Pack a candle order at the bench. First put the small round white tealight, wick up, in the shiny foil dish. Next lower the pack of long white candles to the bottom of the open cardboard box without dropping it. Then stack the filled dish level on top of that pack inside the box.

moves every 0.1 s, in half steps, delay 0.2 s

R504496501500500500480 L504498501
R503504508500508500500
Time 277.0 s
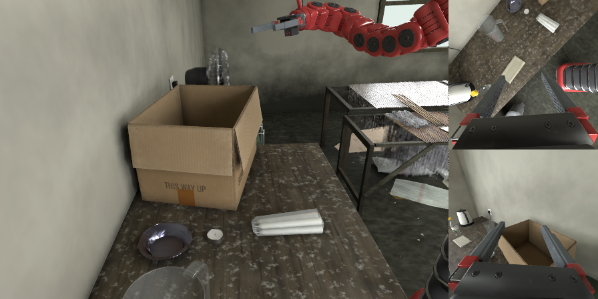C527 R528528501423507436438513577080e614538512 L578533315461590520566513574080e648492313

R501514521497522499500
R500524532496534499500
R502526537496540499500
R501530542496544499500
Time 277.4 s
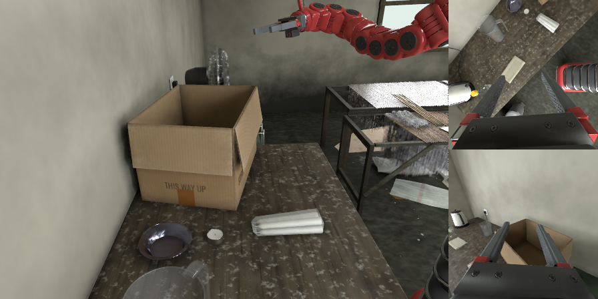C527 R528529503419507442444514581060e616540511 L578533315461590520566512574080e648492313

R500530544496546499500
R501534540496546499500
R498530532494544502500
R494516494496540508500
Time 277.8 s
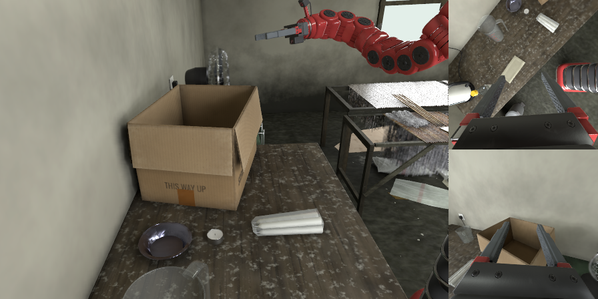C527 R528535511406508466467517593060e623549503 L578533315461590520566512574080e648492313

R485498442499534515500e519554407
R478482396501524521500e511552395
R476476373499518523500e505548395
R477474369495512523500e504538404
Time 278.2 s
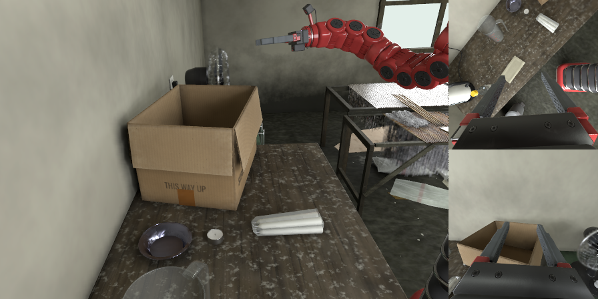C527 R525538508401504489489517598060e629557492 L578533315461590520566512574080e648492313

R479476370493508523500e499536410
R481480374491510524500e493536403
R484486377489514523500e482548371
R487492399488522521500e469552339
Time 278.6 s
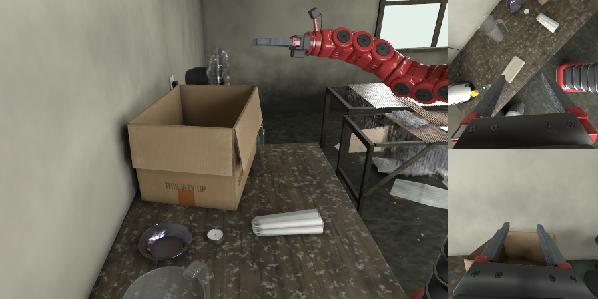C527 R521534485400491497495518598060e630563475 L578533315461590520566512574080e647492313

R492500431488528515500e463540327
R494512462490532508500
R494520483492532501500
R493524492494530496500
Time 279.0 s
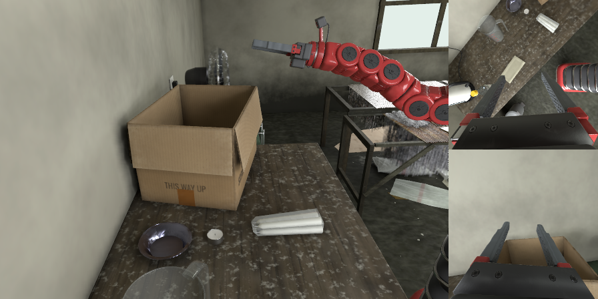C527 R518533469403481512507525597060e626571449 L578533315461590520566512574080e647492313

R494524494494526494500e468468374
R494520487492526494500e468448367
R492514477489526498500e469430365
R492510465487528498500e475424375
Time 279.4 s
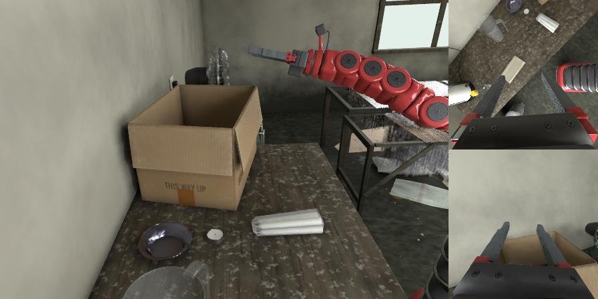C527 R516538467406483529524528593060e620570425 L578533315461590520566512574080e647492313

R492510463484528497500
R489514466481532494500
R489512474481532494500
R491506486483526493500e478456459
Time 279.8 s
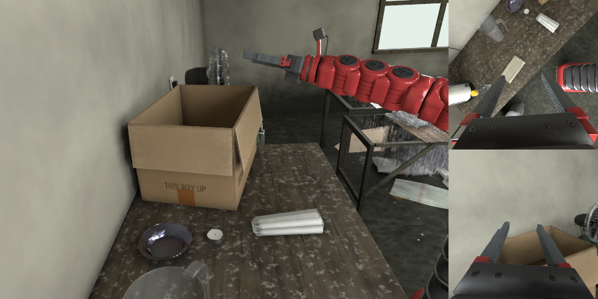C527 R514540461412488546539535585060e616558404 L578533315461590520566512574080e647492313

R492508490487516492500e483480480
R494512496486512490500e484492491
R493516492488510489500e482492491
R494510494489510493500e485492492
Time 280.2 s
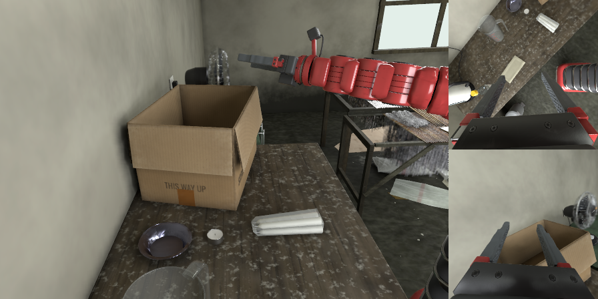C527 R512542458419496559552541575060e612549395 L578533315461590520566512574080e647492313

R493508498487512492500e477484493
R488510502479516488500e465478495
R485518505471522482500e450466496
R482522504467522477500e441466501
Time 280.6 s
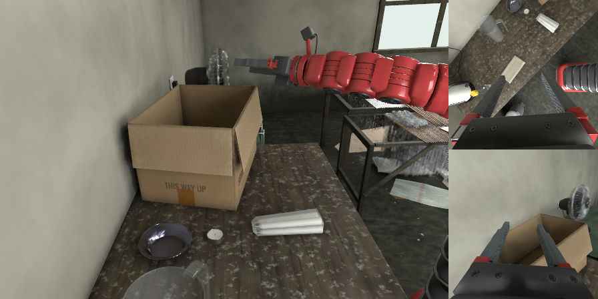C527 R511544457423505564559544568060e609547394 L578533315461590520566512574080e647492313

R480522504465522476500e432462510 Le500496494
R484522510465520476500e429462520 Le502494493
R485520511465520476500e425462527 Le500496494
R485518511465518476500e421462535 Le499500496
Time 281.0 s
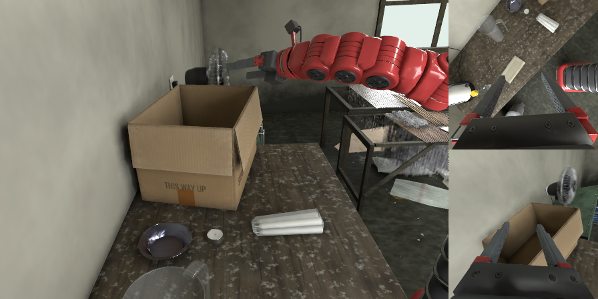C527 R507549458435527571573547549060e600542394 L578533315461590520566512574080e647492313

R485518513463516477500e420462544 Le497500497
R489520516460516475500e419454553
R490518514461516477500e423442560
R492518513461516477500e428438569
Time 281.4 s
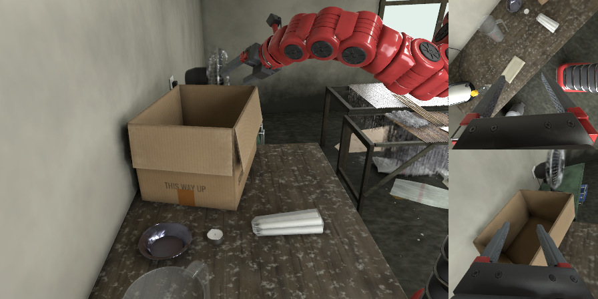C527 R504553460448550569584545531060e587536400 L578533315461590520566512574080e648492313

R496514512461516477500e433434577
R498514513461514477500e434438586
R504514513459514478500
R509514514459514478500
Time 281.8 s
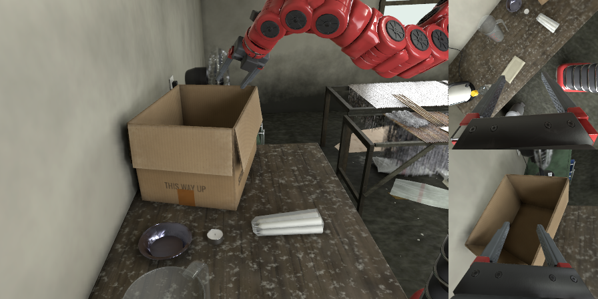C527 R502557462463572559592538512060e574526411 L578533315461590520566512574080e648492313

R515512512458514481500
R521512512458512481500
R527510510458512482500e472450604
R534508507458512482500e485448611
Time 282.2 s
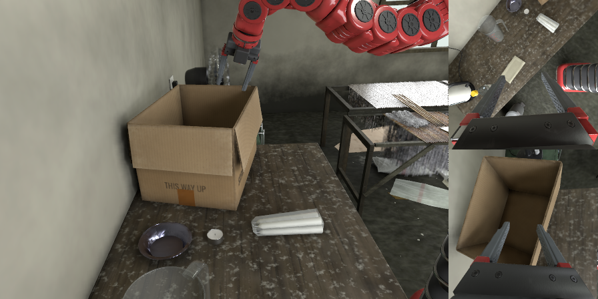C527 R503560464478588543596526496060e565516426 L578533315461590520566512574080e648492313

R539506508458514482500e493444618
R546510506456514483500e501450622
R546506504459512484500e506454612
R541506503464512487500e505468591
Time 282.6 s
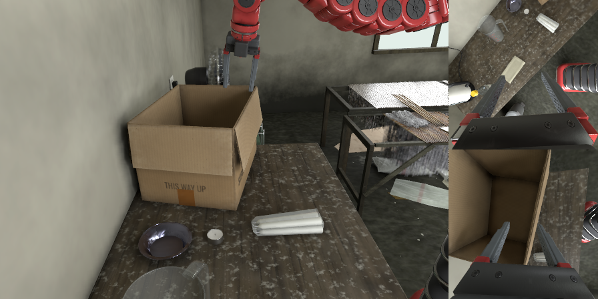C527 R508562466491597521598513484060e562508445 L578533315461590520566512574080e648492313

R532502500473508490500e503476565
R519500500484506495500e498492537
hold
hold
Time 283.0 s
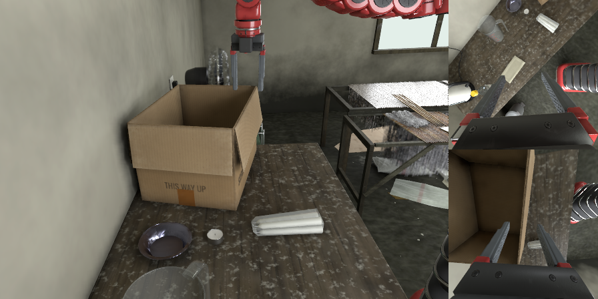C527 R515563466499600502597501476060e564501461 L578533315461590520566512574080e648492313

hold
hold
hold
R503496501500500500500
R504496501
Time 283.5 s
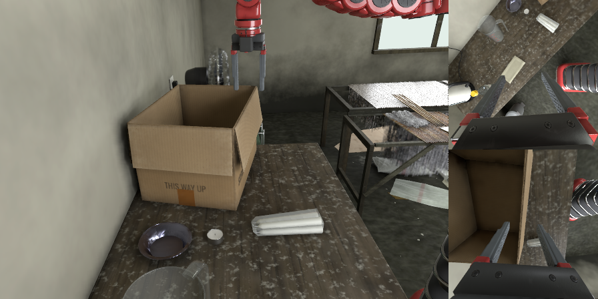C527 R515563466500600500597500475060e564501463 L578533315461590520566512574080e648492313

L504498499
R506496500
hold
hold
hold
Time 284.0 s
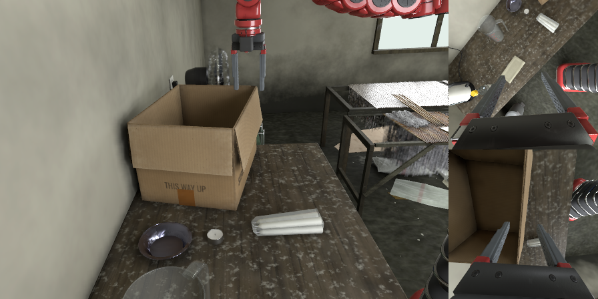C527 R515563466500600500597500476060e564501463 L578533315461590520566512574080e648492313

R502518499e502498506
R502542499e502502512
R504560501e502522506
R504566499
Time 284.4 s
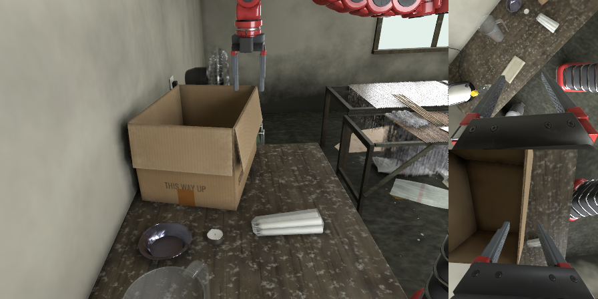C527 R515565466500600500597500475060e564501463 L578533315461590520566512574080e648492313

R506568498
R504568499
R503566501
R504564501
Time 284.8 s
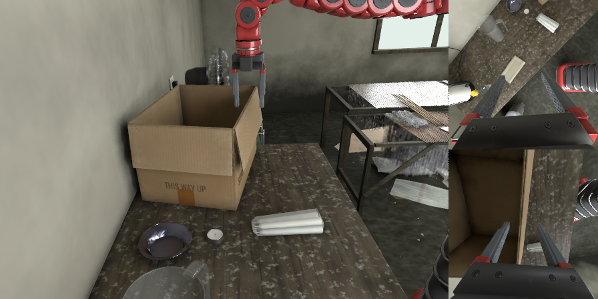C527 R515577466501600500597499475060e564506464 L578533315461590520566512574080e648492313

R506564500
R510560499
R518544496
R527524493
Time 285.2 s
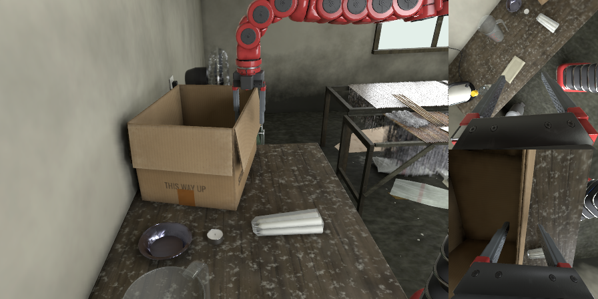C527 R516589466501600500597499476060e564512464 L578533315461590520566512574080e648492313

R535510492
R538500494
R532496495
R525496494
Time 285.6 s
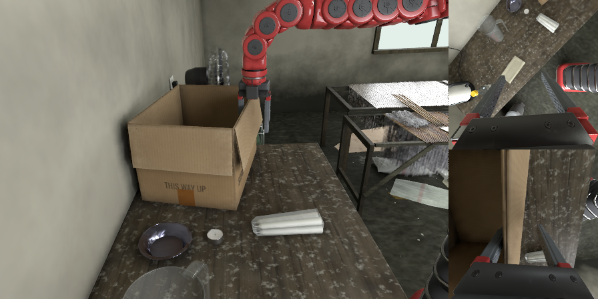C527 R520594465500600500597500475060e568515464 L578533315461590520566512574080e648492313

R509492490499496503500e514516485
R506492492e511546458
R515496495e515566432
R533502497500502500500e514566415
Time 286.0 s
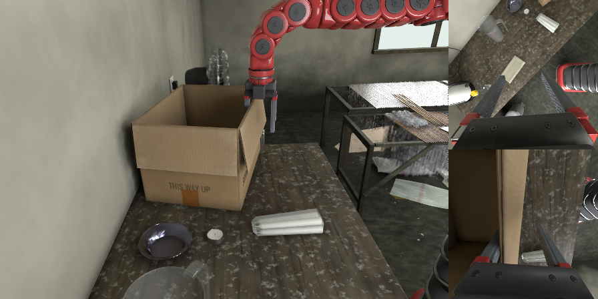C527 R522593464499600500597501477060e572515464 L578533315461590520566512574080e648492313

R543506496501504496500e513550420
R537506496
hold
hold
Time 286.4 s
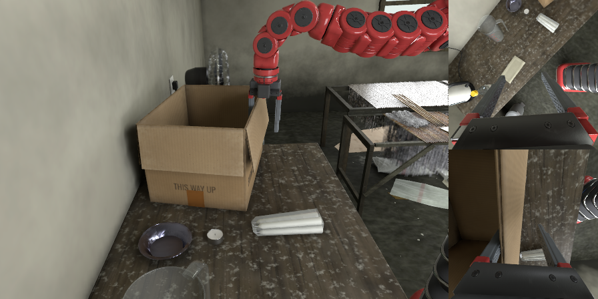C527 R527594463499600500597501476060e575525452 L578533315462590520566512574080e647492313

hold
hold
hold
hold
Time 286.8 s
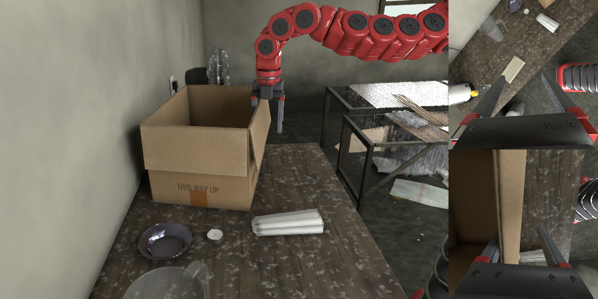C527 R528594463500600500597500476060e575526449 L578533315461590520566512574080e647492313

R506496498
hold
hold
hold
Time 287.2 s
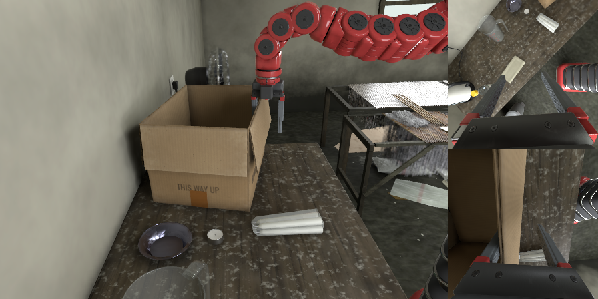C527 R528594463500600500597500476060e575526449 L578533315461590520566512574080e647492313

R511496496
R521496495
R509488497499500504500e502512463
R491472503501500510500e494506470
R479438505506500519500e500486456
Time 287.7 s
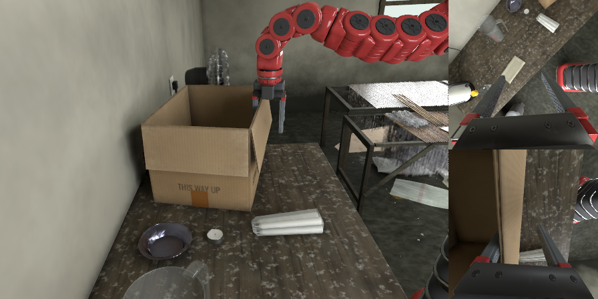C527 R529594463500600500597500476060e576527447 L578533315461590520566512574080e647492313

R481410506510500528500e507474432
R491402503510500535500e515478413
R496410501511500539500e516490416 Le499500498
R494422502511500539500e520500428 Le497500497
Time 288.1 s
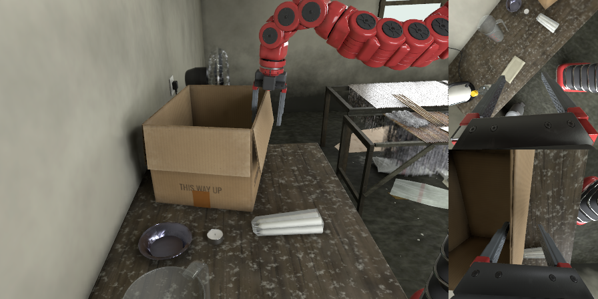C527 R526585463489599502597511476060e576525439 L578533315462590520566512574080e647492313

R492432503511500539500e522506440 Le499500498
R491436505513502538500e521512451
R491440503513502538500
R492446503511502534500
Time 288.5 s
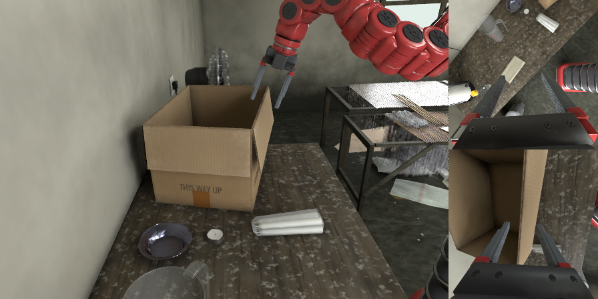C527 R525571463466594507591535477060e580524426 L578533315462590520566512574080e647492313

R496456501509500527500
R501472502506500517500
hold
hold
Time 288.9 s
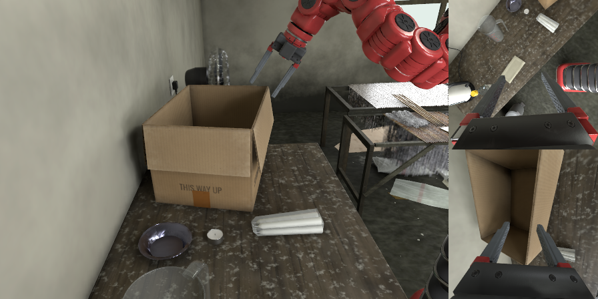C527 R524562464447584513581554479060e585525419 L578533315461590520566512574080e647492313

hold
hold
hold
hold
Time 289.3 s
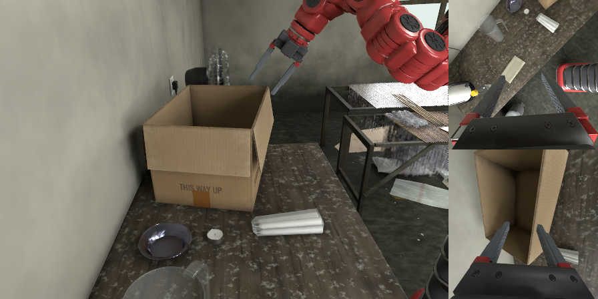C527 R524560464444582514579558480060e586526417 L578533315461590520566512574080e647492313

R501496502
hold
R501496504
hold
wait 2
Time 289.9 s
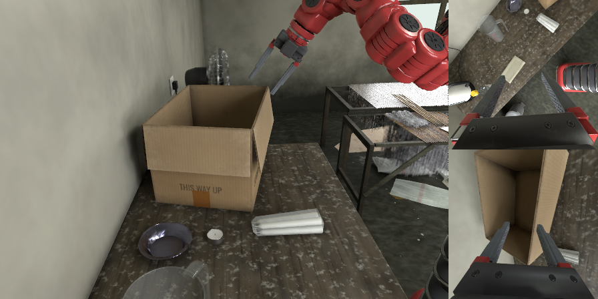C527 R523560464444582514579557480060e585525418 L578533315461590520566512574080e647492313

R497492484506494500506
R487488467515486501500
R478484446524478502500
R472482436528472503500e516506442
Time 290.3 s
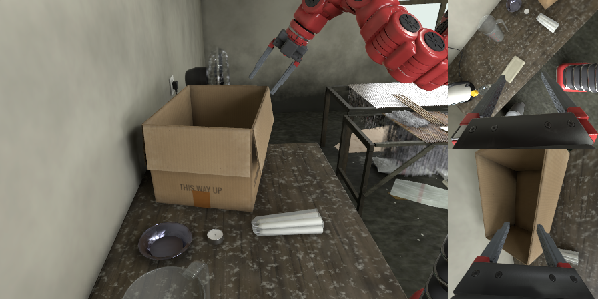C527 R523560463444582515580558483060e585525417 L578533315461590520566512574080e647492313

R470480430531470504500
R468480429533470504500
R468482429532470502500
R467484427532468500500
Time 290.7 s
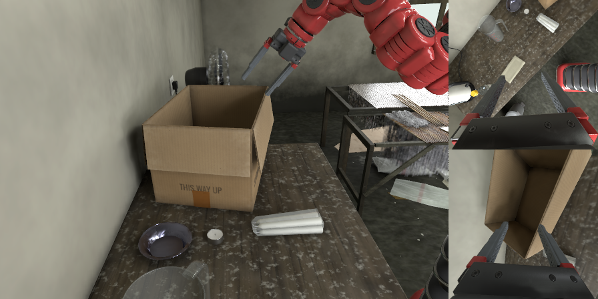C527 R517557452440578519580560507066e587526409 L578533315461590520566512574080e647492313

R467484427532468500500
R466482425532468500500e509502457
R469482426532468500500
R469484426529468499500
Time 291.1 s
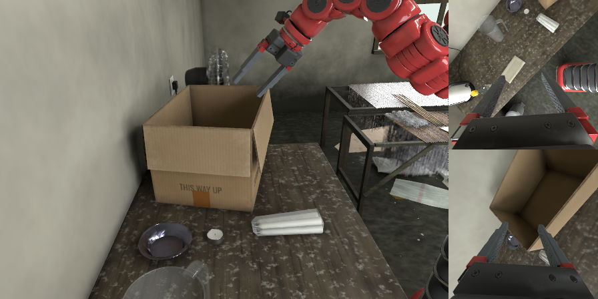C527 R511554439437574522576555533066e589529401 L578533315461590520566512574080e647492313

R468484424528468497500
R469482426528468497500
R469482426530468496500
R468482424530468496500
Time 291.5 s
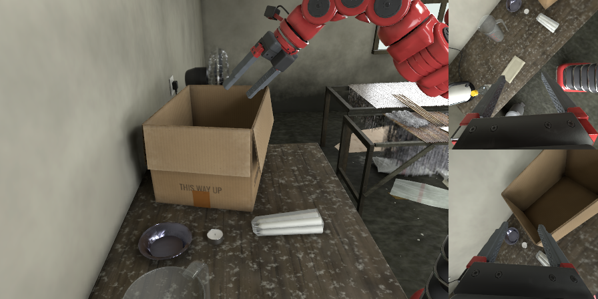C527 R505552426434571523569545557066e589529394 L578533315461590520566512574080e647492313

R469484426530468494500
R471484425529468492500
R472482429529468492500
R473484431529466492500
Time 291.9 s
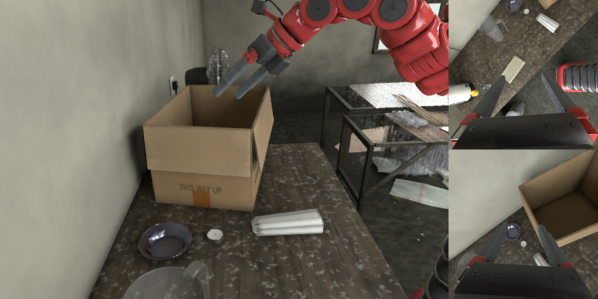C527 R498550412432570524557530576066e587528390 L578533315461590520566512574080e647492313

R475486439527468491500
R480486446527468491500
R484484459523472492500
R492490471519476494500
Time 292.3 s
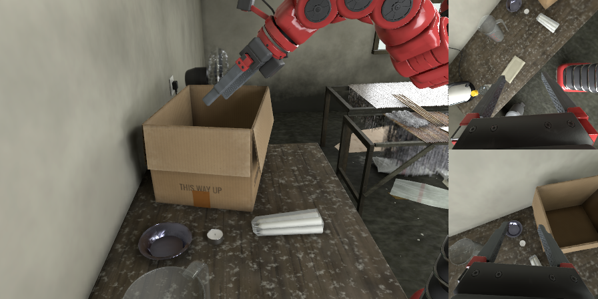C527 R493548400432569523542511590066e584525387 L578533315461590520566512574080e647492313

R497492486511486496500
hold
R501494502500498500500
hold
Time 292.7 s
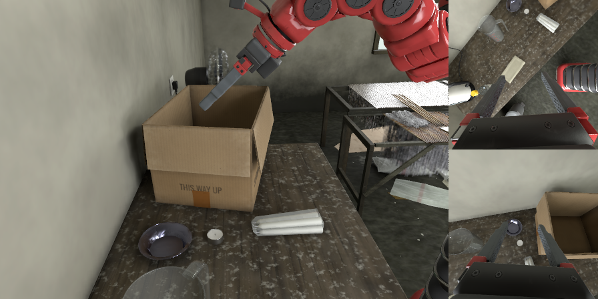C527 R491547395432570522531500595066e581522386 L578533315461590520566512574080e647492313

hold
hold
R503500501 L503502501
R503508501e501506502 L503510501e502508493
R504520501e501518502 L504522501e502520493
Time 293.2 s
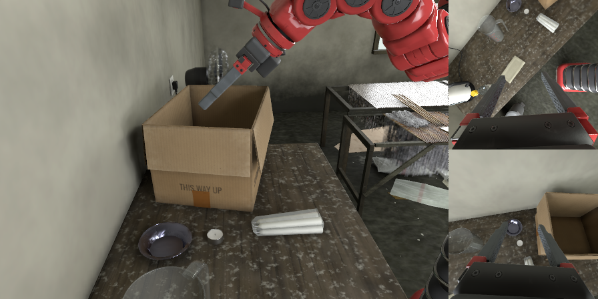C527 R491546395432570522530500595066e581522386 L578533315461590520566512574080e647492313

R504532501e501532502 L504532501e500534494
R504542499e498544501 L504542501e499546496
R503552501e496552501 L503552501e499552496
R503560501e498558501 L503562501e500558500
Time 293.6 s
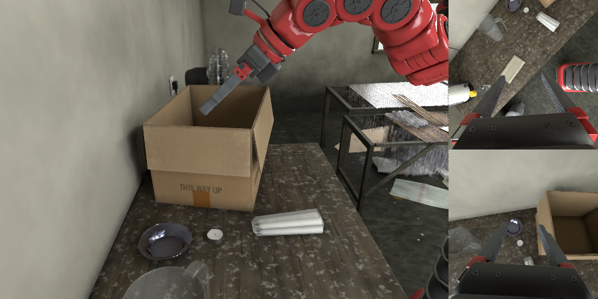C527 R491550395432570522530500595066e582525387 L578536315461590520566512574080e648495313

R503556501e501554502 L503558501e500556500
R503550501e498552501 L504550501e499552498
R503546501e498550501 L504544501e499550496
R504546501e498550501 L503546501e497550497
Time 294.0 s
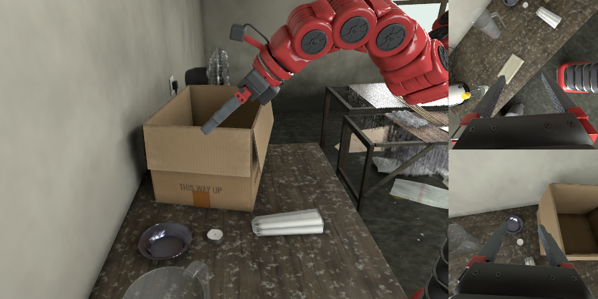C527 R491560395432570522530500595066e582535387 L578547315462590520567512574080e648505313

R504548499e498550501 L501548502e497552497
R503550501e498552501 L503550501e497554497
R503548501e496552501 L503548501e499552496
R503548501e496552501 L503550501e499552496
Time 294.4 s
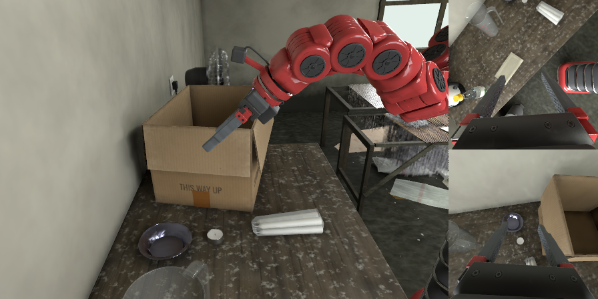C527 R491569395432570522530500595066e582543387 L578556315461590520566512574080e648514313

R503550501e498554501 L503552501e499554496
R503552501e498554501 L504552501e497556497
R502552499e498554501 L502552499e496558499
R503548501e498552501 L503548501e497552497
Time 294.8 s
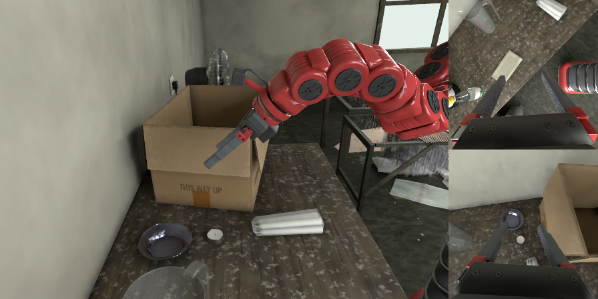C527 R491578395432570522530500595066e582553387 L578565315461590520566512574080e648523313

R503548501e498552501 L503550501e499552496
R503548501e498552501 L504550501e499552496
R503550501e498552501 L504550501e499552496
R503548501e498550501 L503548501e497552497
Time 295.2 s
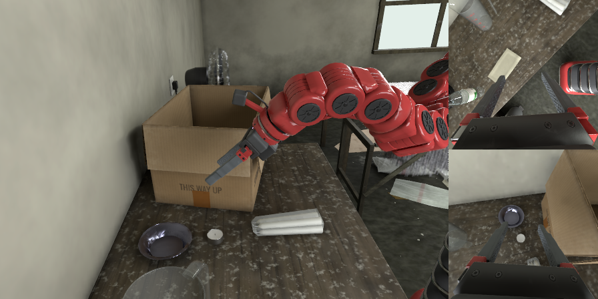C527 R491588395432570522530500595066e582562387 L578574315461590520566512574080e648533313

R503548501e498550501 L503548501e497552497
R503548501e498550501 L503548501e497552497
R503548501e498550501 L503548501e499552496
R502548499e498552501 L503550501e499552496
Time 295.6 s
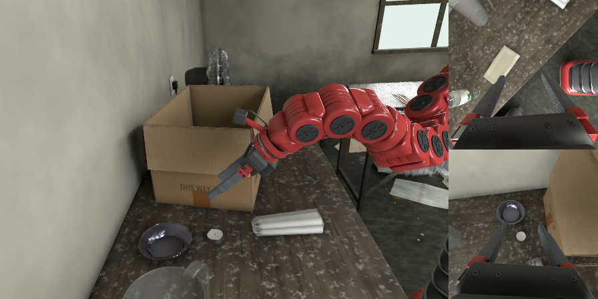C527 R491597395432570522530500595066e582571387 L578584315461590520566512574080e648542313

R502548499e498554501 L503550501e497554497
R502546499e497552499 L502546499e497552497
R503538501e497544499 L502540499e496546495
R503528501e496534501 L503530501e496536495
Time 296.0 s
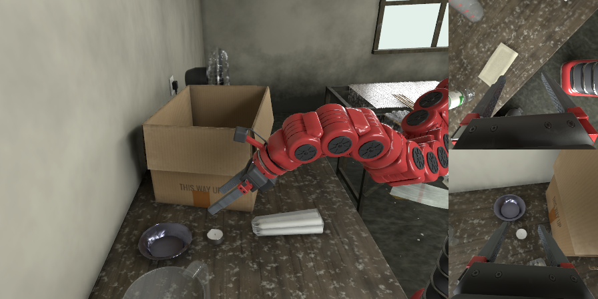C527 R491606395432570522530500595066e582581387 L578593315461590520566512574080e648551313

R503516501 L503518503e497524497
R503506501
L503502501
hold
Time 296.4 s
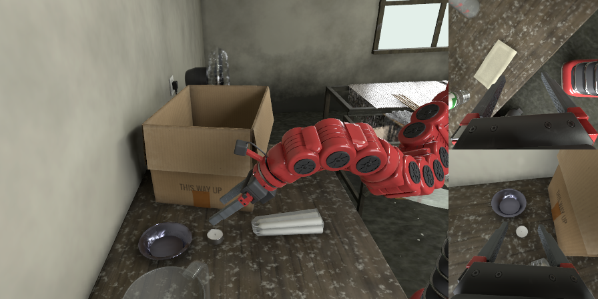C527 R491612395432570522530500595066e582587387 L578599315461590520566512574080e648558313

hold
hold
R496528501
R489558504
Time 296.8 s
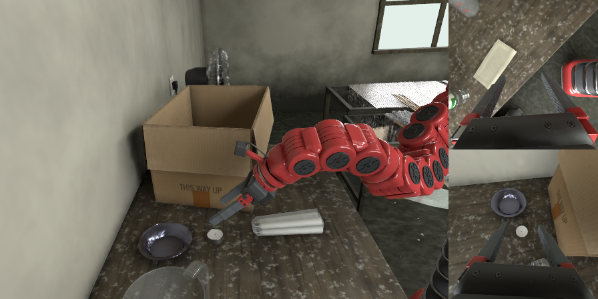C527 R491612395432570522530500595066e582588387 L578599315461590520566512574080e648558313

R485582505
R485582507 L503498501
R489568506
R495552504
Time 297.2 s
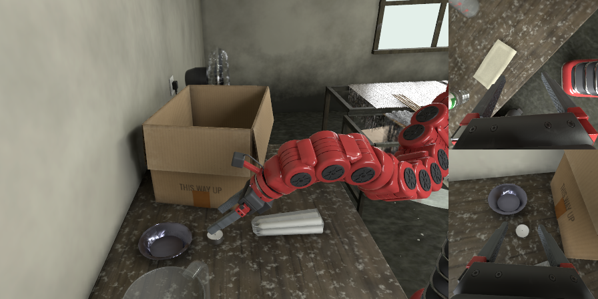C527 R489621395432570522530499595066e581592388 L578599315461590520566512574080e648558313

R499530503
hold
hold
hold
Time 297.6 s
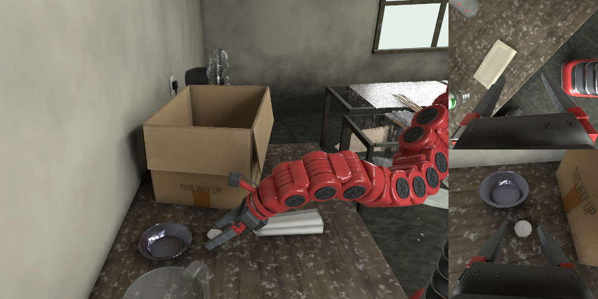C527 R488631396432570522531500595066e581598391 L578599315461590520566512574080e648558313

R502496499500500500497
hold
hold
R503498501501500502497
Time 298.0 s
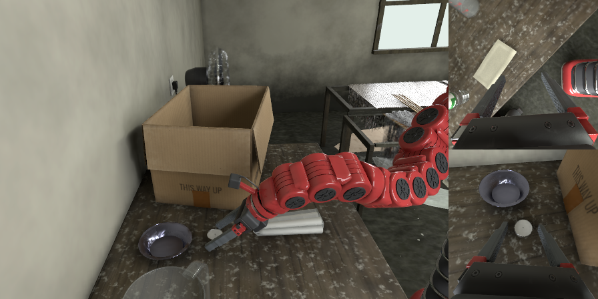C527 R488632396432570522530500595065e581599391 L578599315461590520566512574080e648558313

hold
R503498501500500500497
hold
R502496499500500500497
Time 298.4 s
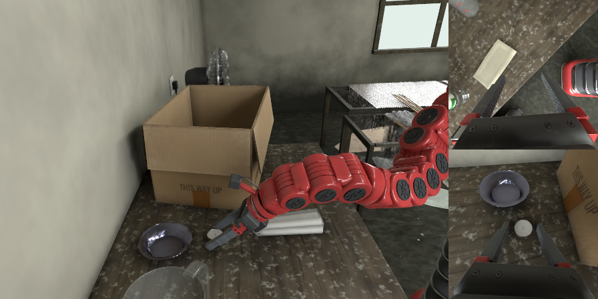C527 R488632396431569522530500595057e581599391 L578599315461590520566512574080e648558313

hold
R502496499500500500497
hold
R503498501500500500497
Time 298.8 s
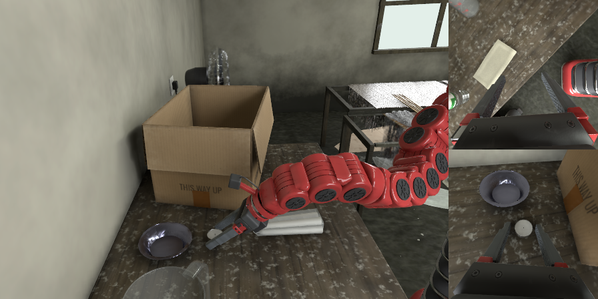C527 R488632396431569522530500595051e581599391 L578599315461590520566512574080e648558313

R503498501
R503498501498500501497
hold
R503496501500500500497
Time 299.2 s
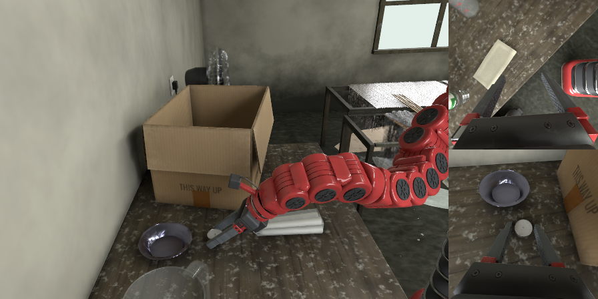C527 R488632396432570522530500595045e581599391 L578599315461590520566512574080e648558313

hold
R502496499500500500497
hold
R502498499500500500497
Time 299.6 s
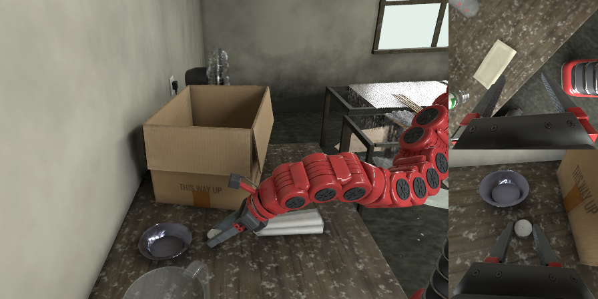C527 R488632396432570522530500595039e581599391 L578599315461590520566512574080e648558313

R503498501
R503498501501500502497
hold
hold
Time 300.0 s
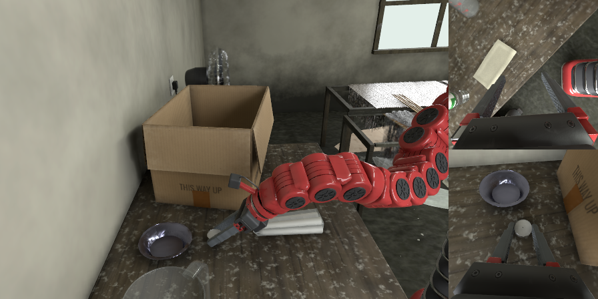C527 R488632396432570522530500595037e581599391 L578599315461590520566512574080e648558313

R500494500
R498472501499498498500
R491448497500494500500
R459436491500486500500
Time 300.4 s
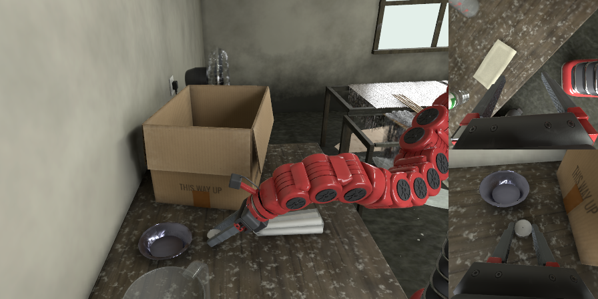C527 R487631396431569522530500595037e581599390 L578599315461590520566512574080e648558313

R424440481500478500500
R401452481500474500500
R394458481498472501500
R410466484498472501500
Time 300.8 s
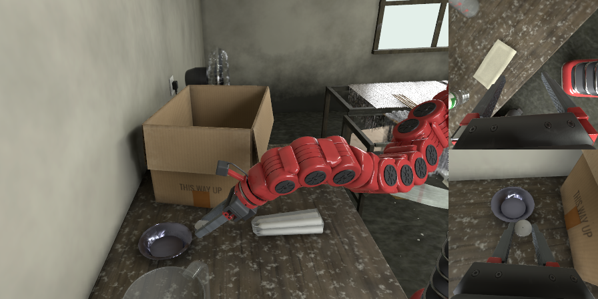C527 R479622393430569517522499598037e574591394 L578599315461590520566512574080e648558313

R431468489498476501500
R463478496496484501500
R485486499
hold
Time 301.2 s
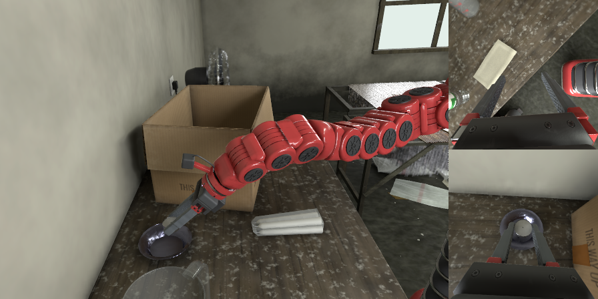C527 R463616390428569507508498600037e559575405 L578599315461590520566512574080e648558313

R502494499498498501500
hold
hold
R496520499
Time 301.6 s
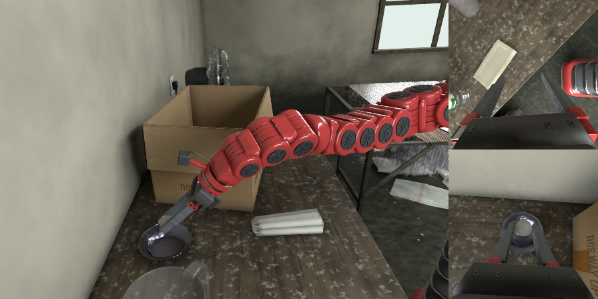C527 R462616391428569504505500600037e557573408 L578599315461590520566512574080e648558313

R489542499
R487562500
R492564501
R496552499498498501500
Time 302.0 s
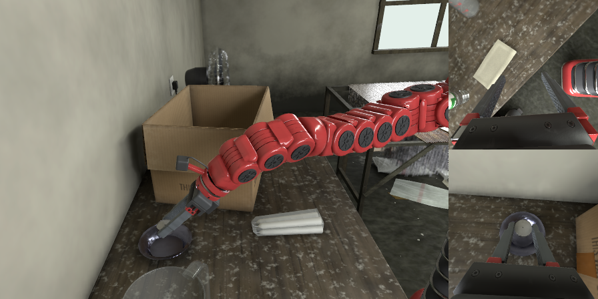C527 R460620390428569504505500600037e556573408 L578599315461590520566512574080e648558313

R501540502
R503522501
hold
hold
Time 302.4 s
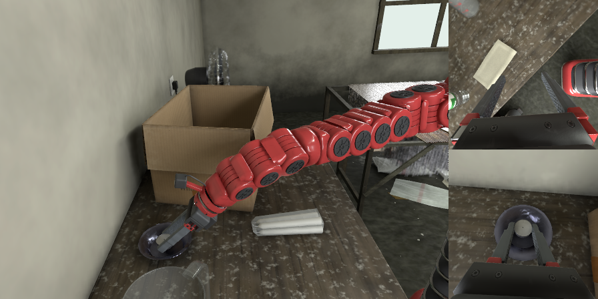C527 R459630390428570503505500600037e554576407 L578599315461590520566512574080e648558313

hold
R504496501500500500516
hold
hold
hold
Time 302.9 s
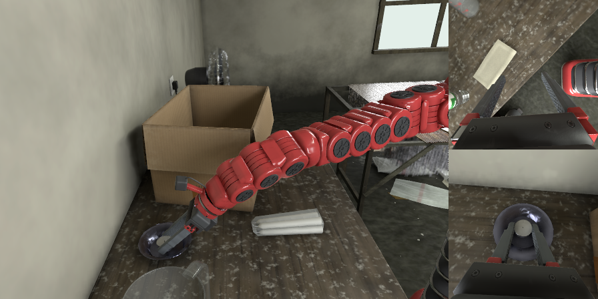C527 R459631390428570503505501600037e554576407 L578599315461590520566512574080e648558313

R504494501
R507478502
R513460500
R517444501e511490502
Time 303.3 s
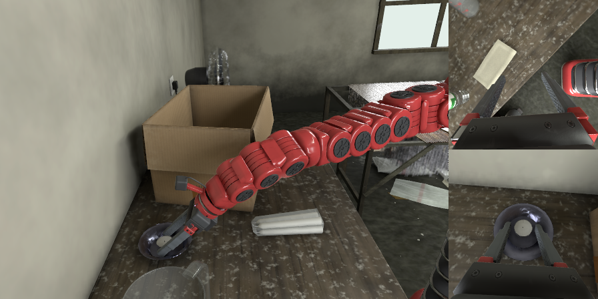C527 R459630390428570503505501600053e554576407 L578599315461590520566512574080e648558313

R519444500e512492498
R515460499e508492497
hold
R504492499
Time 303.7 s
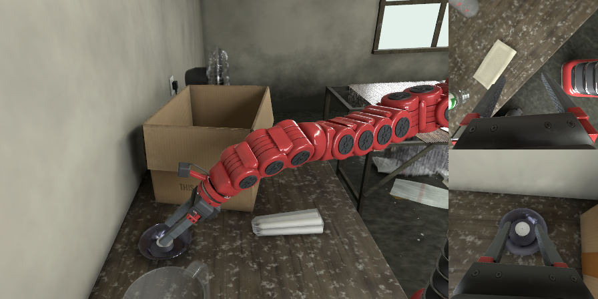C527 R461622390428569503504501600053e556576408 L578599315461590520566512574080e648558313

hold
hold
hold
R504490501e496490495 L504492501e499494498
R504478501e496478495 L504480501e499482498
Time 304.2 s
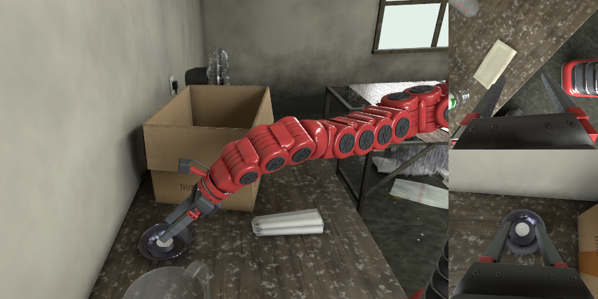C527 R461620390428570503505501600053e557575408 L578599315461590520566512574080e648558313

R502462499e496462495 L503464501e499466496
R503448501e497448497 L504450501e496454495
R503436501e497438497 L504438499e496444493
R504432501e497434497 L502434499e494442496
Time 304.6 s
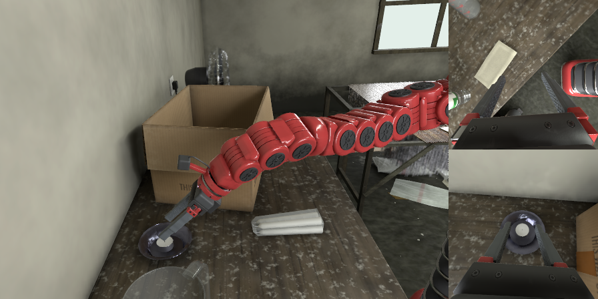C527 R461618390428570503505501600053e557572408 L578596315461590520566512574080e648555313

R504434501e497436497 L503436501e496442495
R504440501e497440497 L503442501e497446497
R503442501e497440497 L504442501e499446496
R504442501e497440497 L504442501e497446497
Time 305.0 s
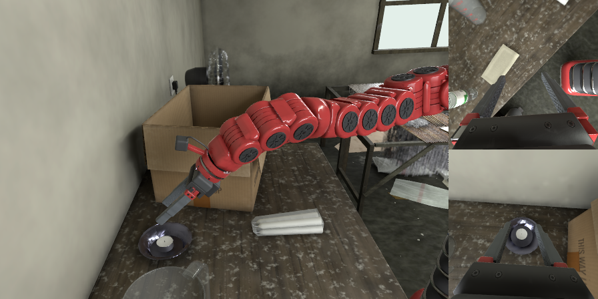C527 R461607390428570503505501600053e557562408 L578585315461590520566512574080e647545313

R504442499e497440497 L503442501e499446496
R504446501e497446497 L503448501e499450496
R503448501e496448495 L502448499e499450496
R504446501e496444495 L504446499e499450496
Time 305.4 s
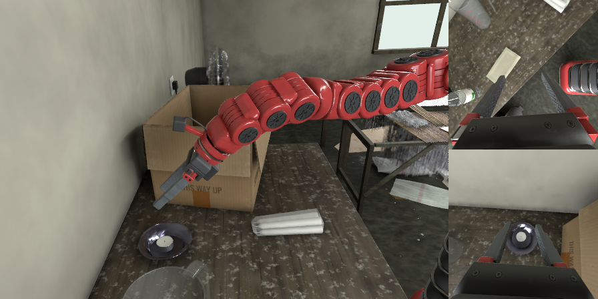C527 R461597390428570503505501600053e557552408 L578576315461590520566512574080e647535313

R504444499e496442495 L504444501e499448496
R504448501e497446497 L504450501e499452498
R504460501e496454495 L504462501e501458497
R504476501 L503478501
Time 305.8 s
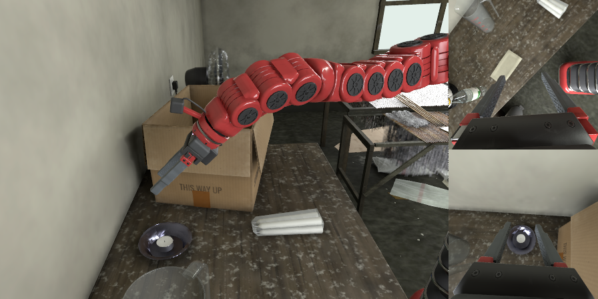C527 R461588390428570503505501600053e557543408 L578566315461590520566512574080e647526313

hold
hold
L504496499
hold
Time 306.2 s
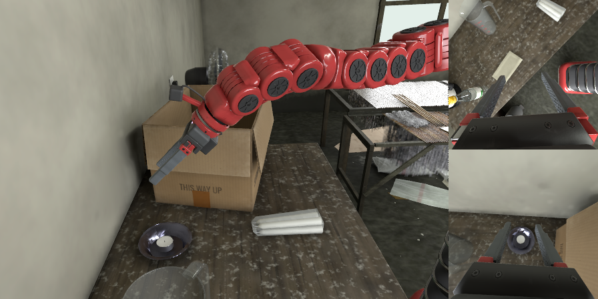C527 R461583390428570503505501600053e557537408 L578562315462590520566512574080e648521313

R503494501
hold
hold
R506502500499502498500
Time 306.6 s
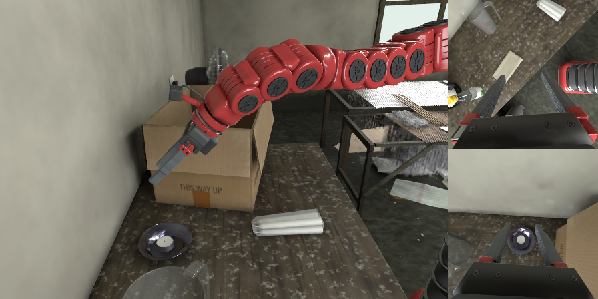C527 R461583390428570503505501600053e557537408 L578562315461590520566512574080e648521313

R509512503498504494500
R515524506495506491500e492508494
R519534506494506487500e494514494
R525546506492508484500e492520490
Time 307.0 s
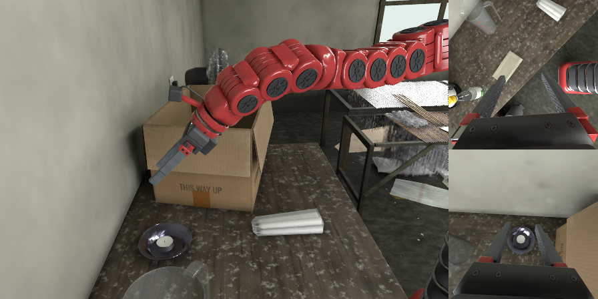C527 R461584390429570503506501600053e557537408 L578562315461590520566512574080e648521313

R530552507491510480500e494518489
R538560506490510476500e494522489
R546566506489510474500e495526491
R554570503489510472500e497526492
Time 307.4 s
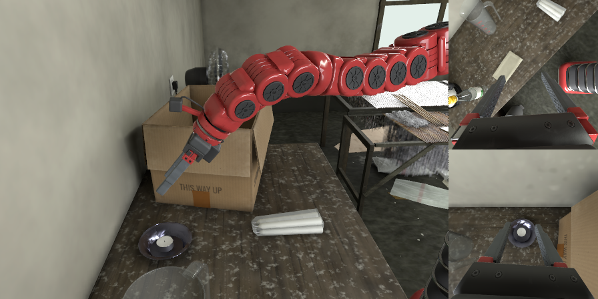C527 R465592391436577503510505599053e556541407 L578562315461590520566512574080e648521313

R558564502489508474500e500530494
R564562502490506472500e506526494
R568558500493504473500e507526496
R571550499494502475500e509524495
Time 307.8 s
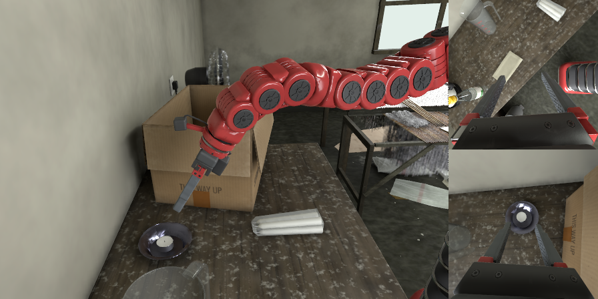C527 R473604392450586500517510598053e556547406 L578562315461590520566512574080e648521313

R571538497494498477500e512518498
R573526497497496478500e516514499
R568514496500492481500e518506498
R568504496503490484500e519502494
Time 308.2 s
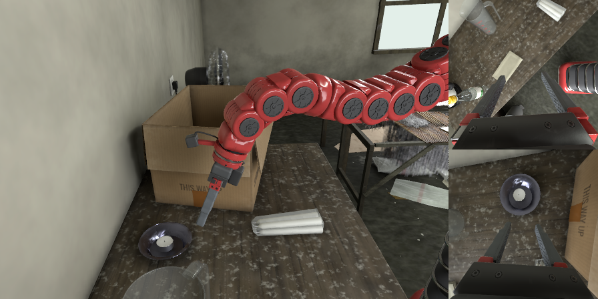C527 R485614392464593496520512597053e559554406 L578562315461590520566512574080e648521313

R561494494504488488500e521498495
R561484494505486490500e521490495
R557478494508484491500e521486493
R553474495508482491500e520482496
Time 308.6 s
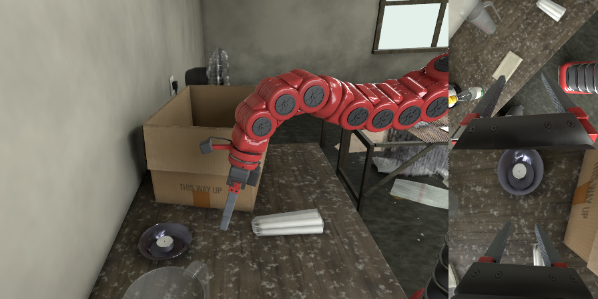C527 R497616391473596495515510598053e564556407 L578562315461590520566512574080e648521313

R546470493508482493500e516480490
R542470492507484496500e516480492
R537472492507486496500e514482491
R532476494507488496500e511484490
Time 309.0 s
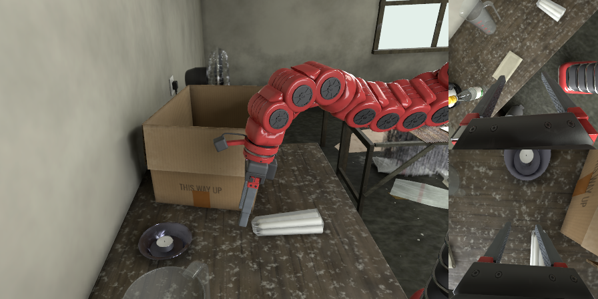C527 R506612390477597496505505600053e568554408 L578562315461590520566512574080e647521313

R524482496505492496500e506486487
R516488499504494499500e504490488
R511492501
hold
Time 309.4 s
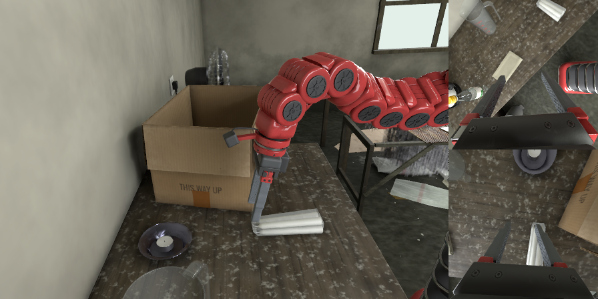C527 R512607388479598498497501600053e570552408 L578562315461590520566512574080e647521313

hold
hold
R523510518500500500527
R546524535
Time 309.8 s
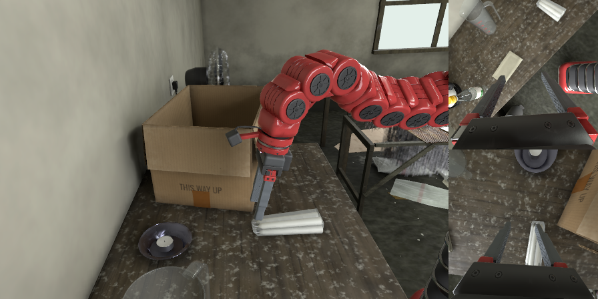C527 R513607388479598499496500600053e571551408 L578562315461590520566512574080e647521313

R565536550
R574542555
R574546557
R572550552
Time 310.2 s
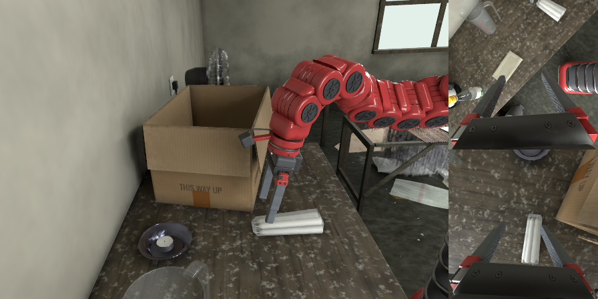C527 R520611394478598500496500600080e574556418 L578562315462590520566512574080e647521313

R558564540499500496500 L502498499
R541576526
R522576514
R513564506
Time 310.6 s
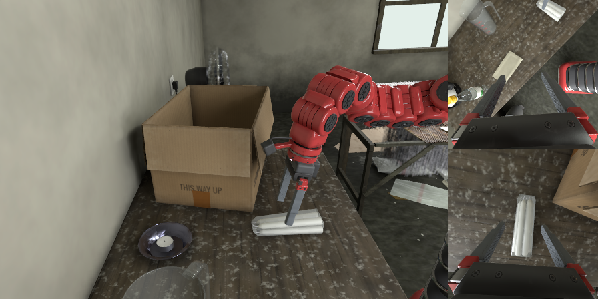C527 R531621402478598500496499600080e581564433 L578561315461590520566512574080e647521313

R505538503
hold
hold
hold
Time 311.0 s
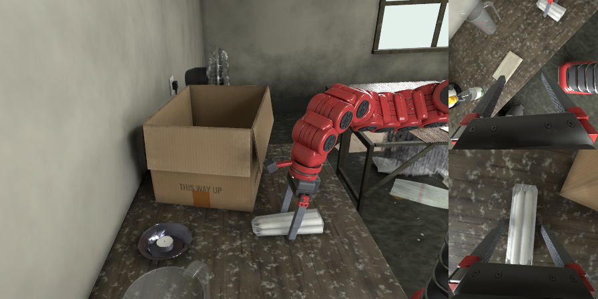C527 R533632403480598499496500600080e585571435 L578562315461590520566512574080e647521313

R502498499500500500492
hold
hold
R503496501500500500492
R503496501500500500492
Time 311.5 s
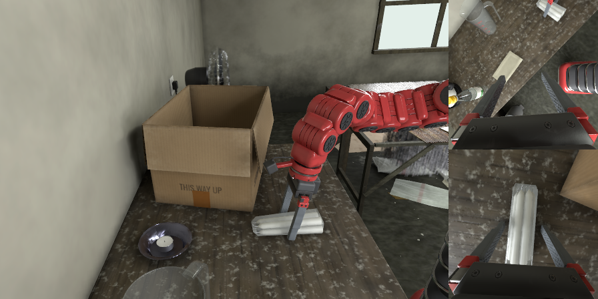C527 R533632403480598499496500600076e585571435 L578561315461590520566512574080e647521313

R503496501500500500492
R503498501501500502492
R503498501501500502492
R503498501500500500492
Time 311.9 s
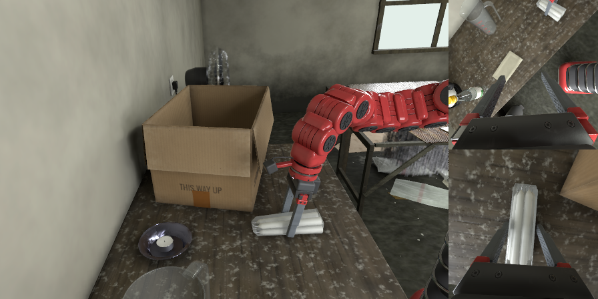C527 R533632403480598499496500600060e585571435 L578561315461590520566512574080e647521313

hold
R502492499
R496470495500502500492
R485442486500504500500
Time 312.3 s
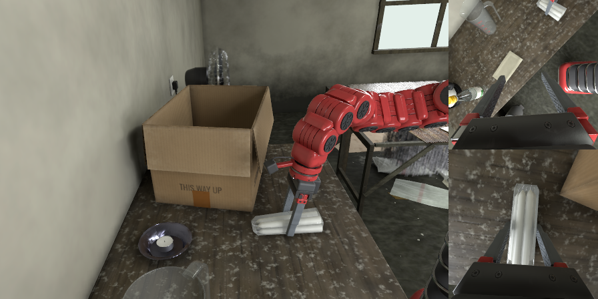C527 R533632403479598499496500600053e585571435 L578561315461590520566512574080e647521313

R457420472501508502500
R429410458499512503500
R413406455499516503500
R409402463501518502500
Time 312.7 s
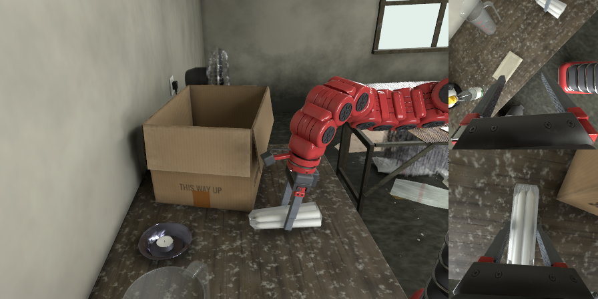C527 R530624401479598500498500600053e582566432 L578561315461590520566512574080e647521313

R416394477501518502500
R428386493501518502500
R437380507503518503500
R441376518503516503500
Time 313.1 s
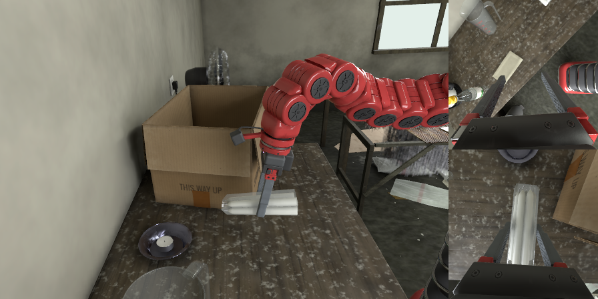C527 R513608395480598500508501600053e571552413 L578562315461590520566512574080e647521313

R443376525503516501500
R446372535501514502500
R451376548501514502500
R456382563503512501500
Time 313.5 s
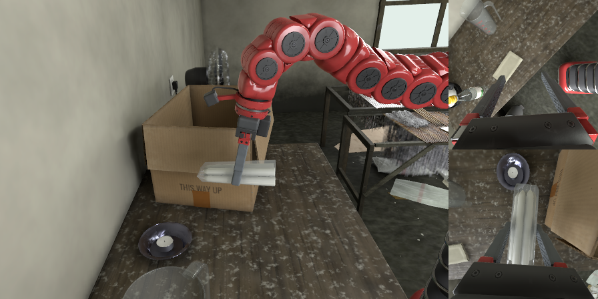C527 R502588397480598503519501598053e563532401 L578561315461590520566512574080e647521313

R461396585503512501500
R467414602501510502500e467398570
R473440619501510502500e469434589
R478464628498510501500e471464603
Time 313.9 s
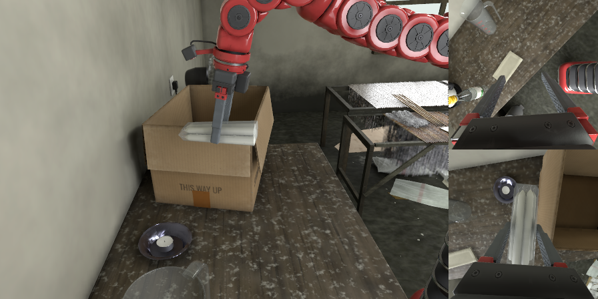C527 R493568407481598506527499596053e555509404 L578561315461590520566512574080e647521313

R480492634498512501500e473492608
R481512633499512503500e477510607
R485540623499512503500e481526599
R489562611499512503500e487546587
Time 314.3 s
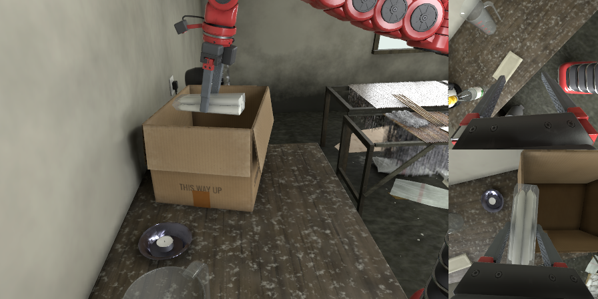C527 R488561429481598507533499594053e550501421 L578561315461590520566512574080e647521313

R496588594499514503500e490574571
R503606579501514502500e495592554 Le497502497
R512616559500514500500
R518618547500512500500
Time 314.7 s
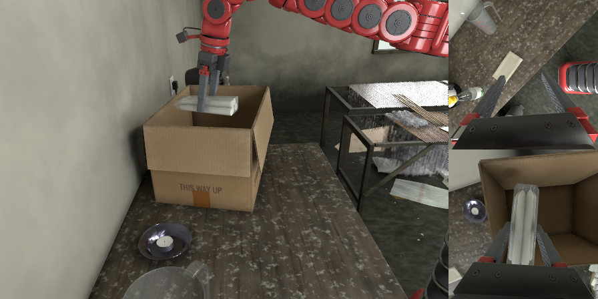C527 R485571450481598508540500592053e548508437 L578561315461590520566512574080e647521313

R519606532501512502500
R519592519500510500500
R511556509
hold
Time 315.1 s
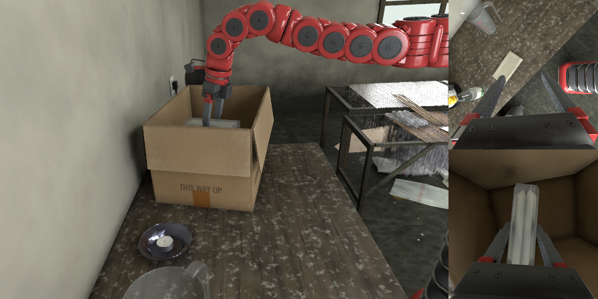C527 R487592459483598509548500588053e549526444 L578562315461590520566512574080e647521313

R504502499501500502500
hold
hold
L504500501
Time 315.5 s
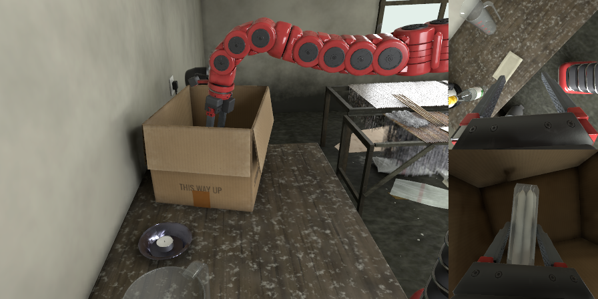C527 R488599461482598510550500587053e550533444 L578561315461590520566512574080e647521313

R504506501e497502497 L504508501e501506496
R504522501e497518497 L504524501e501522496
R504540501e497536497 L504542501e501540496
R504554499e497548497 L504556499e499554498
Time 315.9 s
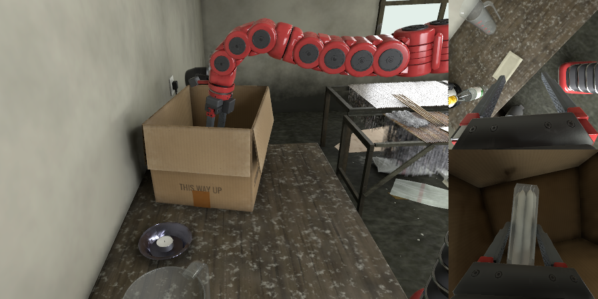C527 R488600461482598510550500587053e550533444 L578562315461590520566512574080e648521313

R504556499e497550499 L502558499e499558498
R504552499e497550499 L504554499e499556498
R504548501e497548499 L504552501e499554498
R504542501e497544499 L504544499e497550497
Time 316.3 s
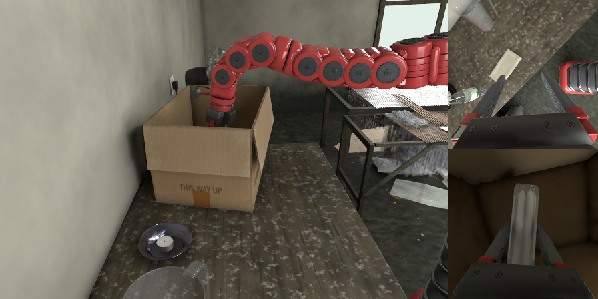C527 R488609460482598510550500587053e550542444 L578571315462590520567512574080e648529313

R504530499e497534497 L504532499e494540496
hold
L504502501
hold
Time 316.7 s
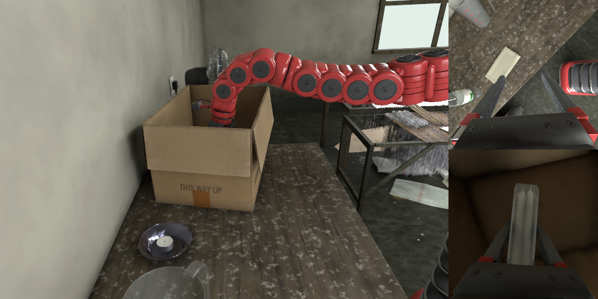C527 R489617460482598510550500587053e550551444 L578580315461590520566512574080e648538313

hold
hold
hold
R504522501
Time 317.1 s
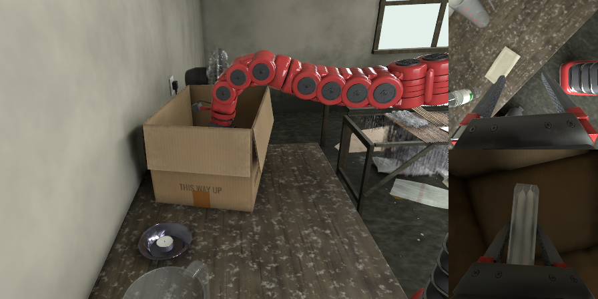C527 R489618460482598510550500587053e550552444 L578580315461590520566512574080e648539313

R504544501
R504556501
R503546501
R503536501
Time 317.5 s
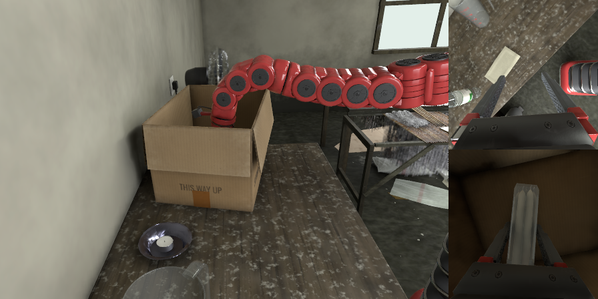C527 R489622460483598510550500587053e550553444 L578580315461590520566512574080e648539313

R504526501
R504514499
hold
hold
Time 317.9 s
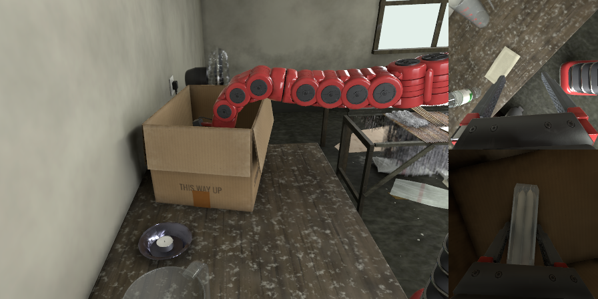C527 R489630461482598510550500587053e549556444 L578580315461590520566512574080e648539313

hold
hold
R502500499500500500514
hold
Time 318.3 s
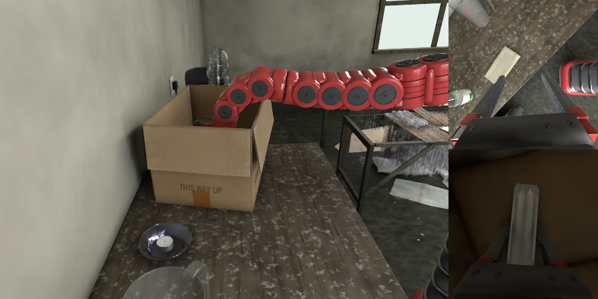C527 R489630461482598511550500587053e550557444 L578580315461590520566512574080e648539313

hold
hold
R504490501
R504466501
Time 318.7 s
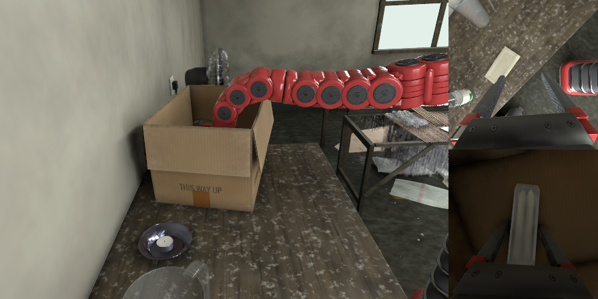C527 R489631460482598511550500587067e549557444 L578580315462590520566512574080e648539313

R502436499
R496404499499508504500
R491384499498516507500
R484372495498522511500
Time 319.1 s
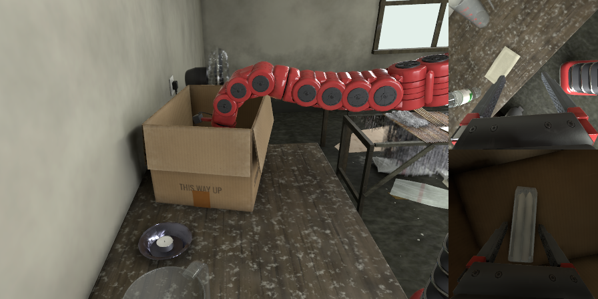C527 R489624460482598511550500587067e550556444 L578580315461590520566512574080e648539313

R477368489496522514500
R474368479495522516500
R475368475496522518500
R475370470496522520500
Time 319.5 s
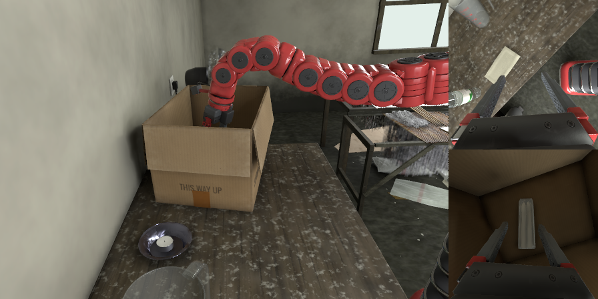C527 R485603459476596512560505580067e550546442 L578580315461590520566512574080e648539313

R478374465494520521500
R478376455493520523500
R481378443493518523500
R482390428491518524500
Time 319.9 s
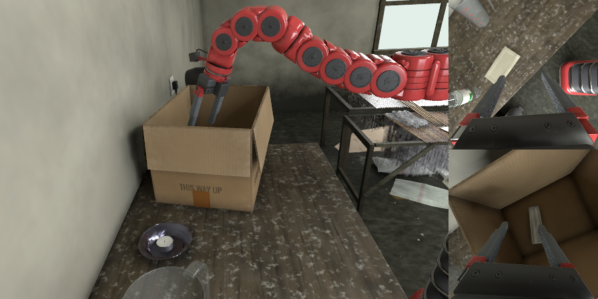C527 R480580454465593512568516571067e550534438 L578580315461590520566512574080e648539313

R484402415489520525500
R485424398487522523500
R486446384487522523500
R488478377484522522500
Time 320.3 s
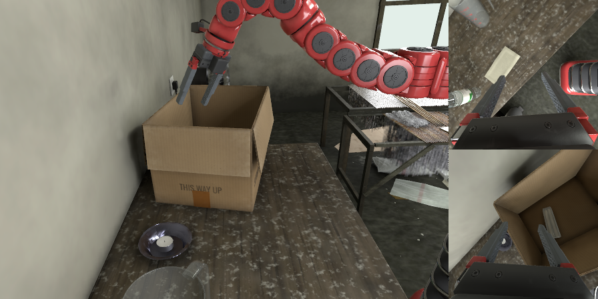C527 R477562441453588512573530561067e551526430 L578580315461590520566512574080e648539313

R490506377484524520500
R493540386482526516500
R497564396484526514500 L503498501
R504584410484524514500
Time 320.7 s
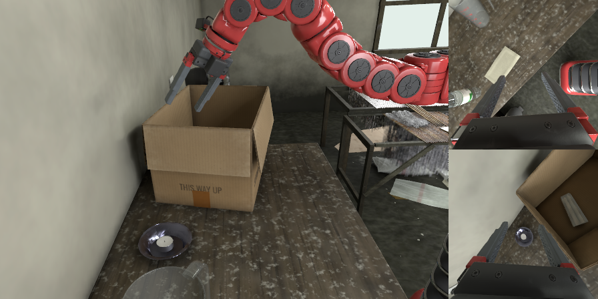C527 R474559419444582512576545547067e553528415 L578580315461590520566512574080e648539313

R509598421485524511500
R512604430485524511500
R516608435484524510500
R523610442484524510500
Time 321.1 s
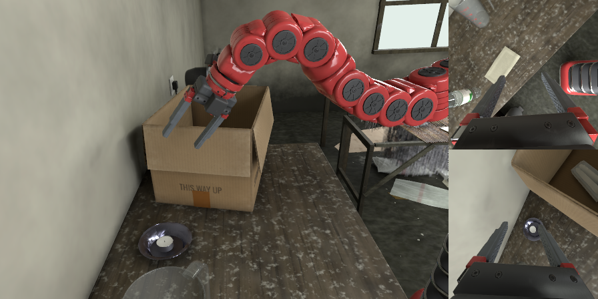C527 R474574403440579513578555530067e557543403 L578580315461590520566512574080e648539313

R528614446484524510500
R532612451485524511500
R535610454484524514500
R539606459482524515500
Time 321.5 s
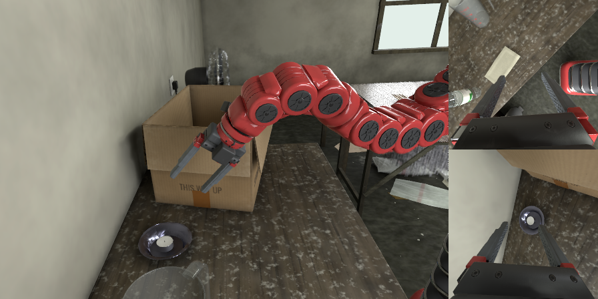C527 R477594393437577515578561512067e562561396 L578580315461590520566512574080e648539313

R537594466481524519500
R528568478481522519500
R518540490483518518500
hold
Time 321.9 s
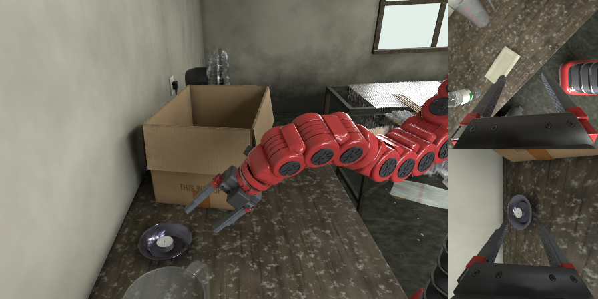C527 R483613386432572516572569494067e572579392 L578580315461590520566512574080e648539313

hold
R503498501498502501500
hold
hold
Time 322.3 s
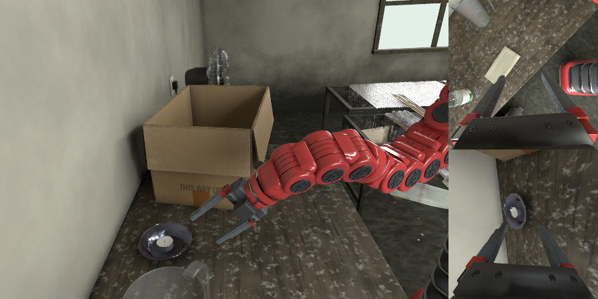C527 R485616385429568516567573485067e577586392 L578580315461590520566512574080e648539313

R495506504500500500460
R489516506501500502460
R484522510501500502460
R484522508500500500460
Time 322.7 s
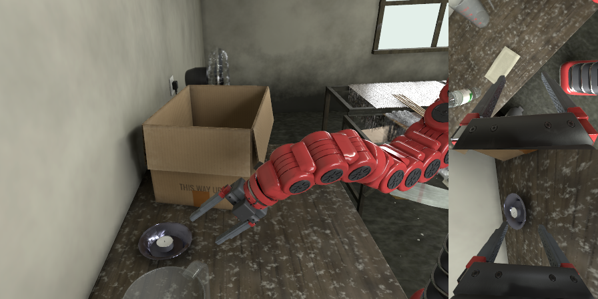C527 R484617385429568516567573484067e577586392 L578580315461590520566512574080e648539313

R484522508500500500465
R484522508
R484518508
R481518506
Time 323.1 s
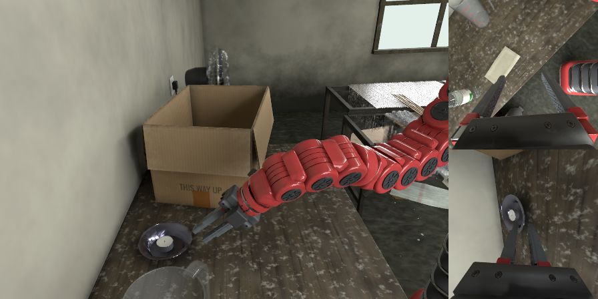C527 R481622386429568517567573484014e575586393 L578580315461590520566512574080e648539313

R481518506
R479518507
R479518507
R479518507
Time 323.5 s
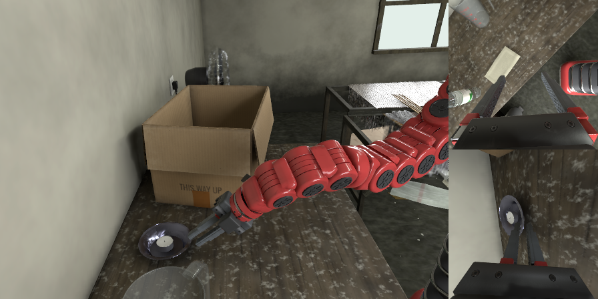C527 R477626387429568517566573484013e572586393 L578580315461590520566512574080e648539313

R481516506
R483516506
R489508504
hold
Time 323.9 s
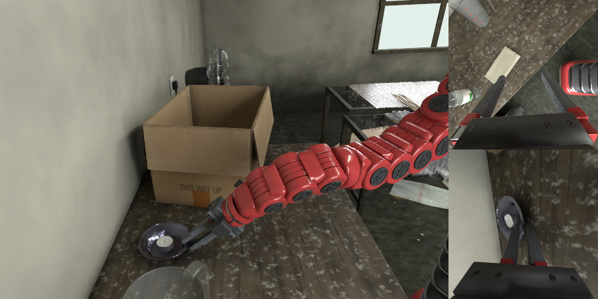C527 R473630388429568517566573484013e569584394 L578580315461590520566512574080e648539313

hold
hold
hold
R499500498
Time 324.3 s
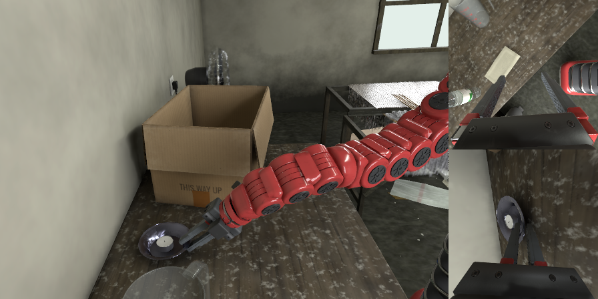C527 R472630389429568517566573484013e568583394 L578580315461590520566512574080e648539313

R499498496
hold
hold
hold
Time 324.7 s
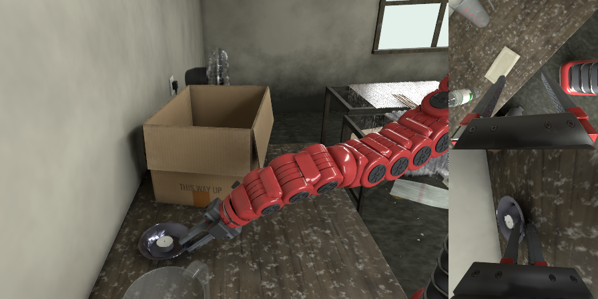C527 R472630389429568517566573484013e568583393 L579580315461590520566512574080e648539313

hold
R500498500500498500497
hold
hold
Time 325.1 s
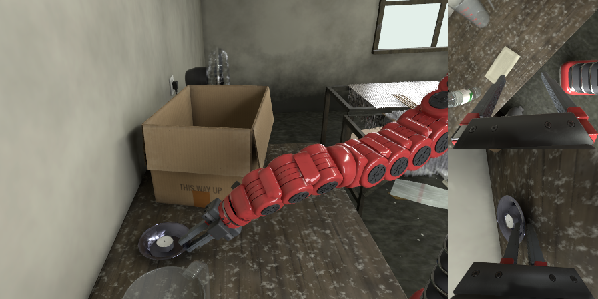C527 R471630388429568517566573485013e568582393 L578580315461590520566512574080e648539313

R500498500501500502497
hold
hold
hold
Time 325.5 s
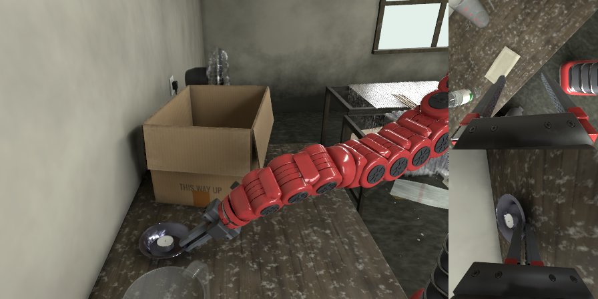C527 R471631388429568517566573485006e568583393 L578580315461590520566512574080e648539313

hold
R503496501501500508500
R503496501503500514500
R501494502504500518500
R501492502504500518500
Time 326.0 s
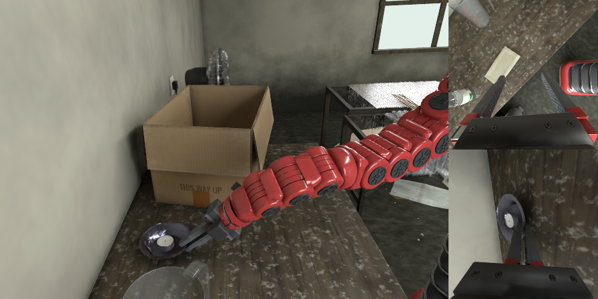C527 R471631388427566517565575486006e568583393 L578580315461590520566512574080e648539313

R501484502
R503474501
R501458502
R503452503
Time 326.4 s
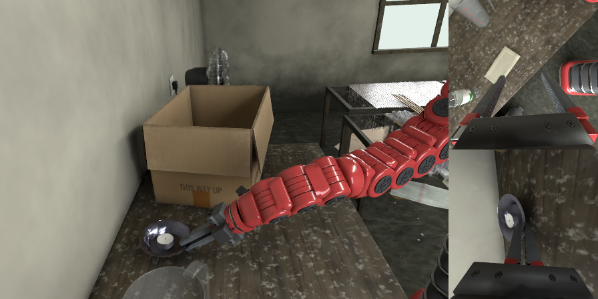C527 R471629388422559518558580487006e572589393 L578580315461590520566512574080e648539313

R503462501
hold
hold
hold
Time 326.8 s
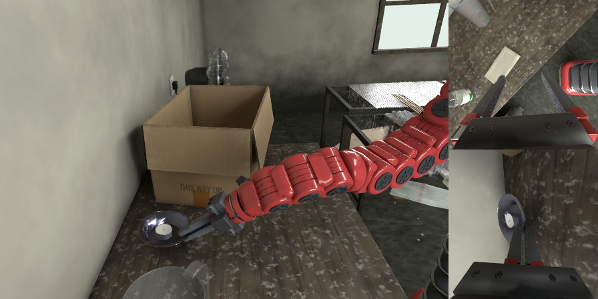C527 R471623388421559518558581487006e572587394 L578580315461590520566512574080e648539313

hold
R501470502501498502500
R496444501500494500500
R492412501500488500500
R488396502502484499500
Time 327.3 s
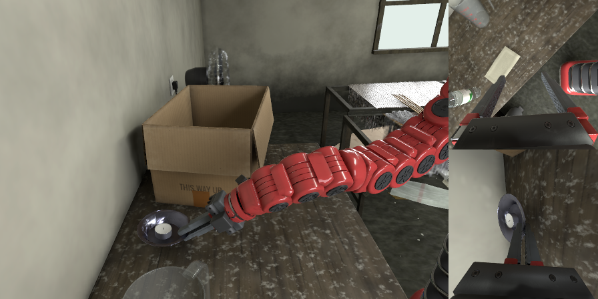C527 R471622388421559518558581487006e572586393 L578580315461590520566512574080e648539313

R487386506502482499500
R487382511502480499500
R486384522502480499500
R487384532500478500500
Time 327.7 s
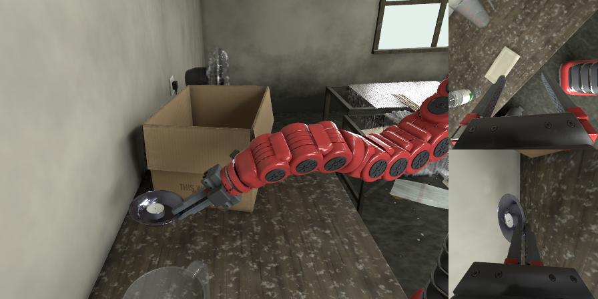C527 R469605388420559511559581493006e569580396 L578580315461590520566512574080e648539313

R490390546500476500500
R493402559499472498500
R496410571498470501500
R500416582498470501500
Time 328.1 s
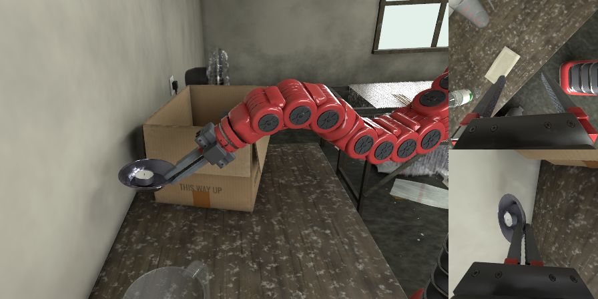C527 R467586393420559501559580501006e564569404 L578580315461590520566512574080e648539313

R507424589498470501500
R510426592498470501500
R515436596498470501500
R521444599498470501500
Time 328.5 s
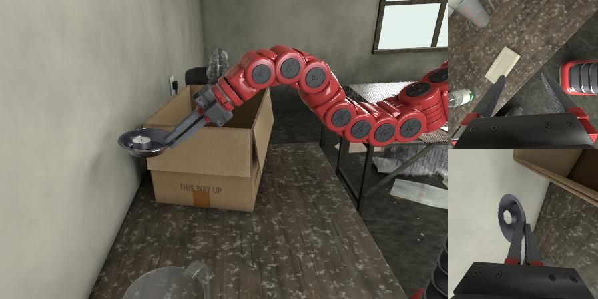C527 R466572407421559487558581511006e559562422 L578580315461590520566512574080e648539313

R526456603498470501500
R529466606498470501500
R534478609498472501500
R536490608498472501500
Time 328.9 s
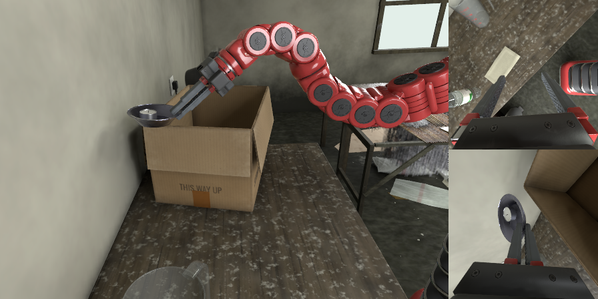C527 R469563424424559473556581520006e558555444 L578580315461590520566512574080e648539313

R540508607498472501500
R541518602498472501500
R541524590500474500500
R537524572500478500500
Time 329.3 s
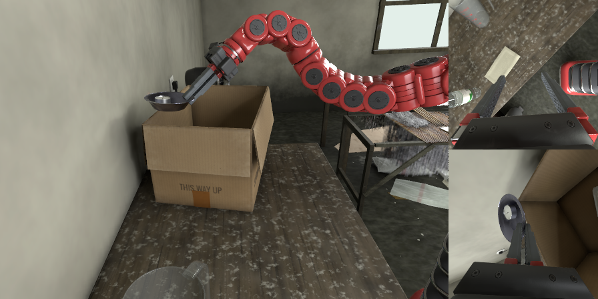C527 R475561442430559460551581529006e561552466 L578580315461590520566512574080e648539313

R525514544
hold
R506500504
hold
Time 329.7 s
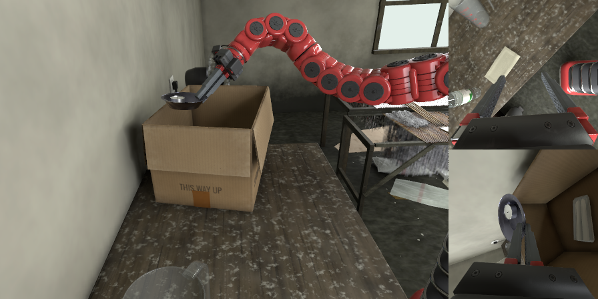C527 R481566456436559451547581535006e566551480 L578580315461590520566512574080e648539313

hold
hold
hold
hold
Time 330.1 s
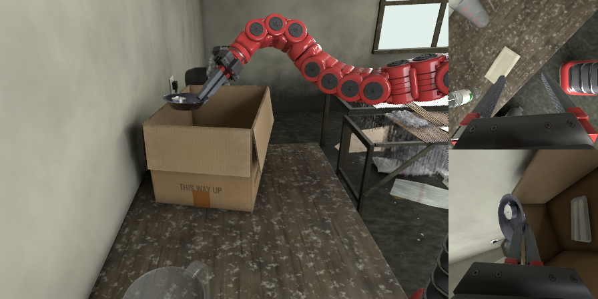C527 R481566457436559451547581536006e566552480 L578580315461590520566512574080e648539313

R512514517505494496500
R522532533509488495500
R527548544511484494500
R529558541511484494500
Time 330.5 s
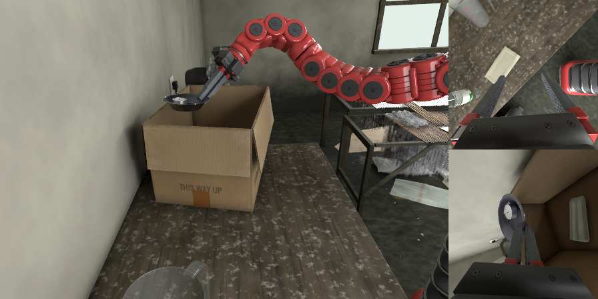C527 R482568458438560450547580538006e566551481 L578580315461590520566512574080e648539313

R525564532509484495500
R521568525509484495500
R519570519509484495500
R520572516511484490500
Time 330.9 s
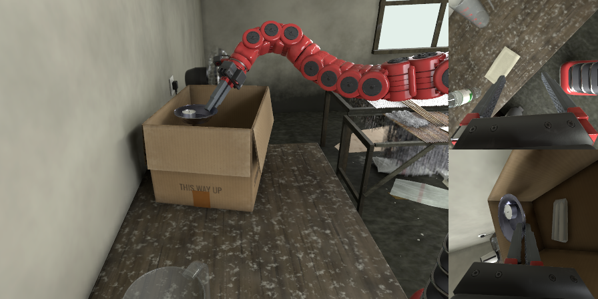C527 R486579465445565448545576547006e567552485 L578580315461590520566512574080e648539313

R524572515516484486500
R527572512521486480500
R529566511528488476500
R528562509529490473500
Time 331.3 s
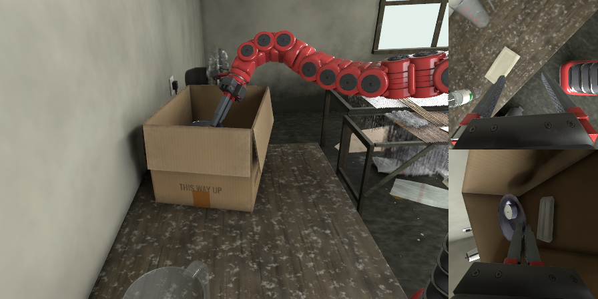C527 R489593468455572448545569557006e566553486 L578580315461590520566512574080e648539313

R523558507528492476500
R518556504521496482500
R511548502515498489500
R507540502
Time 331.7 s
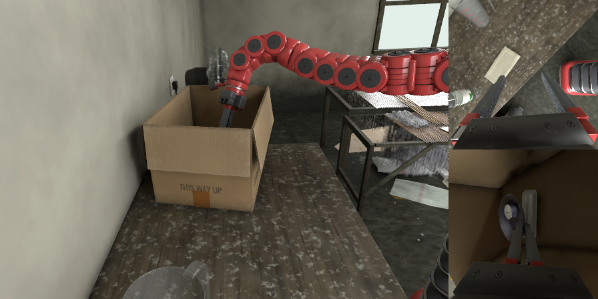C527 R493604469470586458550552569006e561549482 L578580315461590520566512574080e648539313

R504530501
R504522499
R504514499
R502504499
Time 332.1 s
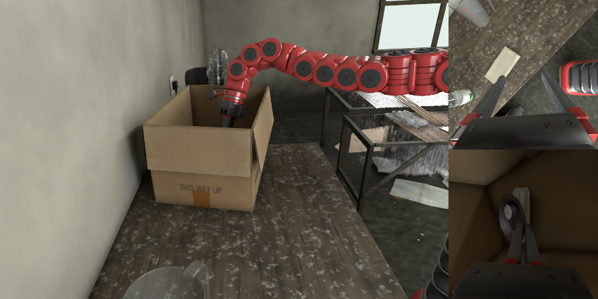C527 R494612470473589462552546572006e559550479 L578580315461590520566512574080e648539313

hold
hold
hold
R504496499500500500510
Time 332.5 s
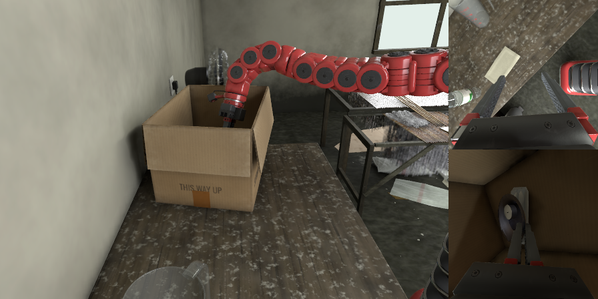C527 R494613469473589462551546572006e559552479 L578580315461590520566512574080e648539313

hold
hold
hold
R505502503
R506512506
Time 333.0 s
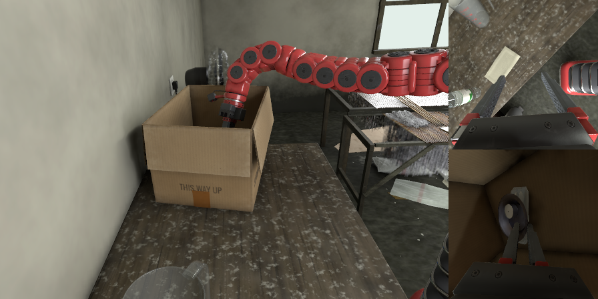C527 R494613469473589462552546572016e559552478 L578580315461590520566512574080e648539313

R510520509
R512524511
R511526509
R511526507
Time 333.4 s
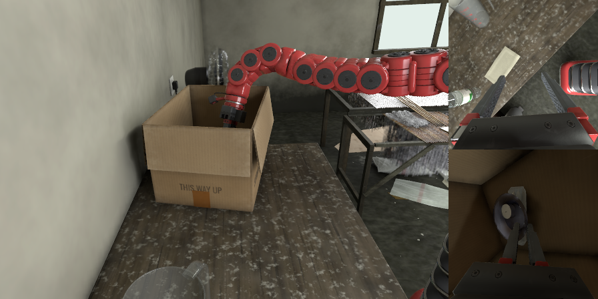C527 R495616470473589462551546572016e560553479 L578580315461590520566512574080e648539313

R508520506
R508512504
hold
hold
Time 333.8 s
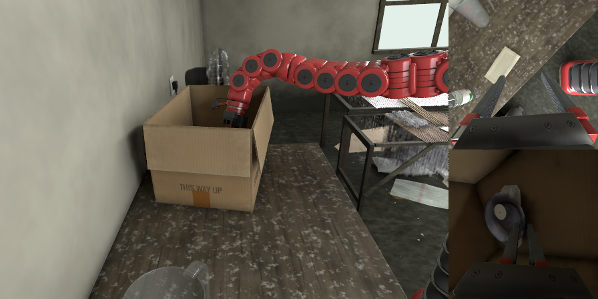C527 R496621472473589462551546572016e561556480 L578580315461590520566512574080e648539313

hold
hold
R509480508
R512460517499500503500
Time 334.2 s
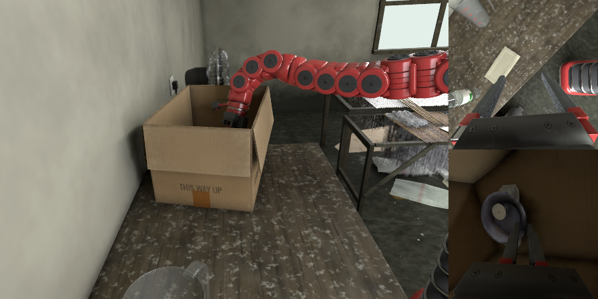C527 R496621472473589462552546572016e561557480 L578580315461590520566512574080e648539313

R510430524497502503500
R504410524495502504500
R491392518492504507500e503424533
R484382508489504510500e507412540
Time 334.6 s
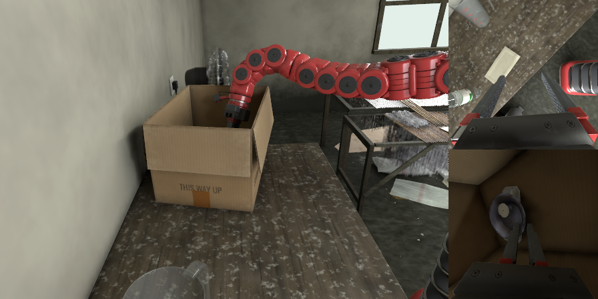C527 R498614475472588462552547571016e563556482 L578580315461590520566512574080e648539313

R491380505485504511500e517416545
R503376508485500511500e520416542
R514376510483498512500e530420547
R523376511483498512500e535420547
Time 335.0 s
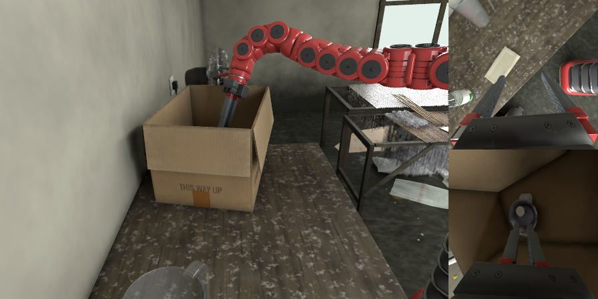C527 R495594476466584457550555567016e564543488 L578580315462590520566512574080e648539313

R530380513482496510500e533428542
R532386514482496510500e527432535
R531400511484496508500e524442528
R527418506485496507500
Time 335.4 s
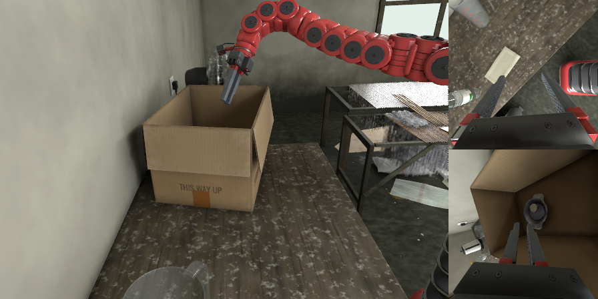C527 R498573479461577449545564562016e570531496 L578580315461590520566512574080e647539313

R518448504
hold
R506490498
hold
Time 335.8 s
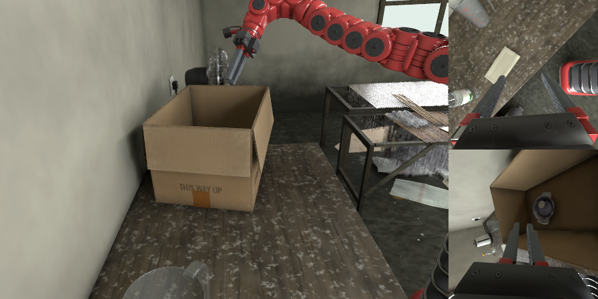C527 R502560481459571443542570558016e574523501 L578580315461590520566512574080e647539313

hold
hold
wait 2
R506498498
hold
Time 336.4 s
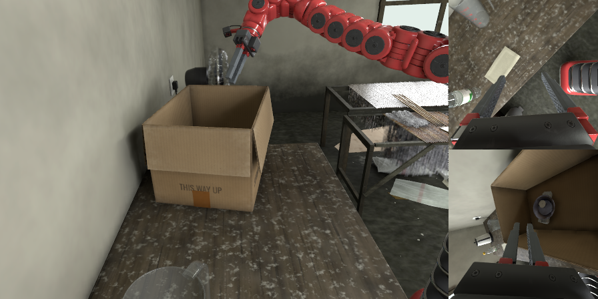C527 R502560480459571442541571558016e574522501 L578580315461590520566512574080e647539313

hold
hold
R504496499500500500540
R504496499500500500540
R504496499500500500540
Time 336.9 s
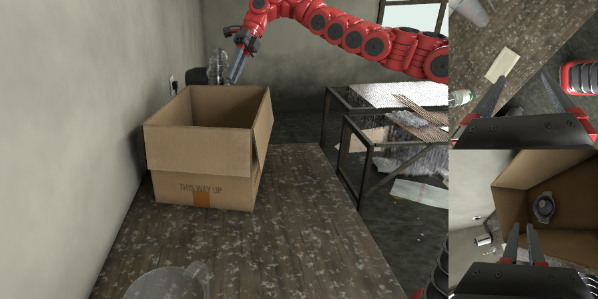C527 R502560480459571443541570558016e574523501 L578580315461590520566512574080e647539313

R504498501500500500540
R504498501500500500540
R503498501500500500530
R502496499
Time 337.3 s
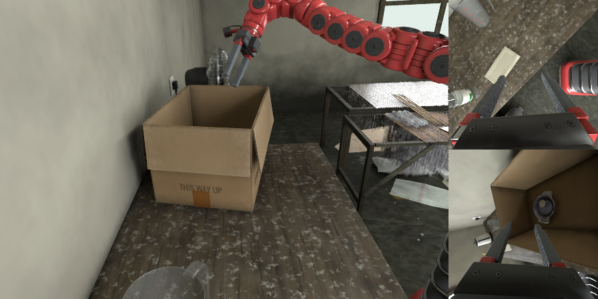C527 R502560480459571443542570558057e574523501 L578580315461590520566512574080e647539313

hold
hold
hold
hold
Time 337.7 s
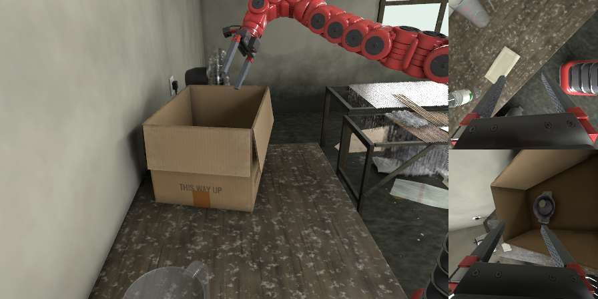C527 R502560480459571442542570558080e574522501 L578580315461590520566512574080e647539313

hold
hold
hold
hold
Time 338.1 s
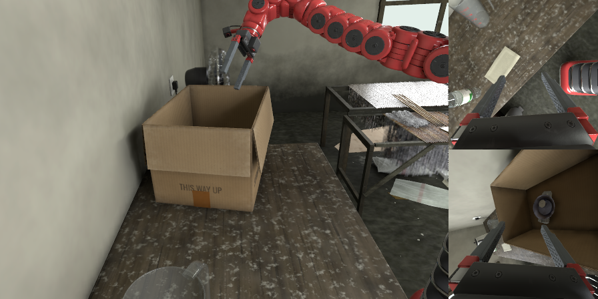C527 R502560480459571443542570558080e574522501 L578580315461590520566512574080e647539313

hold
hold
hold
hold
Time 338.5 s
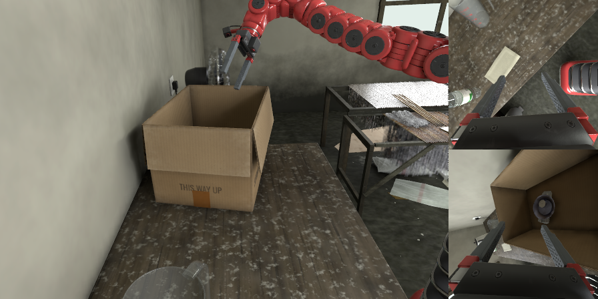C527 R502560480459571443542570558080e574522501 L578580315461590520566512574080e647539313

done
